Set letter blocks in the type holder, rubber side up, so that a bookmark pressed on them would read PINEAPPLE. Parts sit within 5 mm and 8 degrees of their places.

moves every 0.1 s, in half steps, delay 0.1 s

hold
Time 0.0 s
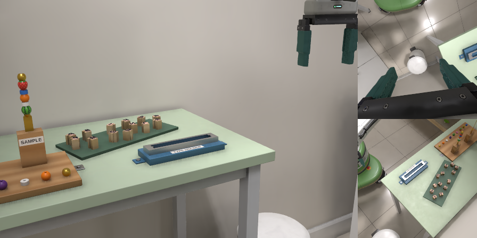C516 R579526445500600500402500482094e521472386

Re501510502
Re502528503
Re503532505
hold
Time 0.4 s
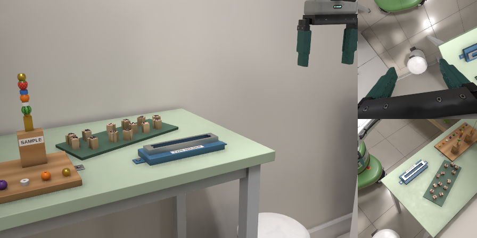C516 R579526445500600500402500482094e521475386

hold
B500501500
B499506500
B498514500
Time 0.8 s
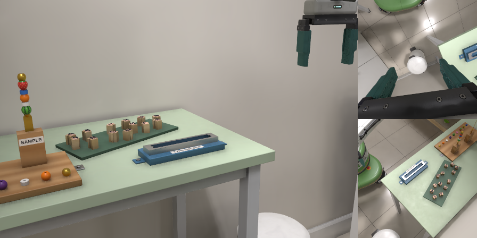C516 R578526445500600500402500482094e521477386

B497524500
B497532500
B496539500
B495543500
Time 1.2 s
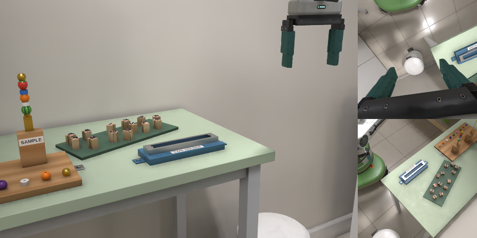C516 R567526441500600500402500482094e512477384

B495545500
B495546500
B495544500
B495539501
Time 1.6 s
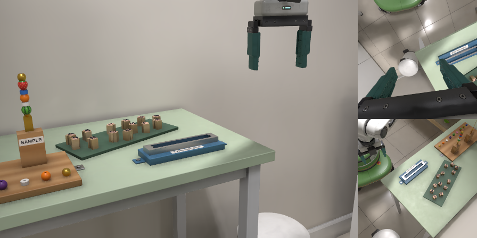C516 R551526436500600500402500482094e493477378

B496533501
B497525500
B498516500
B500507500
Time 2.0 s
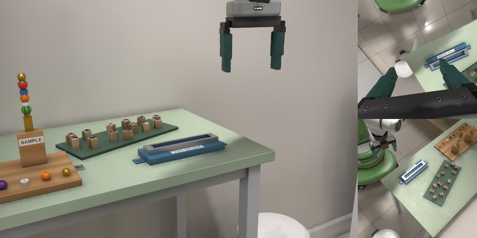C516 R536526431500600500402500481094e479477373

hold
hold
hold
hold
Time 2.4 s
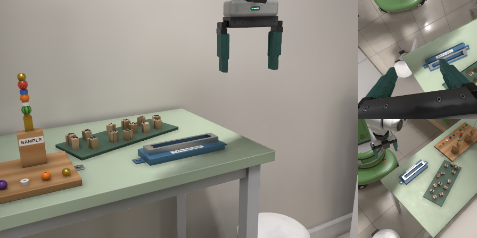C516 R535526431500600500402500481094e478477373

hold
R498500501
R496500508500498500500
R487498521503496501500
R476498535504492502500
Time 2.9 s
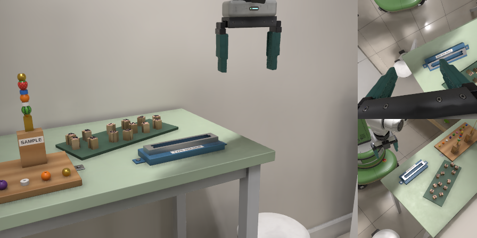C516 R534526433500600500402500481094e478477373

R463498549506488501500e501510512
R452498561506486501500e499518513
R441496570507484503500e499516520
R433496576507480503500e498514523
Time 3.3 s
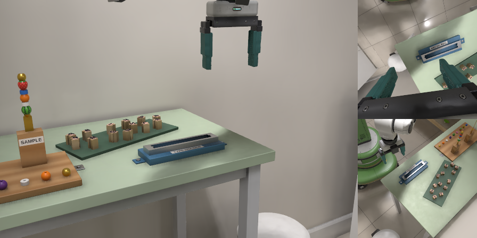C516 R526525444499600504404500472094e477479375

R421498579508476502500e501516523
R411498579508476502500e502518525
R404500576507474503500e502518528
R400504569504472502500e501516526
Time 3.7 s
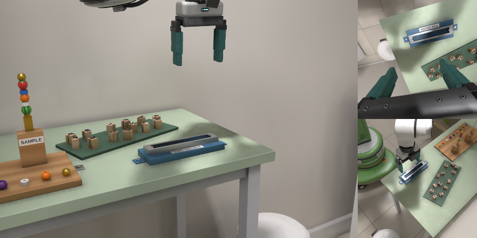C516 R509525460497600508410501457094e477482380

R396508560503472501500e502518525
R395512551503472501500e504522528
R396516543500472500500e504522528
R403520531499472498500e506522530
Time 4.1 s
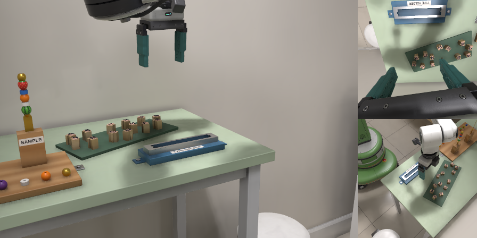C516 R487527472496600509421502439094e478486386

R410524519496474498500e505518526
R417528509496476498500e506518523
R427530506496478498500e506518520
R440530499495480496500e505514518
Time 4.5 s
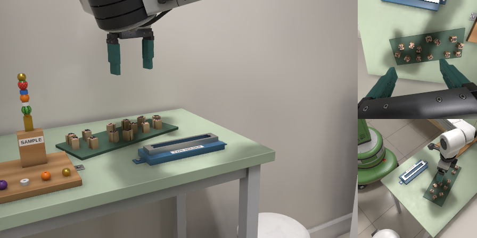C516 R469532476497600505433502426094e479490392

R450526497495484496500e504510517
R461522495496488498500e503508512
R472518494496492498500e503506508
R482512495497494499500e502504506
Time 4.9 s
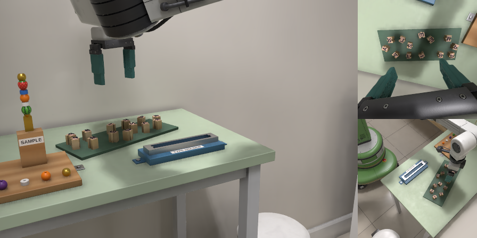C516 R459538475500600501442501419094e480492396

R492506498
hold
hold
R506508494500500500460
R512518485500498500460
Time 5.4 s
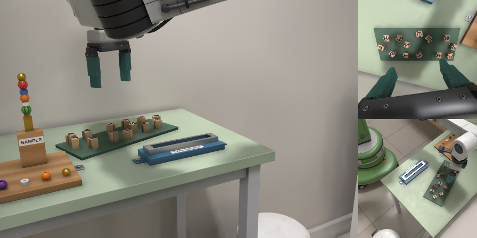C516 R457539475500600500443500418094e480493396

R519534478500500500460
R524548472500500500460
R528558467500500500460
R529560464500500500460
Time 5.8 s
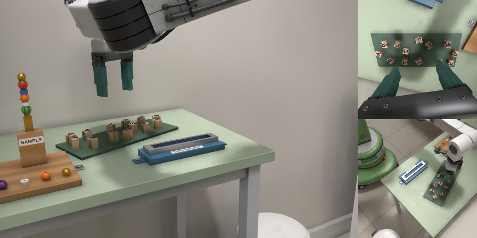C516 R461546471500600500443500418074e482498392

R530560466500500500465
R529558468e516534466
R522548476
R514532481
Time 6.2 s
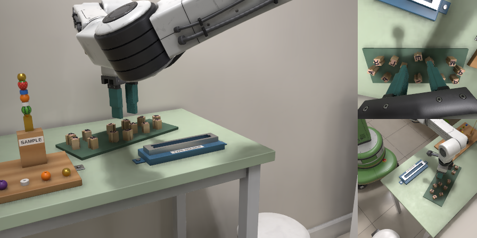C516 R467559464500600500443500418038e485507383

R508516490
hold
R500500500
hold
hold
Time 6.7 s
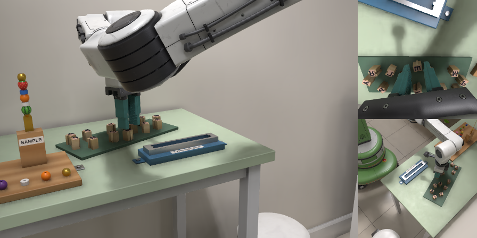C516 R469563461500600500443500417030e487510380

R500508500
R501518502498502501500
R503524501
R502520499
R500514500
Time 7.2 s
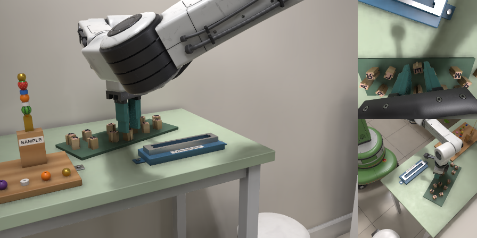C516 R469566462500600500443499418030e487511381

R500508500500500500480
R500504500
hold
hold
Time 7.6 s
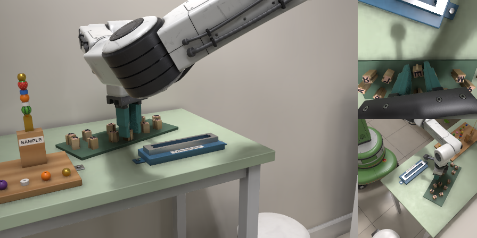C516 R469569461500600499443499418030e488512381

hold
hold
R500496500
R500486500
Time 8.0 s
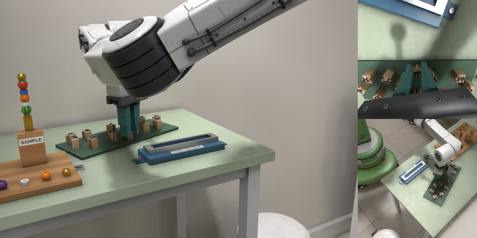C516 R469569461500600499443499418019e488512381

R500472500
R500458500
R503452498500496500500
R516462484502480499500e496492483
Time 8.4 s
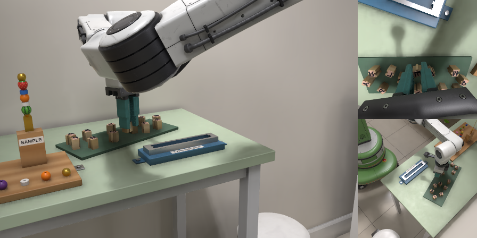C516 R469562461499600500443499418019e487510381

R528476467502458499500e507508464
R543486445503432501500e516514437
R557492431506412501500e519510417
R564498423513404501500e533520401
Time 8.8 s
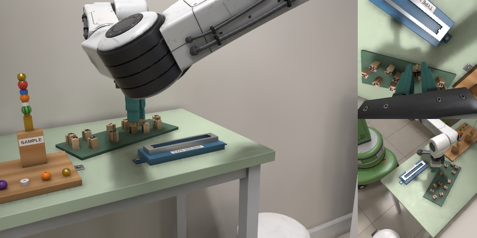C516 R476557453499600502476501403019e488511374

R562504427516404502500e542520400
R554508440516420499500e547524416
R539510457513442498500
R523508477508468497500
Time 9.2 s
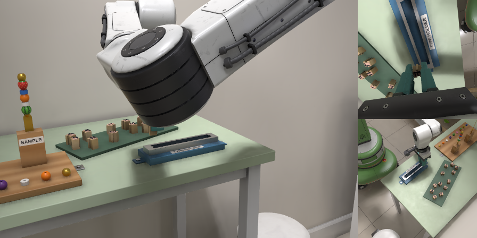C516 R487558439494599511537512408019e496515354

hold
hold
hold
R499500498
R499506498
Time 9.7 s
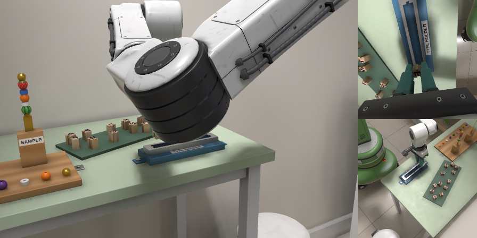C516 R489559438494599512546513412019e500518350

R499510498
R500512500
R500510500
R500510500501500502500
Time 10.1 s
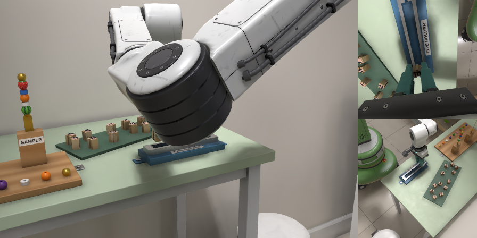C516 R489561437494599512545513412019e501519350

R500512500
R502512499
R502510499497500499500
R502506496
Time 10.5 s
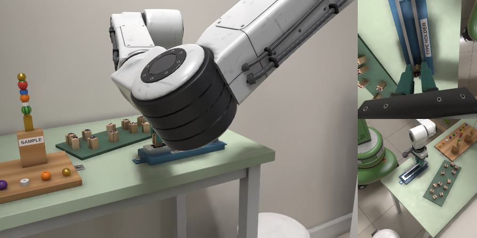C516 R489563437493599513545514412019e502520349

R501504497493500497500
R501504497489500495500
R500506500486500493500
R500508500488500493500
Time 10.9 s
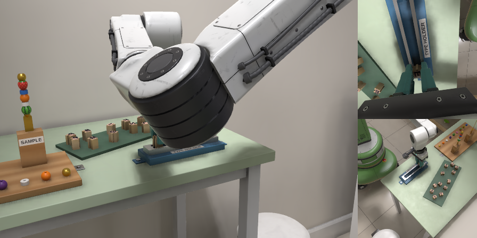C516 R489564437495600508546509411019e500520351

R498508501489500495500
R496508498492500496500
R493506497
R492504496
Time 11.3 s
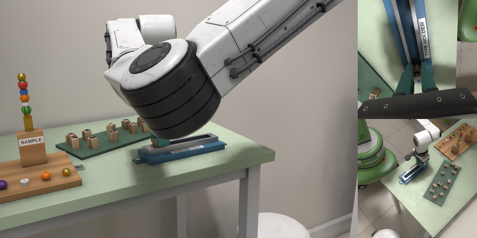C516 R489566437499600500546501411019e498519355

R493502497
hold
hold
R500500500
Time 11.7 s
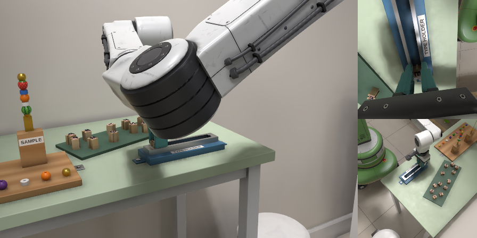C516 R488567437500600500546500411019e498519355

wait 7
R500500500500500500511
hold
hold
hold
hold
hold
R500498500
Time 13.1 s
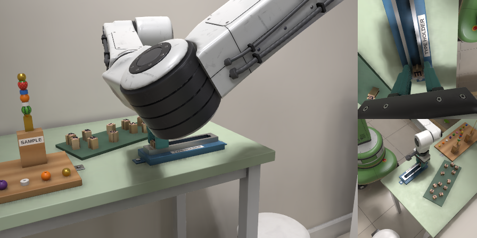C516 R488567437500600500546500411030e498519355

R499490498e492488498
R499482498e484476498
R499474498e479466497
R498472504e479468504
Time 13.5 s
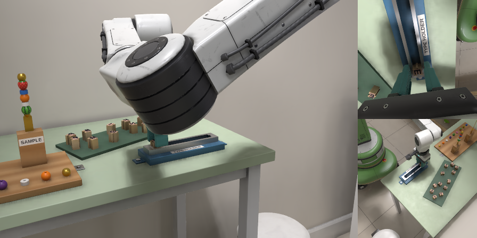C516 R487565437500600500546500411030e496517355

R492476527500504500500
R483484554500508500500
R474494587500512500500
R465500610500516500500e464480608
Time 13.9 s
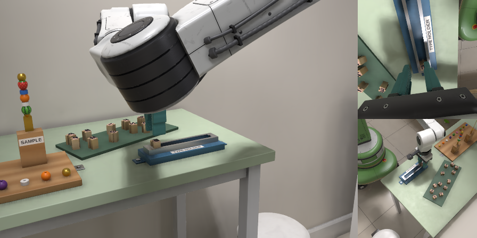C516 R486560440500600500544500410030e491512360

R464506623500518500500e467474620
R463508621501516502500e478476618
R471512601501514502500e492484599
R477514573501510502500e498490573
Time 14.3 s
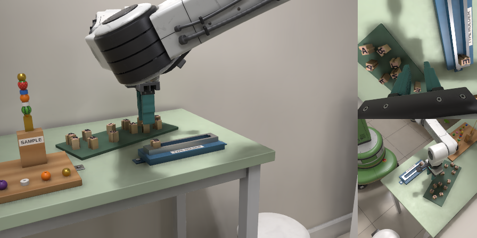C516 R478561466500600499533499406030e485507384

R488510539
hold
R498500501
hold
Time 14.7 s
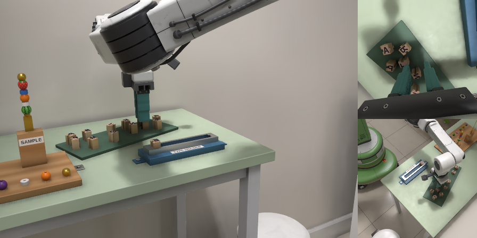C516 R475563476500600499529499404030e485506394

hold
R497496514500496500494
R493494526500490500500
R491498533500486500500
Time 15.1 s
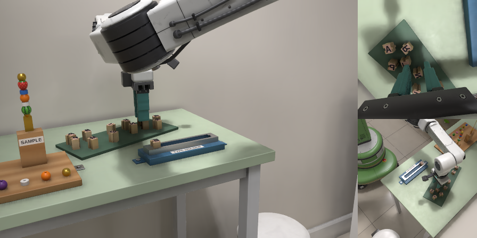C516 R475563478500600500530500405030e485506395

R489502531500486500500
R493504519500490500500
hold
hold
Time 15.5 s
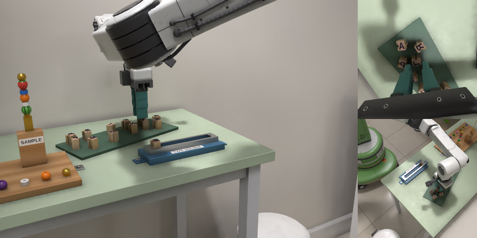C516 R473563483500600499538499408024e486505402

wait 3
R500502500
R501506502
R501510502500502500500
R500512500
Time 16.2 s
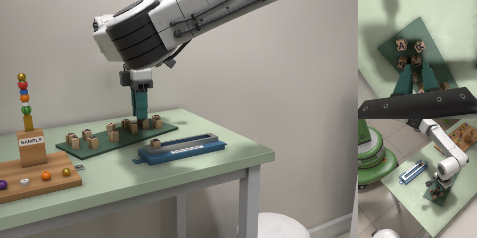C516 R473564483500600500538500408024e486505401

R500510500
R502510499
R502510499
R500512500
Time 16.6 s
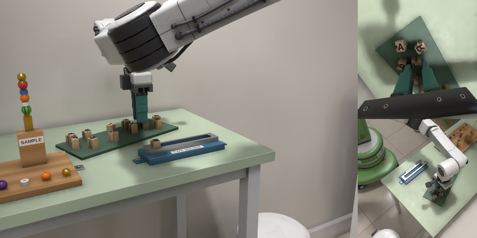C516 R473566483500600500538500407024e486507402

R500510500
R500506500
R500502500
hold
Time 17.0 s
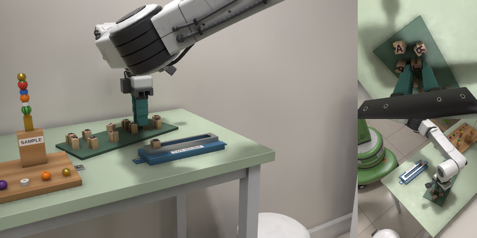C516 R473568483500600500537500407024e487508402

hold
R500500500501502502485
hold
R500500500500500500500
hold
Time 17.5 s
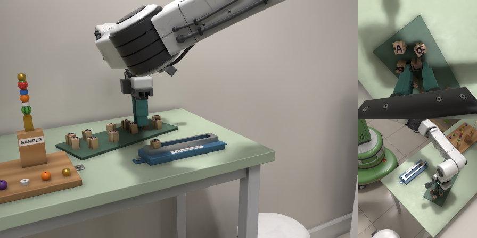C516 R473569483499600500537500407024e487508401

hold
hold
hold
R500490500e495490496
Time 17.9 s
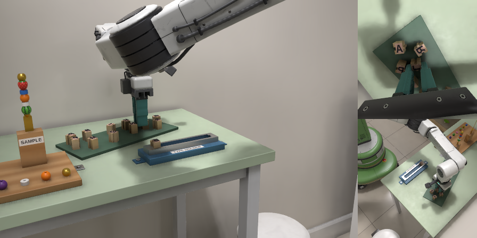C516 R473569483500600500537500407019e487508402

R502476499
R501462497
R500452500
R501458494500508500500
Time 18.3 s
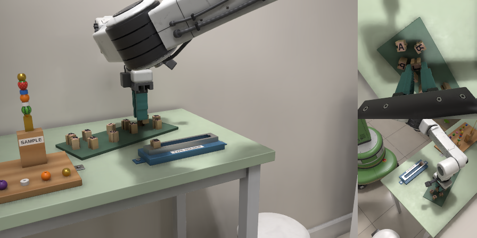C516 R473564483500600500537500407019e486505401

R505474489500522500500
R512488475500548500500e491488472
R518492462500574500500e489488459
R522494450500596500500e491490446
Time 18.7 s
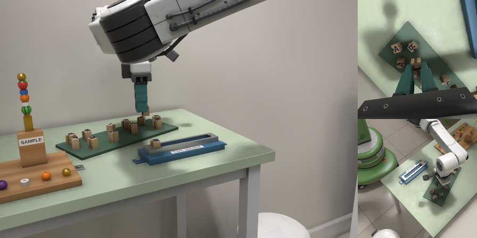C516 R475558480499600500513500401019e484502398

R525496447500608500500e492488441
R526496445501614502500e492484438
R527496443501614502500e494484437
R526498442502614503500e497482437
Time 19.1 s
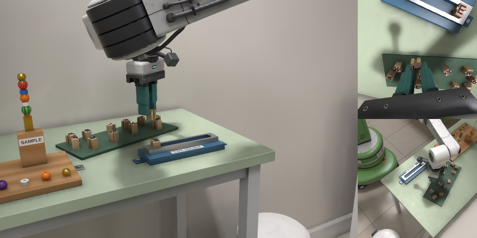C516 R480557468499600502440501420019e482500386

R527500443501616504500e498480436
R526500442502616506500e499474438
R527500443502614506500
R526500445501614509500
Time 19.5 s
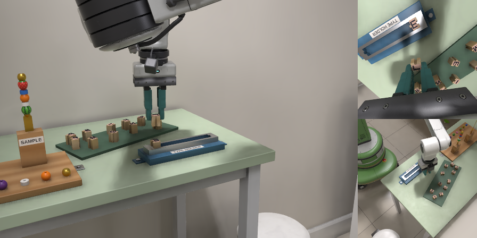C516 R486557456497600505400498491019e482495373

R526502445502616511500
R524502446502610513500e507464435
R523504448502602513500e508462444
R519506461501582512500
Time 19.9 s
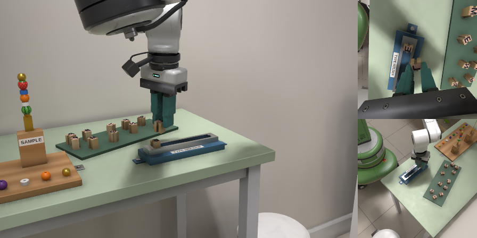C516 R490558446495599509420490559019e483490359

R514506474500558507500
R507504486501532504500
hold
R501500497500502500500
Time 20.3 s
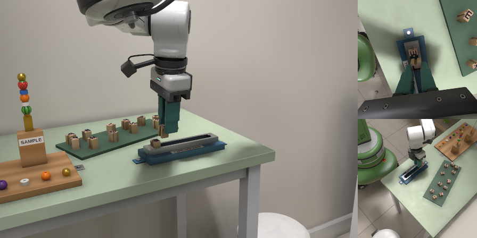C516 R493559440493599513454486588019e484485352

R500500500
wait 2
R501504502
R501510502
R502512499
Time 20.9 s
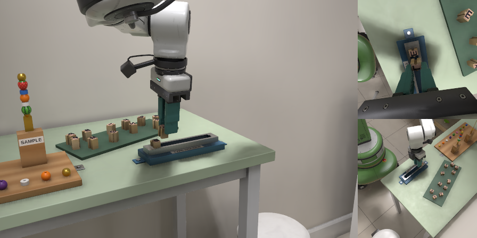C516 R493559440494599513455486588019e484486352

R502510499
R500510500
R500512500
R500512500
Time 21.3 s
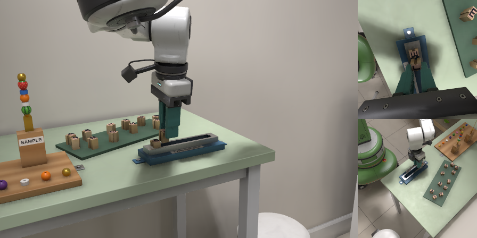C516 R493562440494599512455486588019e485487352

R502508499499500498500
R501506497496500498500
R501504497493500497500
R502504499489500495500
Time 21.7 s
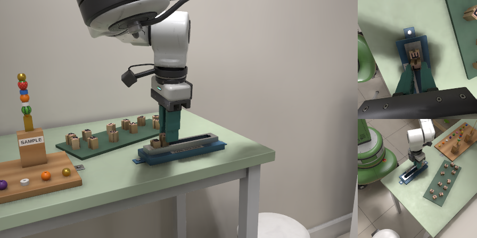C516 R494564439494599511454487588019e485488353

R500506500487500494500
R501510502487500494500
R498508501489500495500
R496506498495500496500
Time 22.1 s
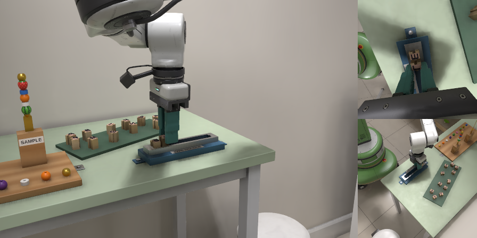C516 R493565440497600504454495589019e483488358

R493506497498500497500
R493504497499500498500
R496502498
hold
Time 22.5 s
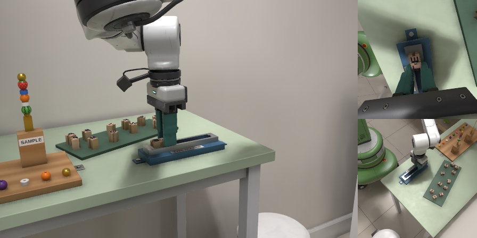C516 R493567439500600500454500589019e483488359

hold
R499500498500500500510
R499500498500500500505
hold
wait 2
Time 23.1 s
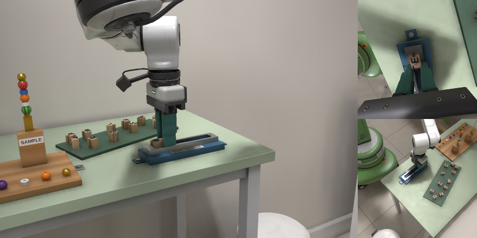C516 R492567439500600500454500589019e483488359

R500500500
R500498500
R500490500
R500480500
R500472500
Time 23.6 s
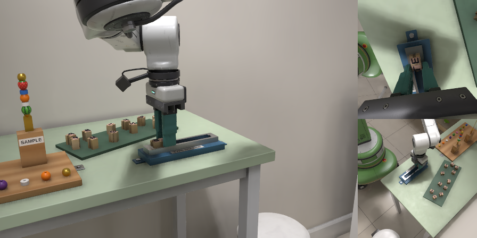C516 R492567439500600500454500589024e483488359

R497472502
R483478507500496500500
R461486514500490500500
R429492523500482500500e493492522
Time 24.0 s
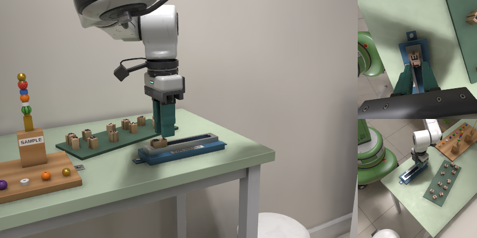C516 R491561439500600500454500589024e482485359

R402496534500476500500e490496536
R387500539500472500500e488498544
R384502539500470500500
R382502540501470502500
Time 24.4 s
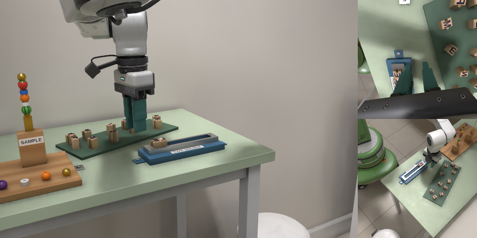C516 R472560446501600500440501580024e480484365

R384506539501472502500
R386508538499472503500
R395510537499474503500e496502580
R421510529501480502500
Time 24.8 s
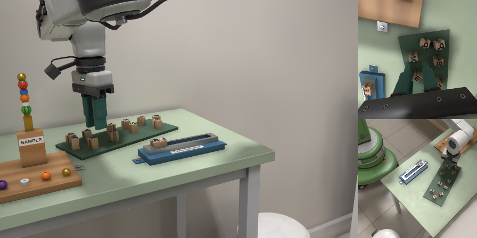C516 R448561454501600500424501565024e478486379

R449510517501486502500
R476506507
hold
hold
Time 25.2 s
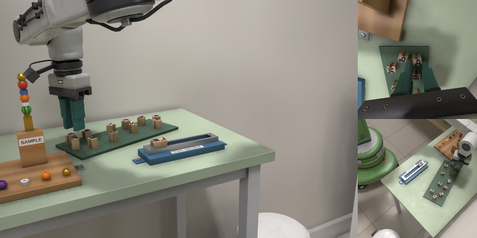C516 R436563458501600500418501557024e478487390

R500500500
hold
R500506500
R500514500
R502522499
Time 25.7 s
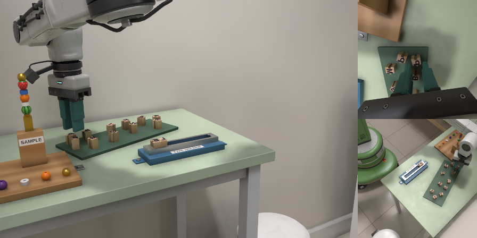C516 R435564458500600500418500557024e478487390

R502522499
R500518500
R500512500500500500485
hold
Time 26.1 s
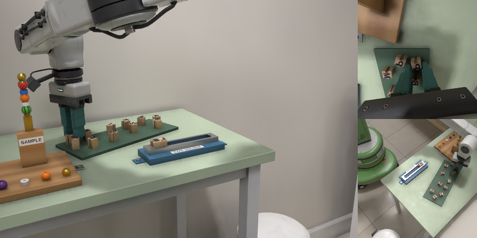C516 R436568458500600500418500557024e479490390

hold
hold
hold
R500492500
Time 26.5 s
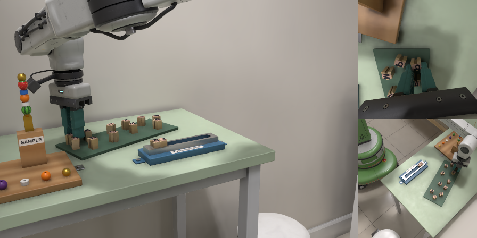C516 R436569458500600500418500557019e479490391

R500478500
R500462500
R500452500
R512458497500504500500e493472483
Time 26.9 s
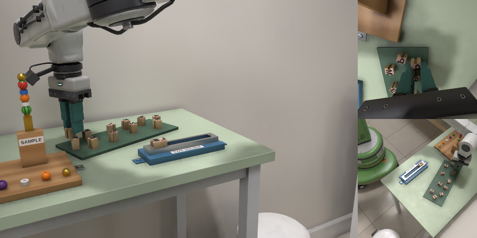C516 R436563458500600500418500557019e479488390

R531472492500508500500
R561486483500514500500
R593492474501520502500
R618494467503526501500e506496419
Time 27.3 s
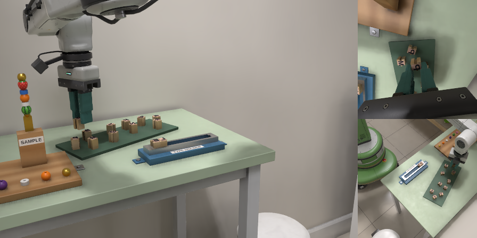C516 R442558456499600500421499561019e478484383

R628496465503528501500e510496421
R630498464506530501500e513498429
R629500467507530503500e514502435
R626504466508528504500e514502442
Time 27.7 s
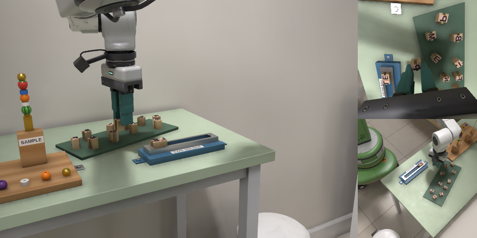C516 R471557448497600504437495577019e480483367

R625506467509528506500
R605506473509524506500
R573508483508516504500
R539508491504510502500
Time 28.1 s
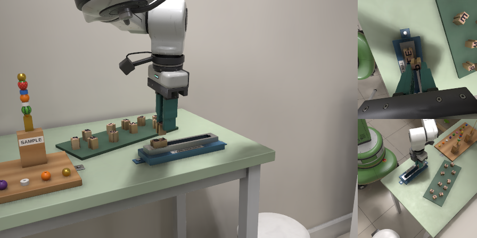C516 R494558442494599511452487587019e483484356

R517504496
hold
hold
hold
R500502500
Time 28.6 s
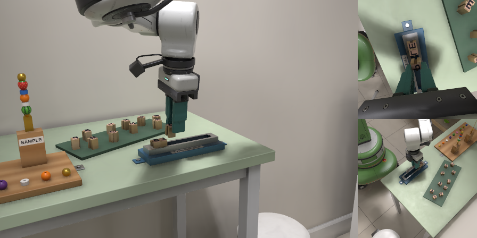C516 R497559442493599512455486588019e483486355

R500506500
R500510500
R500512500
R500512500
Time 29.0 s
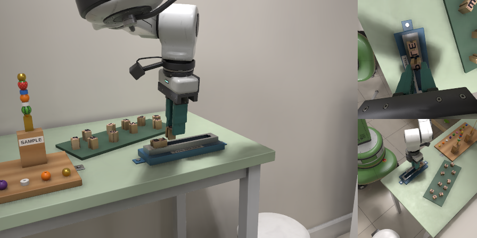C516 R497561442494599512455486588019e484486355

R500510500
R500510500
R502510499499498498500
R502508496
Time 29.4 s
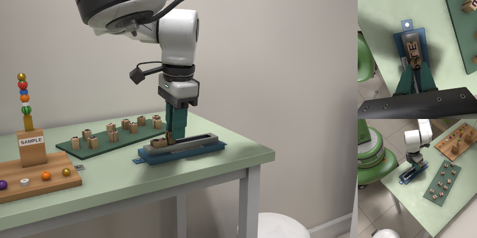C516 R497563442493599512455486588019e484488355

R501504497493500497500
R500504500489500495500
R500506500486500493500
R501508502488500493500
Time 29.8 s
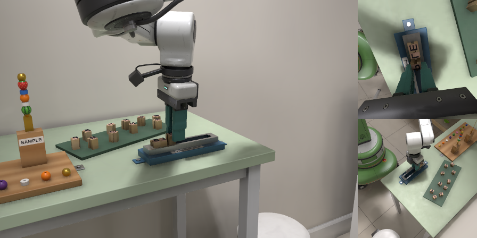C516 R497565441496600507454492588019e483488357

R500508500489500495500
R497508499493500497500
R493506497496500498500
R492504496
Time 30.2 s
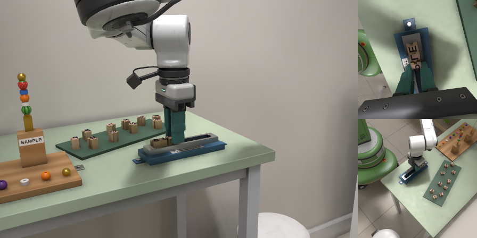C516 R497566441500600500454500589019e482488362

R493502497
R496502498
hold
hold
R500500500
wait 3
R500500500500500500511
hold
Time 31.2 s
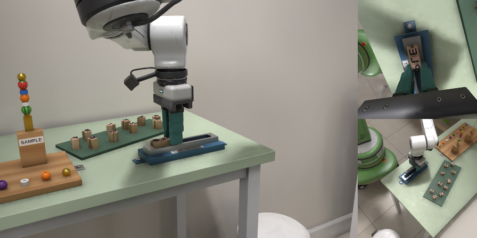C516 R496567441500600500454500589019e482488362

hold
hold
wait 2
R500496500
R500490500
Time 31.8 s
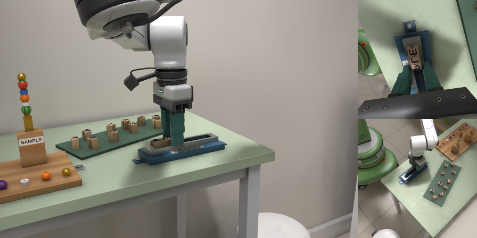C516 R496567441500600500454500589030e482489362

R499482498
R499476498
R493472500
R474476505
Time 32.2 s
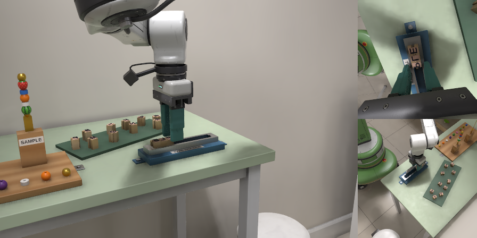C516 R496563441500600500454500589030e482487361

R446484509500502500500
R408494513500504500500
R378498519500504500500
R363502522500504500500e491492530
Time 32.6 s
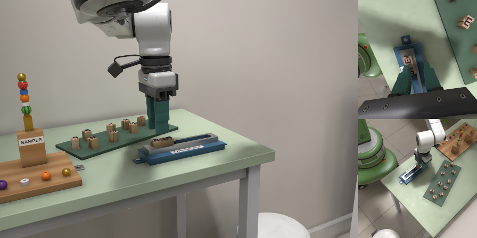C516 R485560443500600500455500589030e481484362

R361504523500506500500e491496540
R360506521501506502500e490500550
R368510518501504502500e492506556
R397512516499504503500
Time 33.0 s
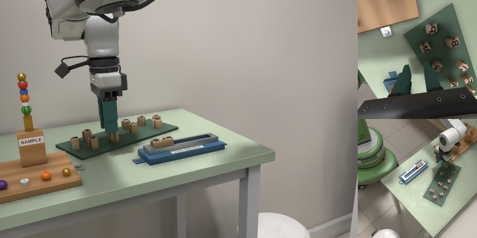C516 R456561447501600500458501591030e479484370

R433512511
R467508505
hold
hold
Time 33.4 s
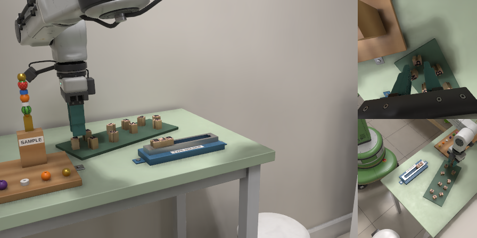C516 R440563449501600500460501592030e478485379

R500502500
R498510501
R500518500
R501522502
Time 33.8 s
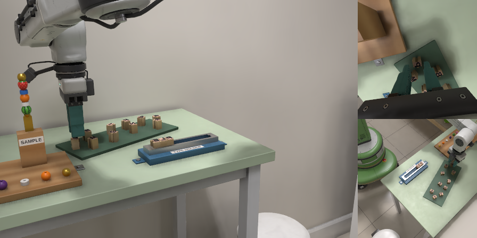C516 R440563449500600500460500592030e478486379

R500520500
R500516500
R500510500502502499480
hold
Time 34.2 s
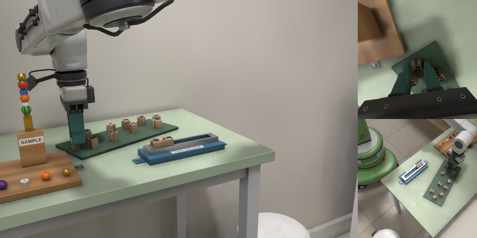C516 R440568449500600500460500592030e479488380

R500500500500500500500
hold
hold
hold
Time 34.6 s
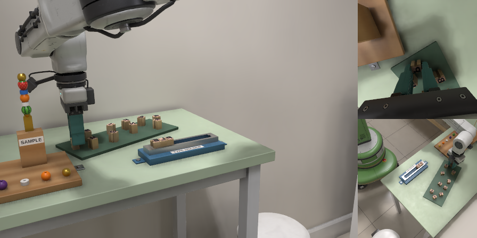C516 R440569450500600500461500592020e479489380

R502496499
R502486499
R500472500
R500458500
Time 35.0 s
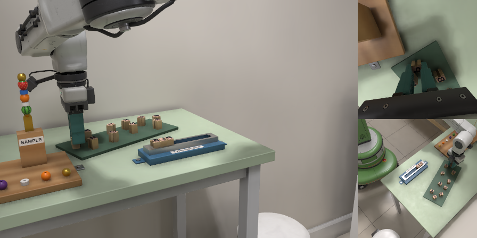C516 R440568449500600500461500592019e479488379

R502452499e494468492
R518462498
R540478495500498500500
R574490492
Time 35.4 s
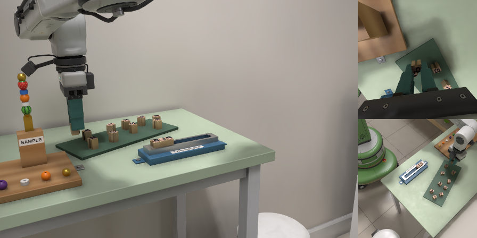C516 R441559449500600500461500592019e478483377

R602492487503496501500e506492448
R618494486504496502500
R624496484506496501500
R625500486507496503500
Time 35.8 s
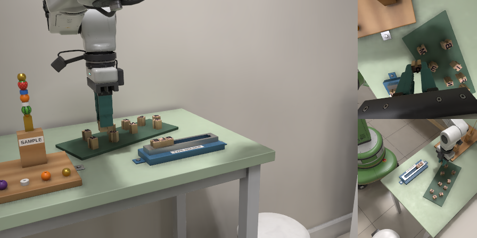C516 R460557447498600502458498591019e479482367

R625502486508496502500e512508463
R622504488509496503500e511510469
R613506489511496505500e510516479
R588508492509496503500e509520484
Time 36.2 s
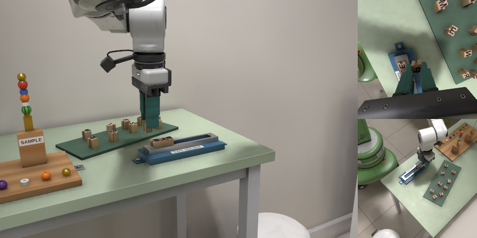C516 R483557444496600507456492590019e482483359

R559508494506498501500e504514492
R528504498
hold
R500500500
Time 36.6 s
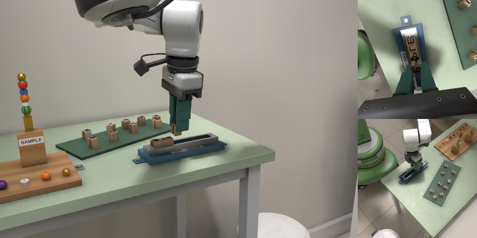C516 R500559443493599512454486588019e483486357

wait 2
R500502500
R499506498
R499510498
R499512498
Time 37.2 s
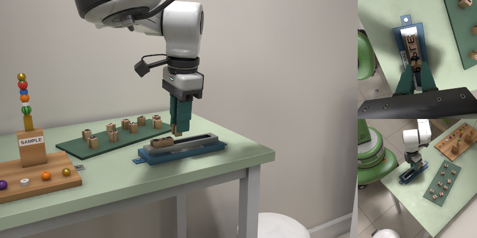C516 R500560443494599512455486588019e483487357

R500512500
R500512500
R501510502
R502510499
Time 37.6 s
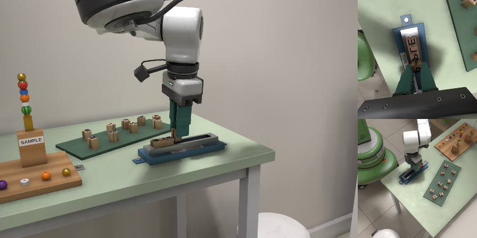C516 R499562443494599512455486588019e483488357

R501508497
R501506497496500498500
R501504497492500496500
R500506500488500493500
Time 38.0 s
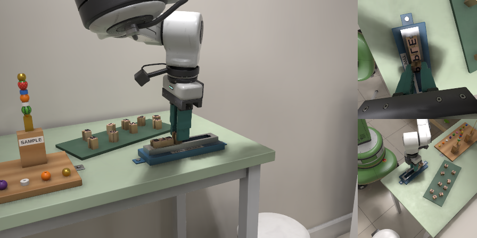C516 R500564443494599511454487588019e483489357

R500506500487500494500
R500508500487500494500
R497508499492500496500
R496506498495500496500
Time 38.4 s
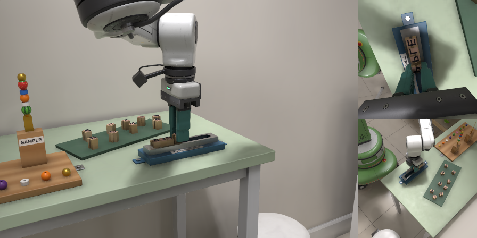C516 R499566443498600502454497589019e482489363

R493504497
R493504497
hold
hold
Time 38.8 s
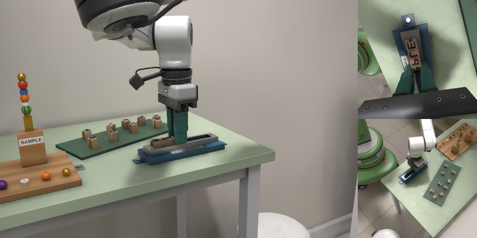C516 R498567442500600500454500589019e482489363

hold
R500500500
hold
hold
hold
R500500500500500500511
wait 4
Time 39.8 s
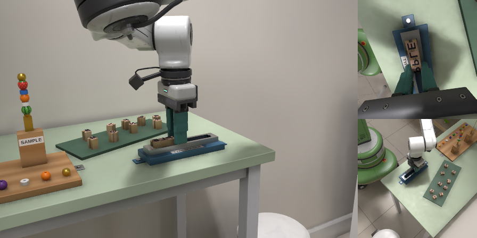C516 R498567442500600500454500589021e482489363

hold
R500496500
R500490500
R499480498
R499472498
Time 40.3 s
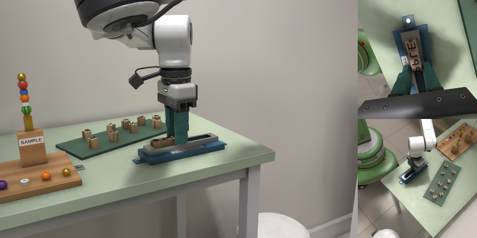C516 R498566442500600500454500589030e482489363

R498472508500494500500
R493480529500478500500
R484488556500456500500
R475494589500428500500
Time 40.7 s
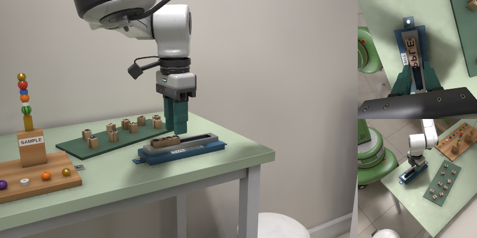C516 R497561445500600500448500586030e481487365

R469498612500408500500e492524604
R464502623500400500500e497520615
R465504624500400500500e506520616
R465506624501400502500e513518616
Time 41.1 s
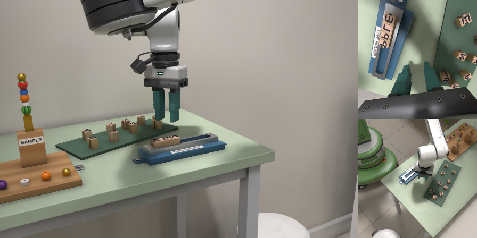C516 R491560466500600500409501541030e479491385

R467510613501408502500e518514606
R474512587501430502500
R483512554501456502500
R492506524501480502500
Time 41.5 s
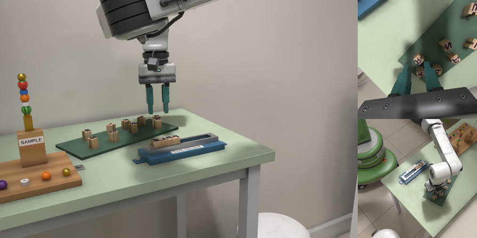C516 R485562489501600500402501479030e483495407

hold
hold
hold
hold
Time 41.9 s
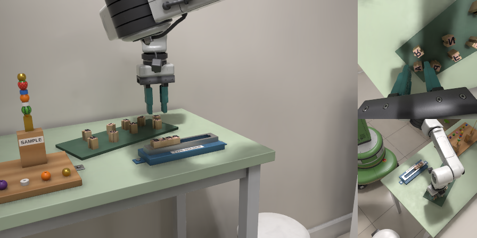C516 R484563492500600500405500470030e484495410

R500508500
R500518500
R500524500
R500522500
R500516500
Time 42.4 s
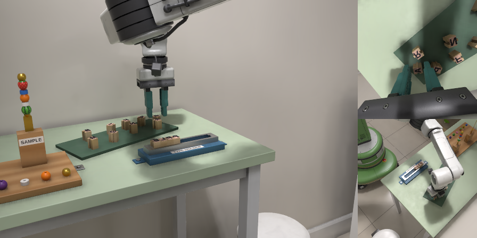C516 R484566492500600500404500470030e484497410

R500508500500500500479
hold
hold
R500500500
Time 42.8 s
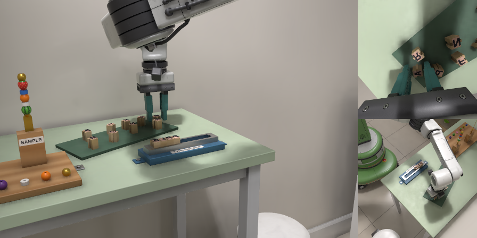C516 R484568492500600500405500470030e485498410

hold
hold
hold
hold
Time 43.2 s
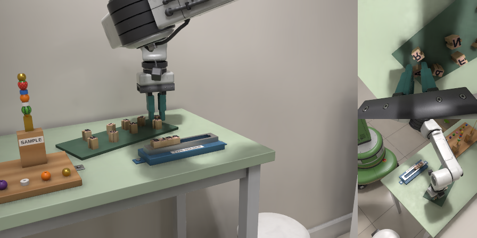C516 R484568492500600500404500470019e485498410

R500496500
R502486499
R502472499
R499458498
R501452497500498500500e491472497
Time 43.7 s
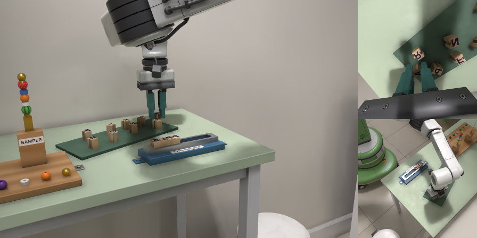C516 R484567492500600500404500470019e484497410

R507462486500486500500e491482482
R513478469500468500500e491494468
R523492441502438499500e491512439
R534494417503414501500
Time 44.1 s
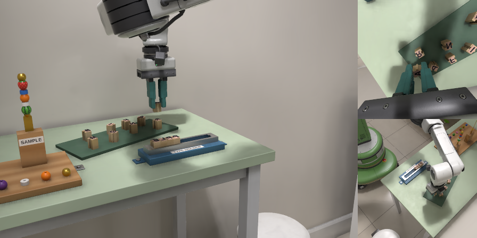C516 R485558489500600500408500460019e482494406

R541494406504402499500
R541496403506398498500e507538399
R540500401509394499500
R540502401509394499500
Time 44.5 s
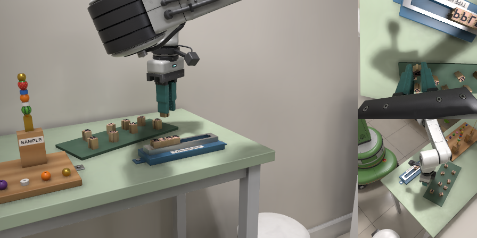C516 R492557471498600504453502412019e482500386

R541502406512398497500
R539506411514404496500e552558398
R529508432512426497500
R519508456508452497500
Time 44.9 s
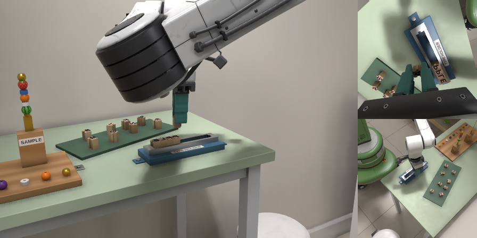C516 R500558453495599510516510402019e490512364

R510506479503476498500
R504502492
hold
hold
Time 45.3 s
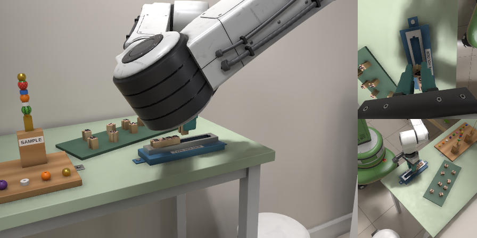C516 R503559445494599513545514412019e496517357

R498502501
R499506498
R499510498498500501500
R500512500
R500512500
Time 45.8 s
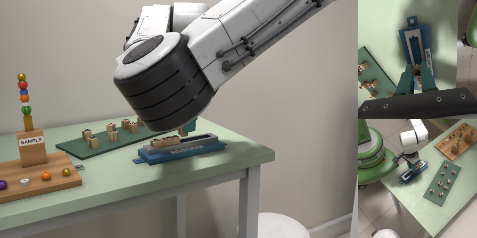C516 R503560445494599513545514412019e496517356

R500512500
R500512500
R502510499
R502506496499500498500
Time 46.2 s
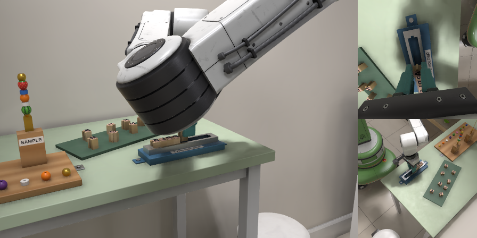C516 R503563445493599512545514412019e497518356

R502504496495500496500
R502504499489500495500
R500506500487500494500
R500508500487500494500
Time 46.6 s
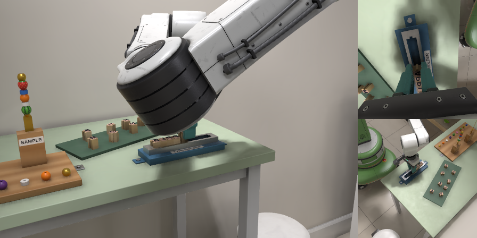C516 R503564444495599509546510412019e496518358

R500510500488500493500
R497508499492500496500
R493506497496500498500
R493504497497500499500
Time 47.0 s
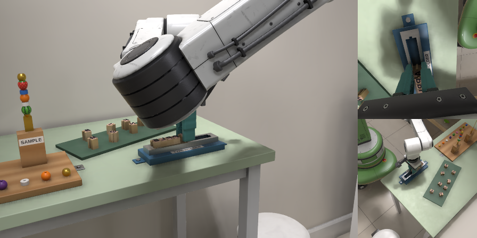C516 R503566445499600501546502411019e494518362

R495504496
R496502498
hold
hold
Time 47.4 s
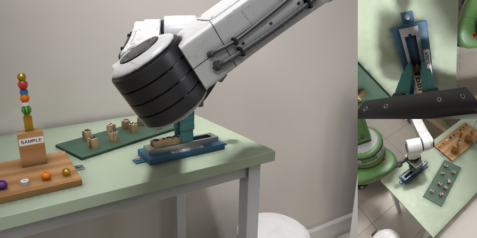C516 R502566444500600500546500411019e494518362

R500500500500500500500
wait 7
R500500500500500500511
hold
hold
hold
hold
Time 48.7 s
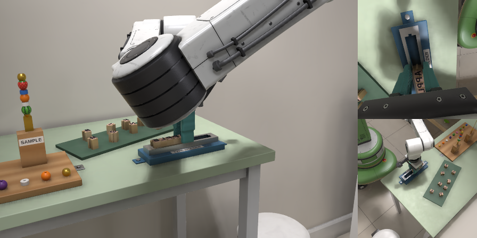C516 R502566444500600500546500411027e494518362

R500494500
R499486498e487480499
R499478498e478464500
R499472498e478464500
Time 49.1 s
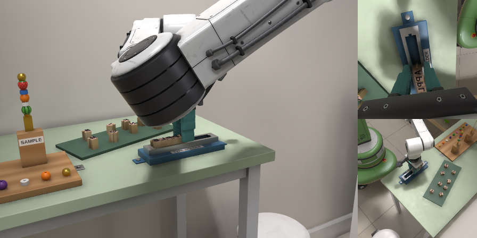C516 R502566444500600500546500411030e493516362

R494474502500510500500e483472504
R484482506500524500500e484476506
R466490511500548500500e481468508
R449496517500574500500e479464512
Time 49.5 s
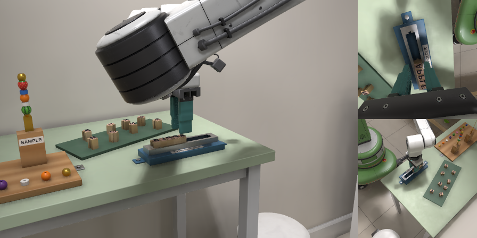C516 R501561444500600500541500409030e489510363

R437498521500592500500e481466515
R431498522500602500500e481464518
R426498523500608500500e477456520
R425502524500610500500e478454524
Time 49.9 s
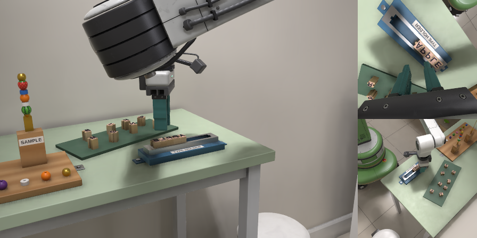C516 R488560448500600500478500402030e485502366

R426504523500610500500e482460527
R428504522500608500500e486470526
R431504522500606500500e487472528
R433506523501602502500e489478531
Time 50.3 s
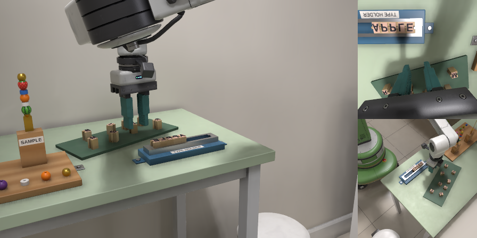C516 R472561453500600499415500447030e481494372

R438508519501592502500e493486529
R456510513500568500500e497496524
R474508508500544500500e498498516
R489504505
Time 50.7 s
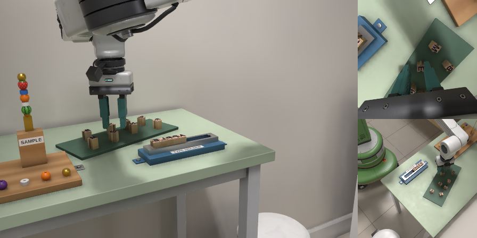C516 R461562457500600500400500503030e479491378

R496500501501506502500
hold
hold
R502510499
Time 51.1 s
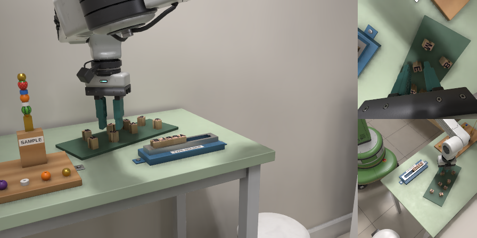C516 R458563458500600500401500517030e479491379

R502518499
R502524499
R503520501
R501516502
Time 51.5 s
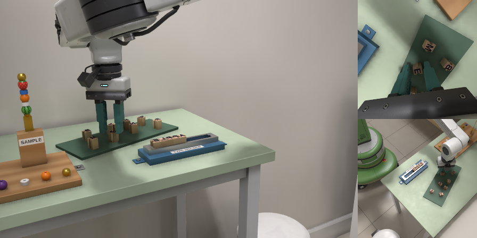C516 R458566458500600500401499517030e480492379

R500508500500500500479
R500504500
hold
hold
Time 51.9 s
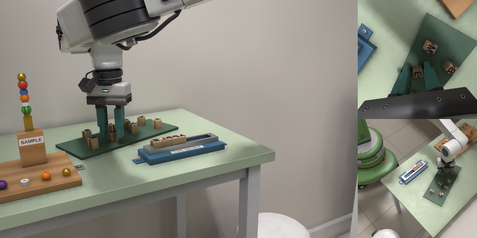C516 R459568458500600500401500516030e480494379

hold
hold
hold
hold
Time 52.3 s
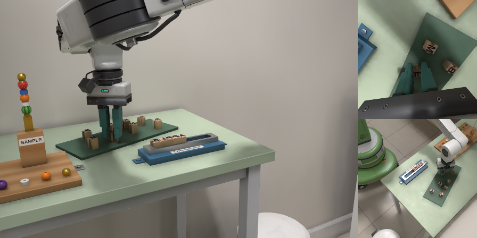C516 R459569458500600500401500517019e480494379

R500496500
R500486500
R500472500
R499458498
R502452499499496498500e492468496
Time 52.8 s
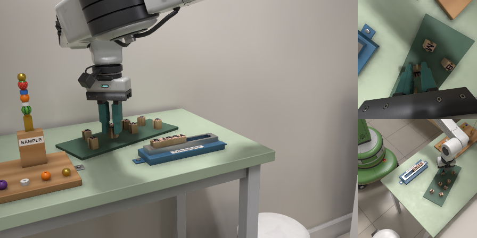C516 R459565458499600500401499517019e480493379

R512464497499486498500e496478493
R524480493500470500500e500494486
R545490489500442500500e505510475
R565492486502416499500
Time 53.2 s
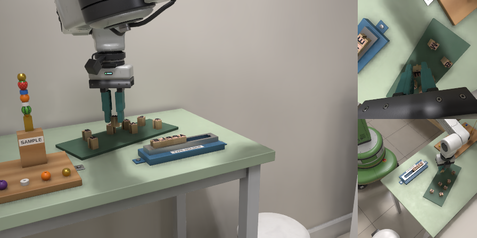C516 R462558457500600500400500500019e479489377

R575496483503402501500
R579496481503396501500
R579498481504396499500
R579498481506394498500
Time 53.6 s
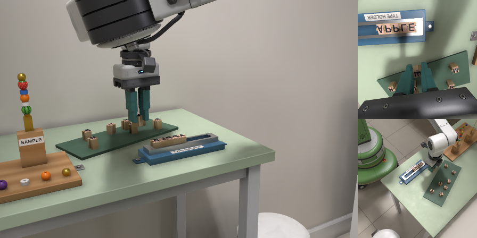C516 R476557454499600501418500443019e481494370

R580500480509392499500
R582502482511392498500
R580502483512394497500e537564476
R575504483512398497500e542566479
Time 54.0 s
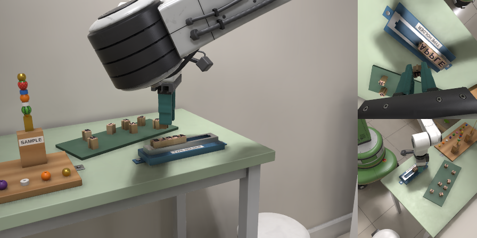C516 R494557449496600507490507401019e488506364

R563506487511414495500e540560485
R545508492509440496500e528538488
R526506495505466497500e510512493
R511502498502486499500
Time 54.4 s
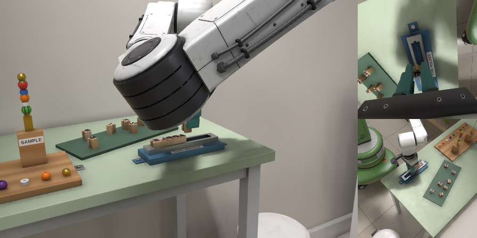C516 R506559447493599512543514411019e495518360

hold
hold
R500500500
R500504500
R500510500
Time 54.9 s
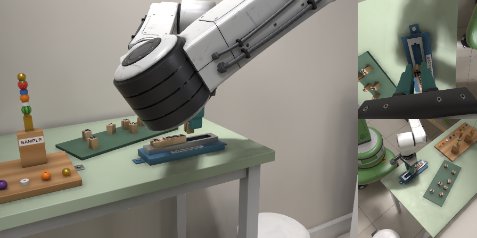C516 R507559447494599512545514412019e495518360

R500512500
R500512500
R500510500
R500510500
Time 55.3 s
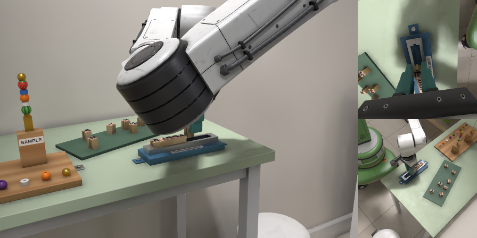C516 R507562447494599512545514412019e496519359

R501512497
R501510497
R502506496497500499500
R502504499493500497500
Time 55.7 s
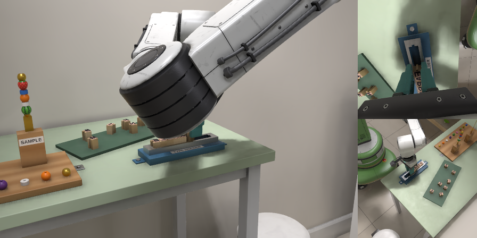C516 R507564446494599512545514412019e497520359

R502504499488500493500
R502506499487500492500e485490524
R500510500486500493500e479482526
R499510498488500493500e480480521
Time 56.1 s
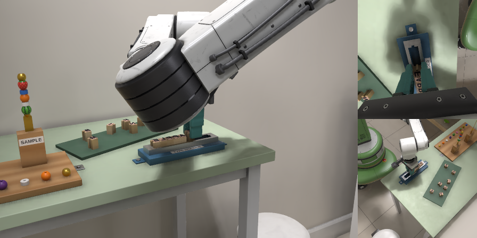C516 R507565447498600505546506411019e495519362

R496508498492500496500e483480511
R495506496e489482502
R495504496
R495502496
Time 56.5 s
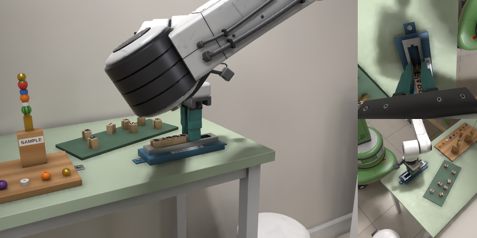C516 R506566446500600500546500411019e492515365

hold
hold
R499502498
hold
R500500500
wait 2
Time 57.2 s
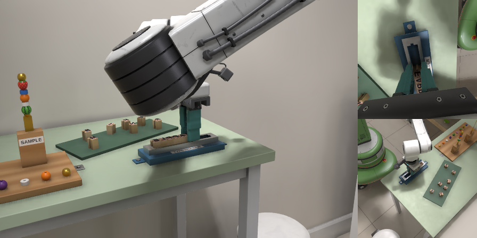C516 R506566446500600500546500411019e492515364

hold
R500500500500500500510
R500500500500500500508
hold
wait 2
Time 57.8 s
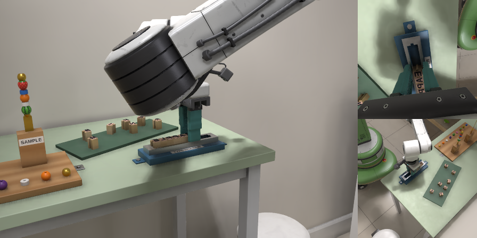C516 R506567446500600500546500411029e492515365

R500494500
R499486498
R499476498
R499470498
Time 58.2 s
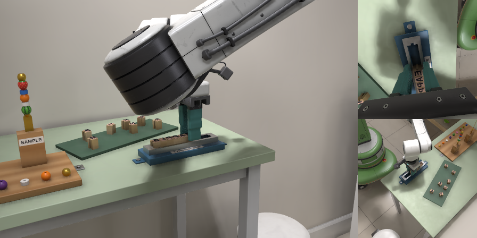C516 R506565446500600500546500411027e491514365

R489474509
R473484521
R446492541498498501500
R422496559e477476552
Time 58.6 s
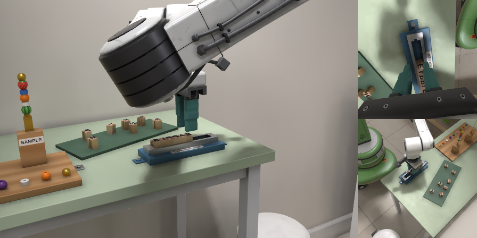C516 R503560448500600500546500411027e490512367

R410498570500498500500e476472562
R406502572e480474564
R405506573501498502500e483476569
R405510573501496502500e488478573
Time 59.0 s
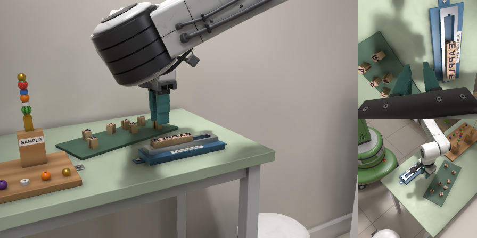C516 R488560459500600499547499412027e485507379

R420510560e493482565
R442512543e498488547
R468510524
hold
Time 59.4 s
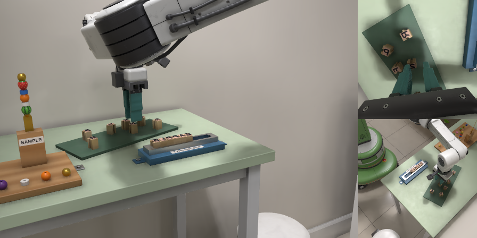C516 R469562474501600499549499413027e483503393

hold
hold
R500510500
R500518500
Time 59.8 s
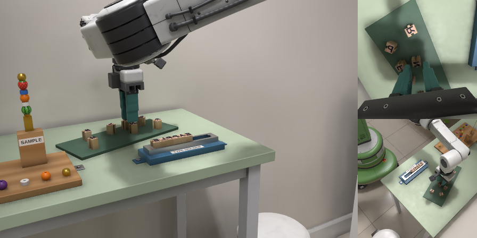C516 R467563475500600500549500413027e483503394

R501522502
R501520502
R500516500
R499510498500500500482
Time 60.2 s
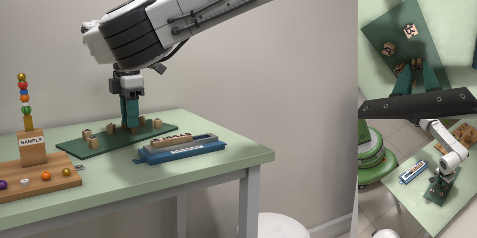C516 R467567475500600500549500413027e484505394

hold
hold
hold
hold
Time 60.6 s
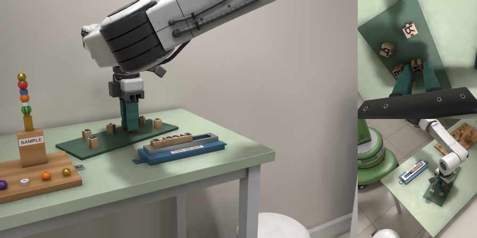C516 R467569475500600500549500413027e485506394

hold
R500496500
R500486500
R500472500
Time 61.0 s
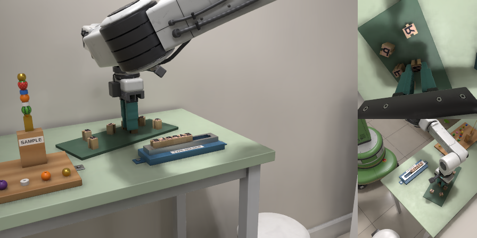C516 R467569475500600500549500413019e485505394

R500458500
R502452499500502500500
R508464497500512500500e491480494
R513482491500528500500e494486487
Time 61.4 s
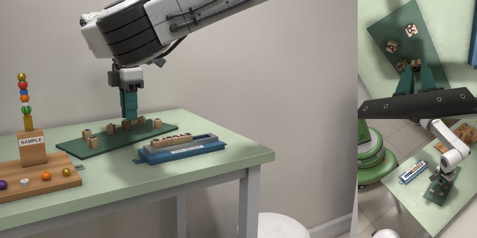C516 R467562475500600500549500413019e483502394

R525492483500554500500e494488477
R537494476500576500500
R546494472500592500500
R549494469500600500500e496490464
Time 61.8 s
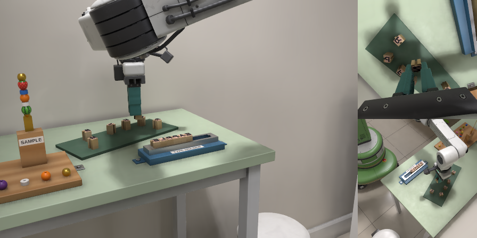C516 R472558472499600500514500401019e482500390

R551496468500604500500e494484463
R549498469501606502500e496484464
R549498469501606502500e497484466
R549498469502606503500e497482466
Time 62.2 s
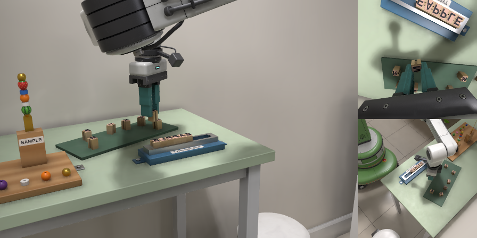C516 R481557466499600501452501412019e481497382

R549498469502606503500e498482468
R549500469502604506500e497480471
R550500471502604506500e497478473
R549502469501606509500e496476476
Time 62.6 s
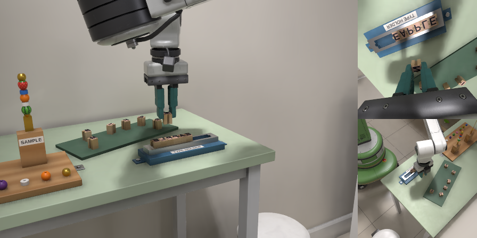C516 R493557459498600505402499480019e481493375

R549502469501606509500e496472476
R548502471502604511500e497472478
R547502473502598511500e496470483
R541504475501588512500
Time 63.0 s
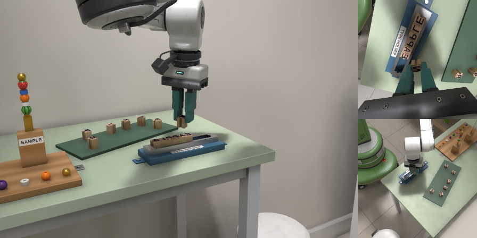C516 R502558454496600508411493545019e480488370

R531506482501564509500
R521506488502542506500
R508504494499520503500
R503500498
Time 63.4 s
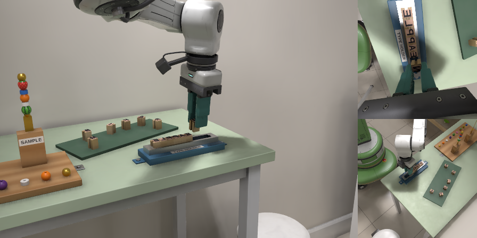C516 R510559449494599513452486586019e479484368

R500498500500500500500
hold
R500500500
R500502500
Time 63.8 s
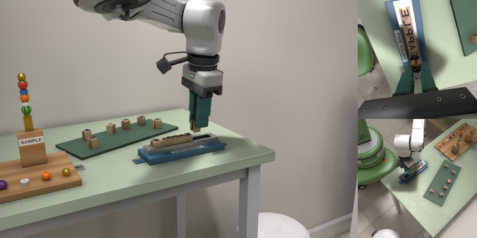C516 R510559449494599512454486588019e479483368

R500508500
R500510500
R500512500
R500510500
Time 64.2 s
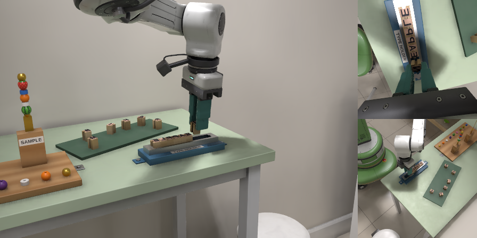C516 R511560449494599512454486588019e479484368

R500512500
R502512499
R502510499
R501506497497500499500
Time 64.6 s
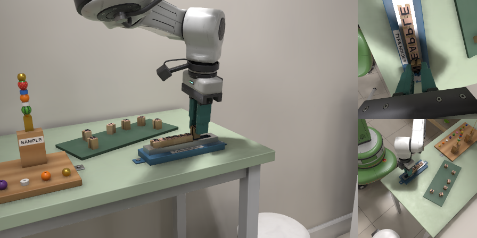C516 R511563449494599512454486588019e480486368

R501504497494500499500
R501504497489500495500
R500506500488500493500
R500508500488500493500
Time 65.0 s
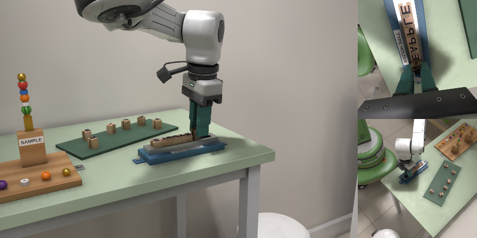C516 R511564448495600509454490588019e479486370

R501508502488500493500
R497508499492500496500
R493506497496500498500
R492504496
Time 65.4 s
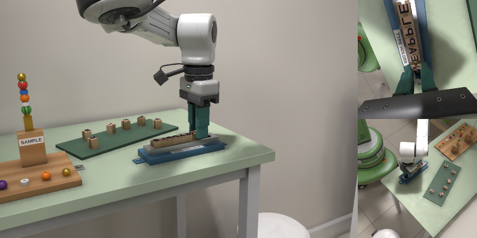C516 R510566449500600501454499589019e479487374

R493504497
R496502498
hold
hold
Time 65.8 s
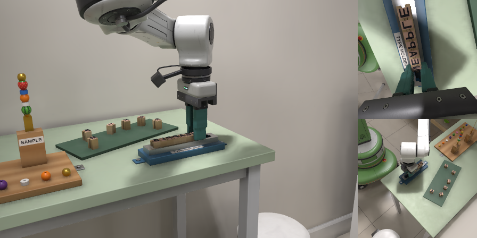C516 R509567448500600501454500589019e479487373

R499502498498500501511
hold
hold
hold
hold
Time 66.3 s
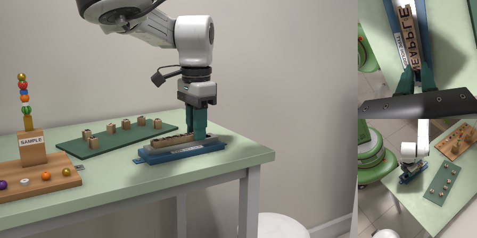C516 R509567448500600500454500589020e479487374

hold
R500496500
R500488500
R500480500
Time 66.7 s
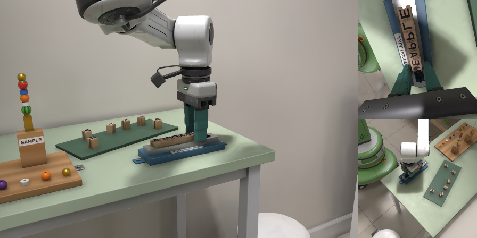C516 R509566448500600500454500589030e479487374

R501474502
R499472503500496500500
R489478505500486500500
R474486512500472500500e499496498
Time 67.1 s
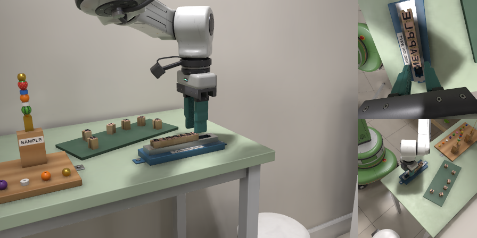C516 R509561448500600500452500588030e479484374

R455494523502446499500e501504502
R437496532500424500500e501512509
R422498538500410500500e501514512
R417498541500402500500e501516519
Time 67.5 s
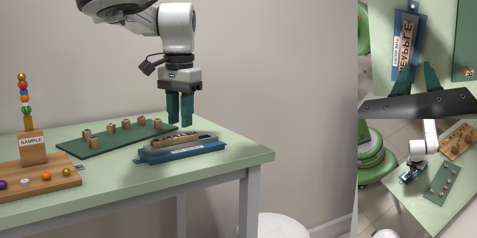C516 R498560453500600500420500560030e479485374

R415500542500400500500e501516526
R416500544500400500500e501516533
R415502542501398502500e501514538
R415504542501398502500e501510540
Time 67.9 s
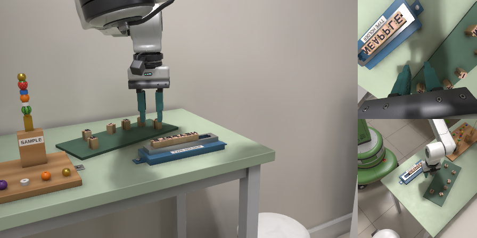C516 R483560461501600500400501500030e479488380

R415506542501400502500
R415506542501402502500
R420506539501406502500
R431508534501416502500e504502553
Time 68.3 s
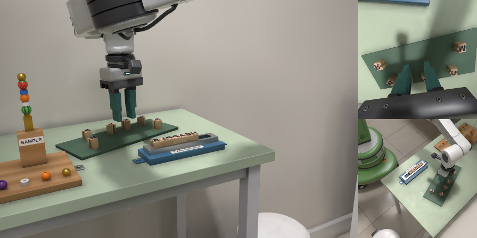C516 R462561471501600500432500427030e479491389

R450508526500438500500
R468506517499462503500
R486504507499484503500
R497502502501496502500
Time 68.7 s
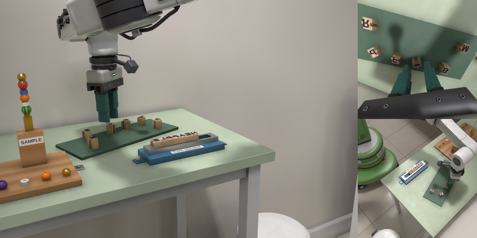C516 R453563476501600500464500407030e480491399

hold
R500500500500500500500
hold
R500498500
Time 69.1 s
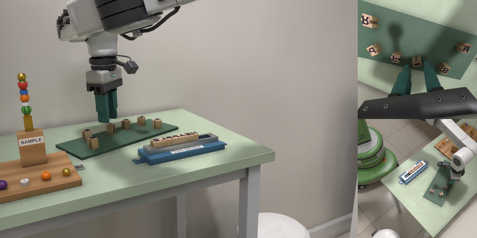C516 R453563476500600500466500406030e480492399

R500504500
R500514500
R500520500
R502520499
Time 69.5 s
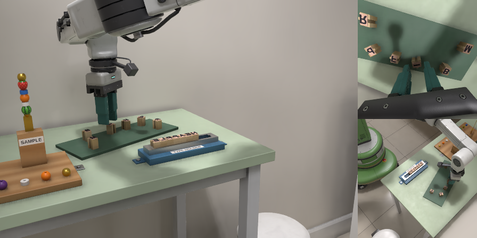C516 R453564476500600500466500406030e481492399

R502516499
R500512500500500500479
R500506500
R500502500
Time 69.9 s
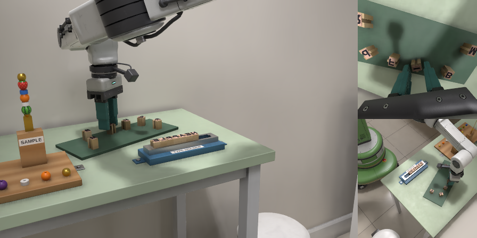C516 R453568476500600500466500406030e481494400

hold
hold
hold
hold
R500490500
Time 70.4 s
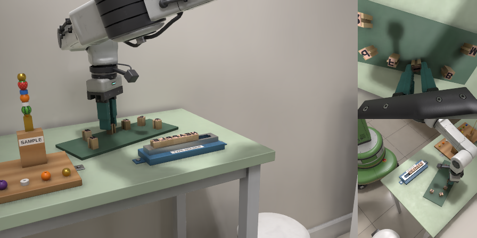C516 R453568476500600500466500406019e481495400

R500478500
R500462500
R502452499
R508458497500508500500
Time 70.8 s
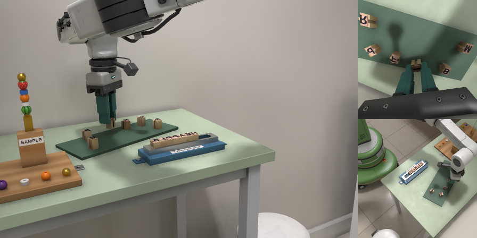C516 R453563476500600500466500406019e481493399

R519474492500520500500e493482483
R539488483500542500500e494492470
R560492474500566500500e494494456
R578494465500584500500e495494446
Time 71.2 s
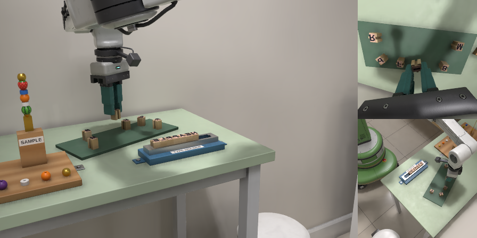C516 R459558474499600500446500416019e479489395

R588494463501594502500e497494445
R593496460501600502500e499496445
R593498460501602502500e500494450
R594500461502602503500e500490457
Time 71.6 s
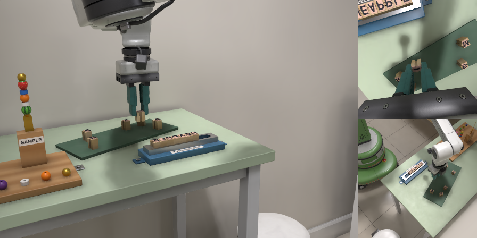C516 R477557466498600502405499469019e479488384

R594500461503602505500e501488461
R594500461503602508500e499482467
R593502462503600508500e499482474
R588504463502596511500e498482479
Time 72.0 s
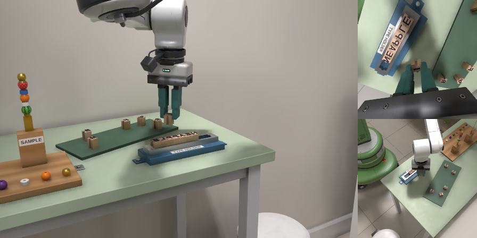C516 R496557458496600506409494541019e479486375

R583504466502590511500e498484489
R566506473504572509500e498484494
R545506482502550506500
R525504491501526504500
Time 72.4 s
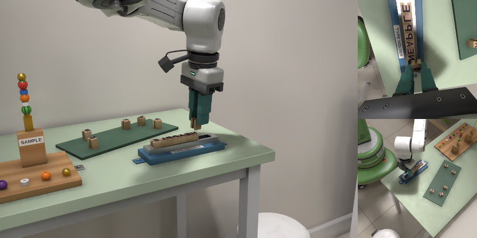C516 R512558451494599512448487584019e478482373

R509502496499510503500
R502500499500502500500
hold
hold
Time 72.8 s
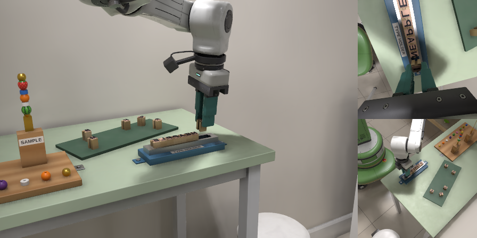C516 R514559450494599512455486588019e478481373

R498500501
R498504501
R500510500
R503512501
R501512502
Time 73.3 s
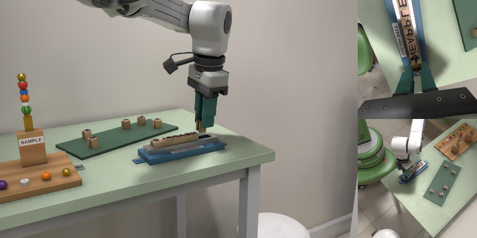C516 R514560450494599512455486588019e478482373

R500512500
R500512500
R502510499
R502508499
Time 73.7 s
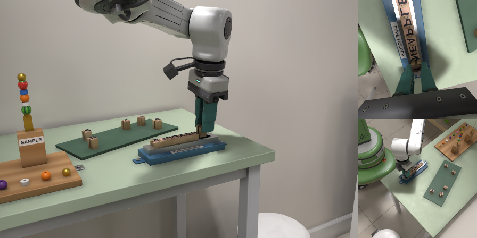C516 R514563450494599512455486588019e478484373

R501506497497498499500
R501504497493498497500
R502504499488500493500
R500506500487500492500
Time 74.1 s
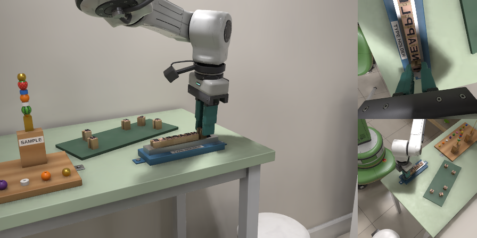C516 R514564450494599511454487588019e478484374

R500508500488500493500
R498508501489500495500
R496508498
R493506497497500499500
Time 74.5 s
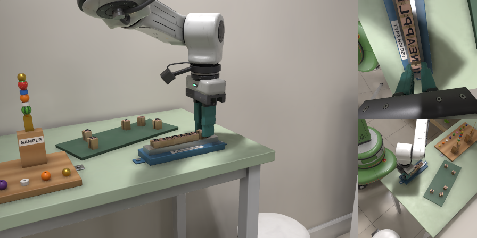C516 R514566450499600501454498589019e478485378

R492504496
R493504497
R496504498500500500500
hold
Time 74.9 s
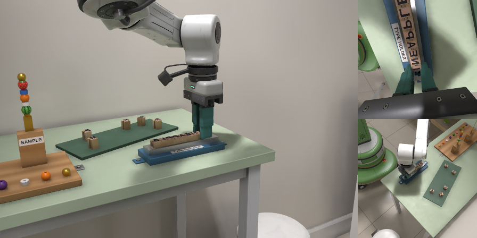C516 R513566450500600500454500589019e478485378

hold
R500500500
hold
hold
hold
R500500500500500500511
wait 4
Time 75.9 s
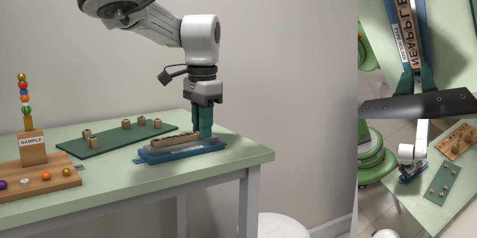C516 R513566450500600500454500589020e478485378

hold
R500496500
R500490500
R499482498
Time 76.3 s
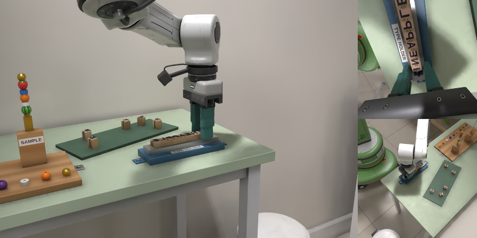C516 R513566450500600500454500589030e478485378

R499474498
R493472507500496500500
R477478523500484500500
R455488544500468500500
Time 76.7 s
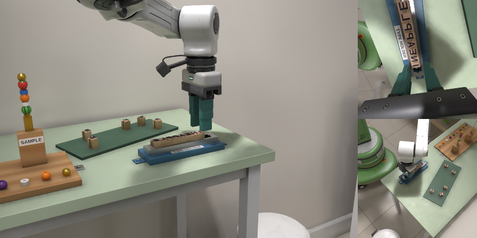C516 R511561451500600500452500588030e478482378

R430494571500450500500
R411498593500436500500e501512562
R401502600500430500500e503510573
R399504601500430500500e507512582
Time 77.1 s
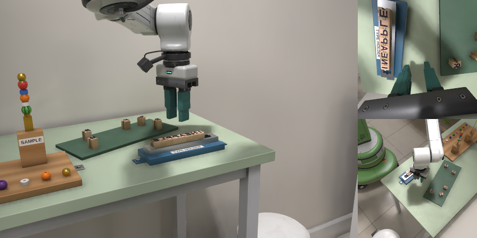C516 R496560467500600500422500563030e478484386

R399508601501430502500e512514586
R410510592501436502500e515512584
R431512570501452502500e516512571
R455510544501470502500e512508547
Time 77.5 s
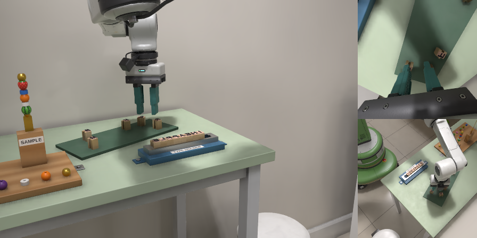C516 R476562486501600499402501521030e480486404

R480506521501486502500
hold
R498500501
R500500500501500502500
hold
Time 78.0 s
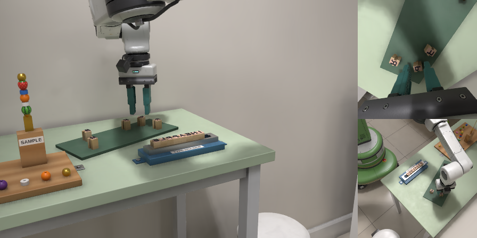C516 R472563490501600500401501511030e482487410

hold
R499508498
R500518500
R500522500
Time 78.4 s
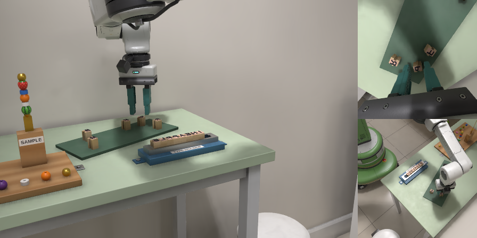C516 R472563490500600500401500511030e482488410

R502520499
R502516499
R500510500500500500479
hold
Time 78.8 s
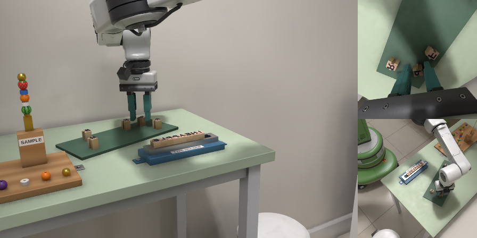C516 R472568490500600500401500511030e482490410

R500500500
hold
hold
hold
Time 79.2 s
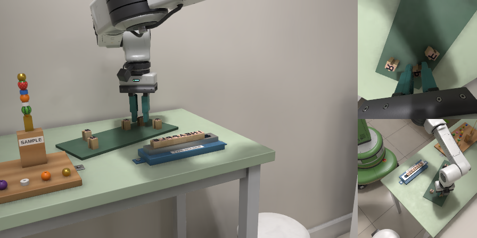C516 R472568490500600500401500511019e482491410

R500496500
R500486500
R500472500
R502458499
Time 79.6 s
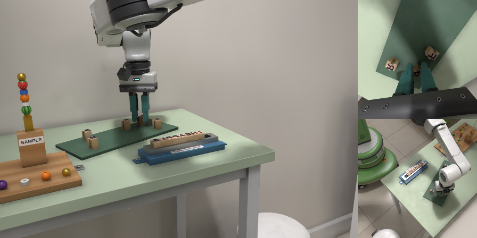C516 R472567490500600500401500511019e482490410

R503452498500498500500
R509464492500486500500e492476488
R521480481500470500500
R543490464500444500500
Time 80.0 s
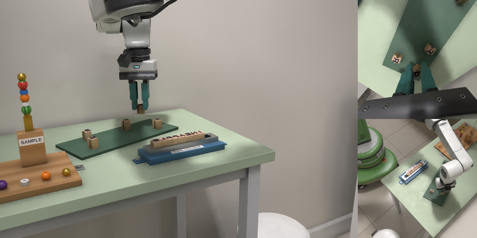C516 R473559489500600500400500507019e481486408

R560492450499420498500
R568494443499406498500
R571498441499402498500
R573500440500400500500
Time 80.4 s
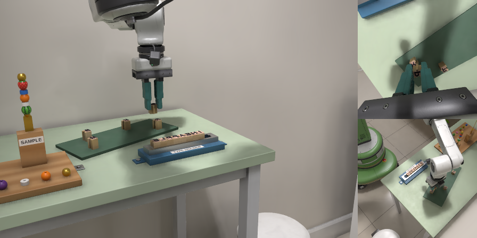C516 R484557480500600500410500457019e479487398

R573500437500398500500
R573500437499398498500e506530451
R574500438499398498500e508532454
R573502440499398498500e513538458
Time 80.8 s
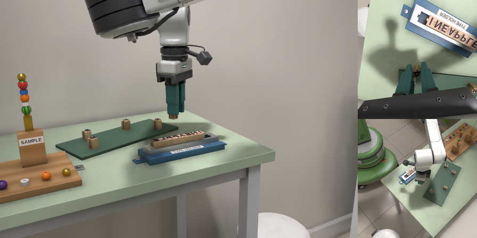C516 R499557467500600500461500408019e480493387

R571504441500400500500e518546459
R563508446500412500500e520546465
R547508462499436498500e517538474
R526506478499460498500e511522488
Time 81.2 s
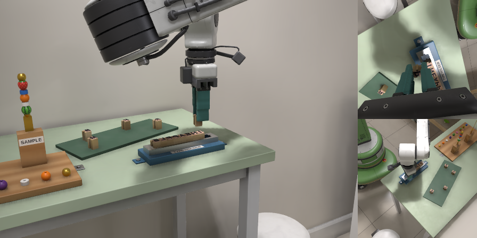C516 R514558455500600500530501404019e483502378

R512502492e505510497
R503502498
R500500500500500500500
hold
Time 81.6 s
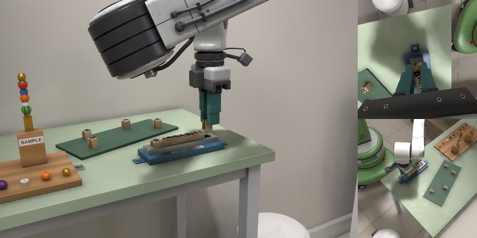C516 R517559452500600500546500411019e485505376

hold
R500504500
R500508500
R500510500
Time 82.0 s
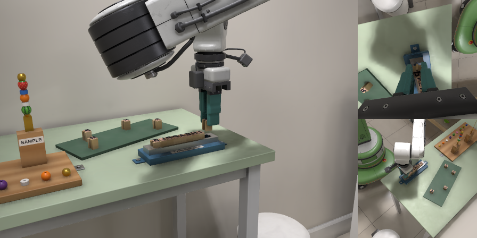C516 R517560452500600500546500411019e485505376

R500510500
R499508498
R496506498
R496504498504500502500
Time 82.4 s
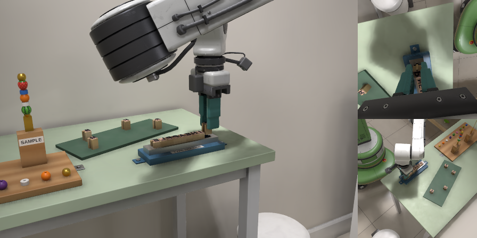C516 R517562452500600500546500411019e485506376

R499506498509500506500
R499506498512500507500
R500504500
R500504500
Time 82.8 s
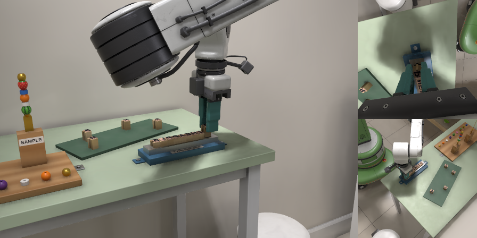C516 R517563452497600505546506411019e486507372

R501504497
R501504497497500499500
R502506499493500497500
R500508500492500496500
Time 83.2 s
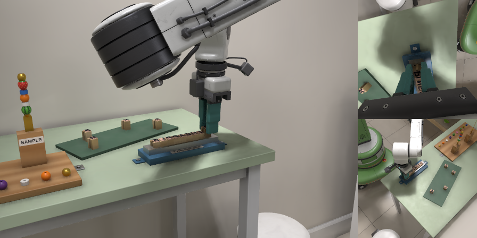C516 R517564452497600505546506411019e486508372

R500510500492500496500
R500510500495500496500
R500510500
R500506500
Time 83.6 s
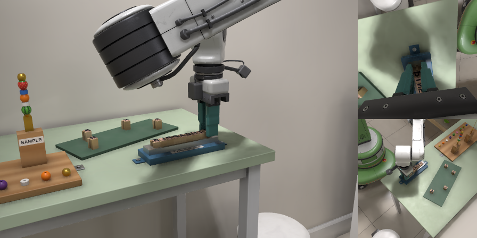C516 R516566452500600500546500411019e486508374

hold
hold
R500500500
hold
hold
hold
R500500500500500500510
R500500500500500500508
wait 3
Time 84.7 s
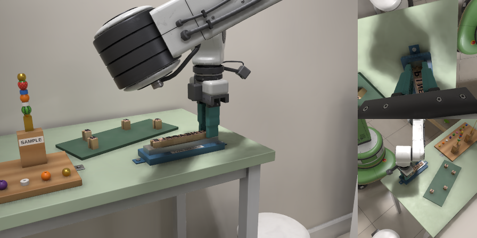C516 R516566452500600500546500411027e487509374

hold
R500498500
R500494500
R503486501
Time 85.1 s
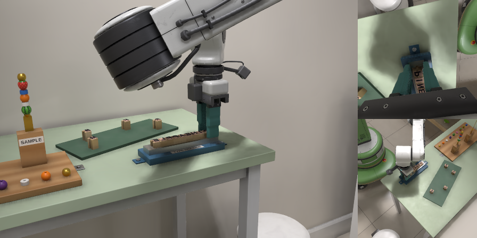C516 R516566452500600500546500411027e487509374

R503474501
R500462500
R499452498
R500448500
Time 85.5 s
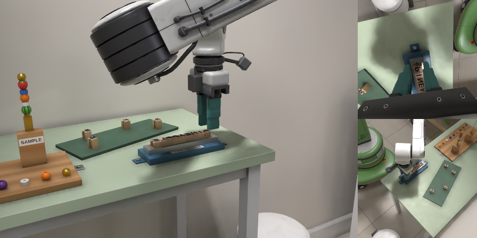C516 R516560452500600500546500411027e486507375

R500448500
R501454502e488472511
R500466500
R500476500
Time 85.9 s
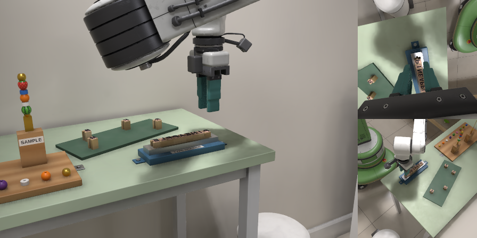C516 R517550452500600500546500411027e483502376

hold
hold
hold
hold
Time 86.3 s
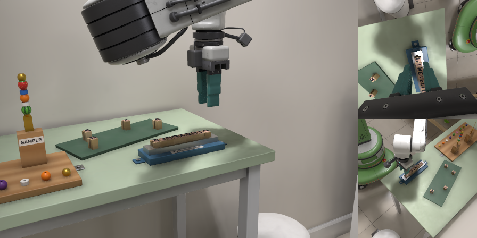C516 R517548452500600500546500411027e483500377

hold
hold
hold
hold
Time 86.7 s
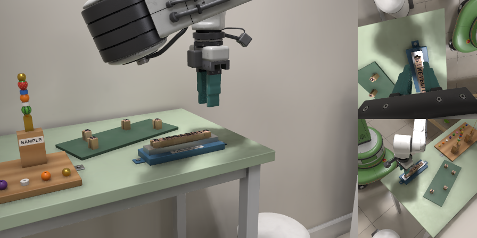C516 R517548452500600500546500411027e483500377

hold
hold
hold
hold
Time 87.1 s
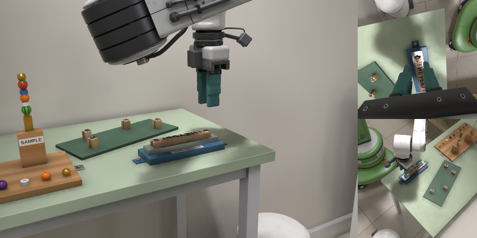C516 R517548452500600500546500411027e483500377

done
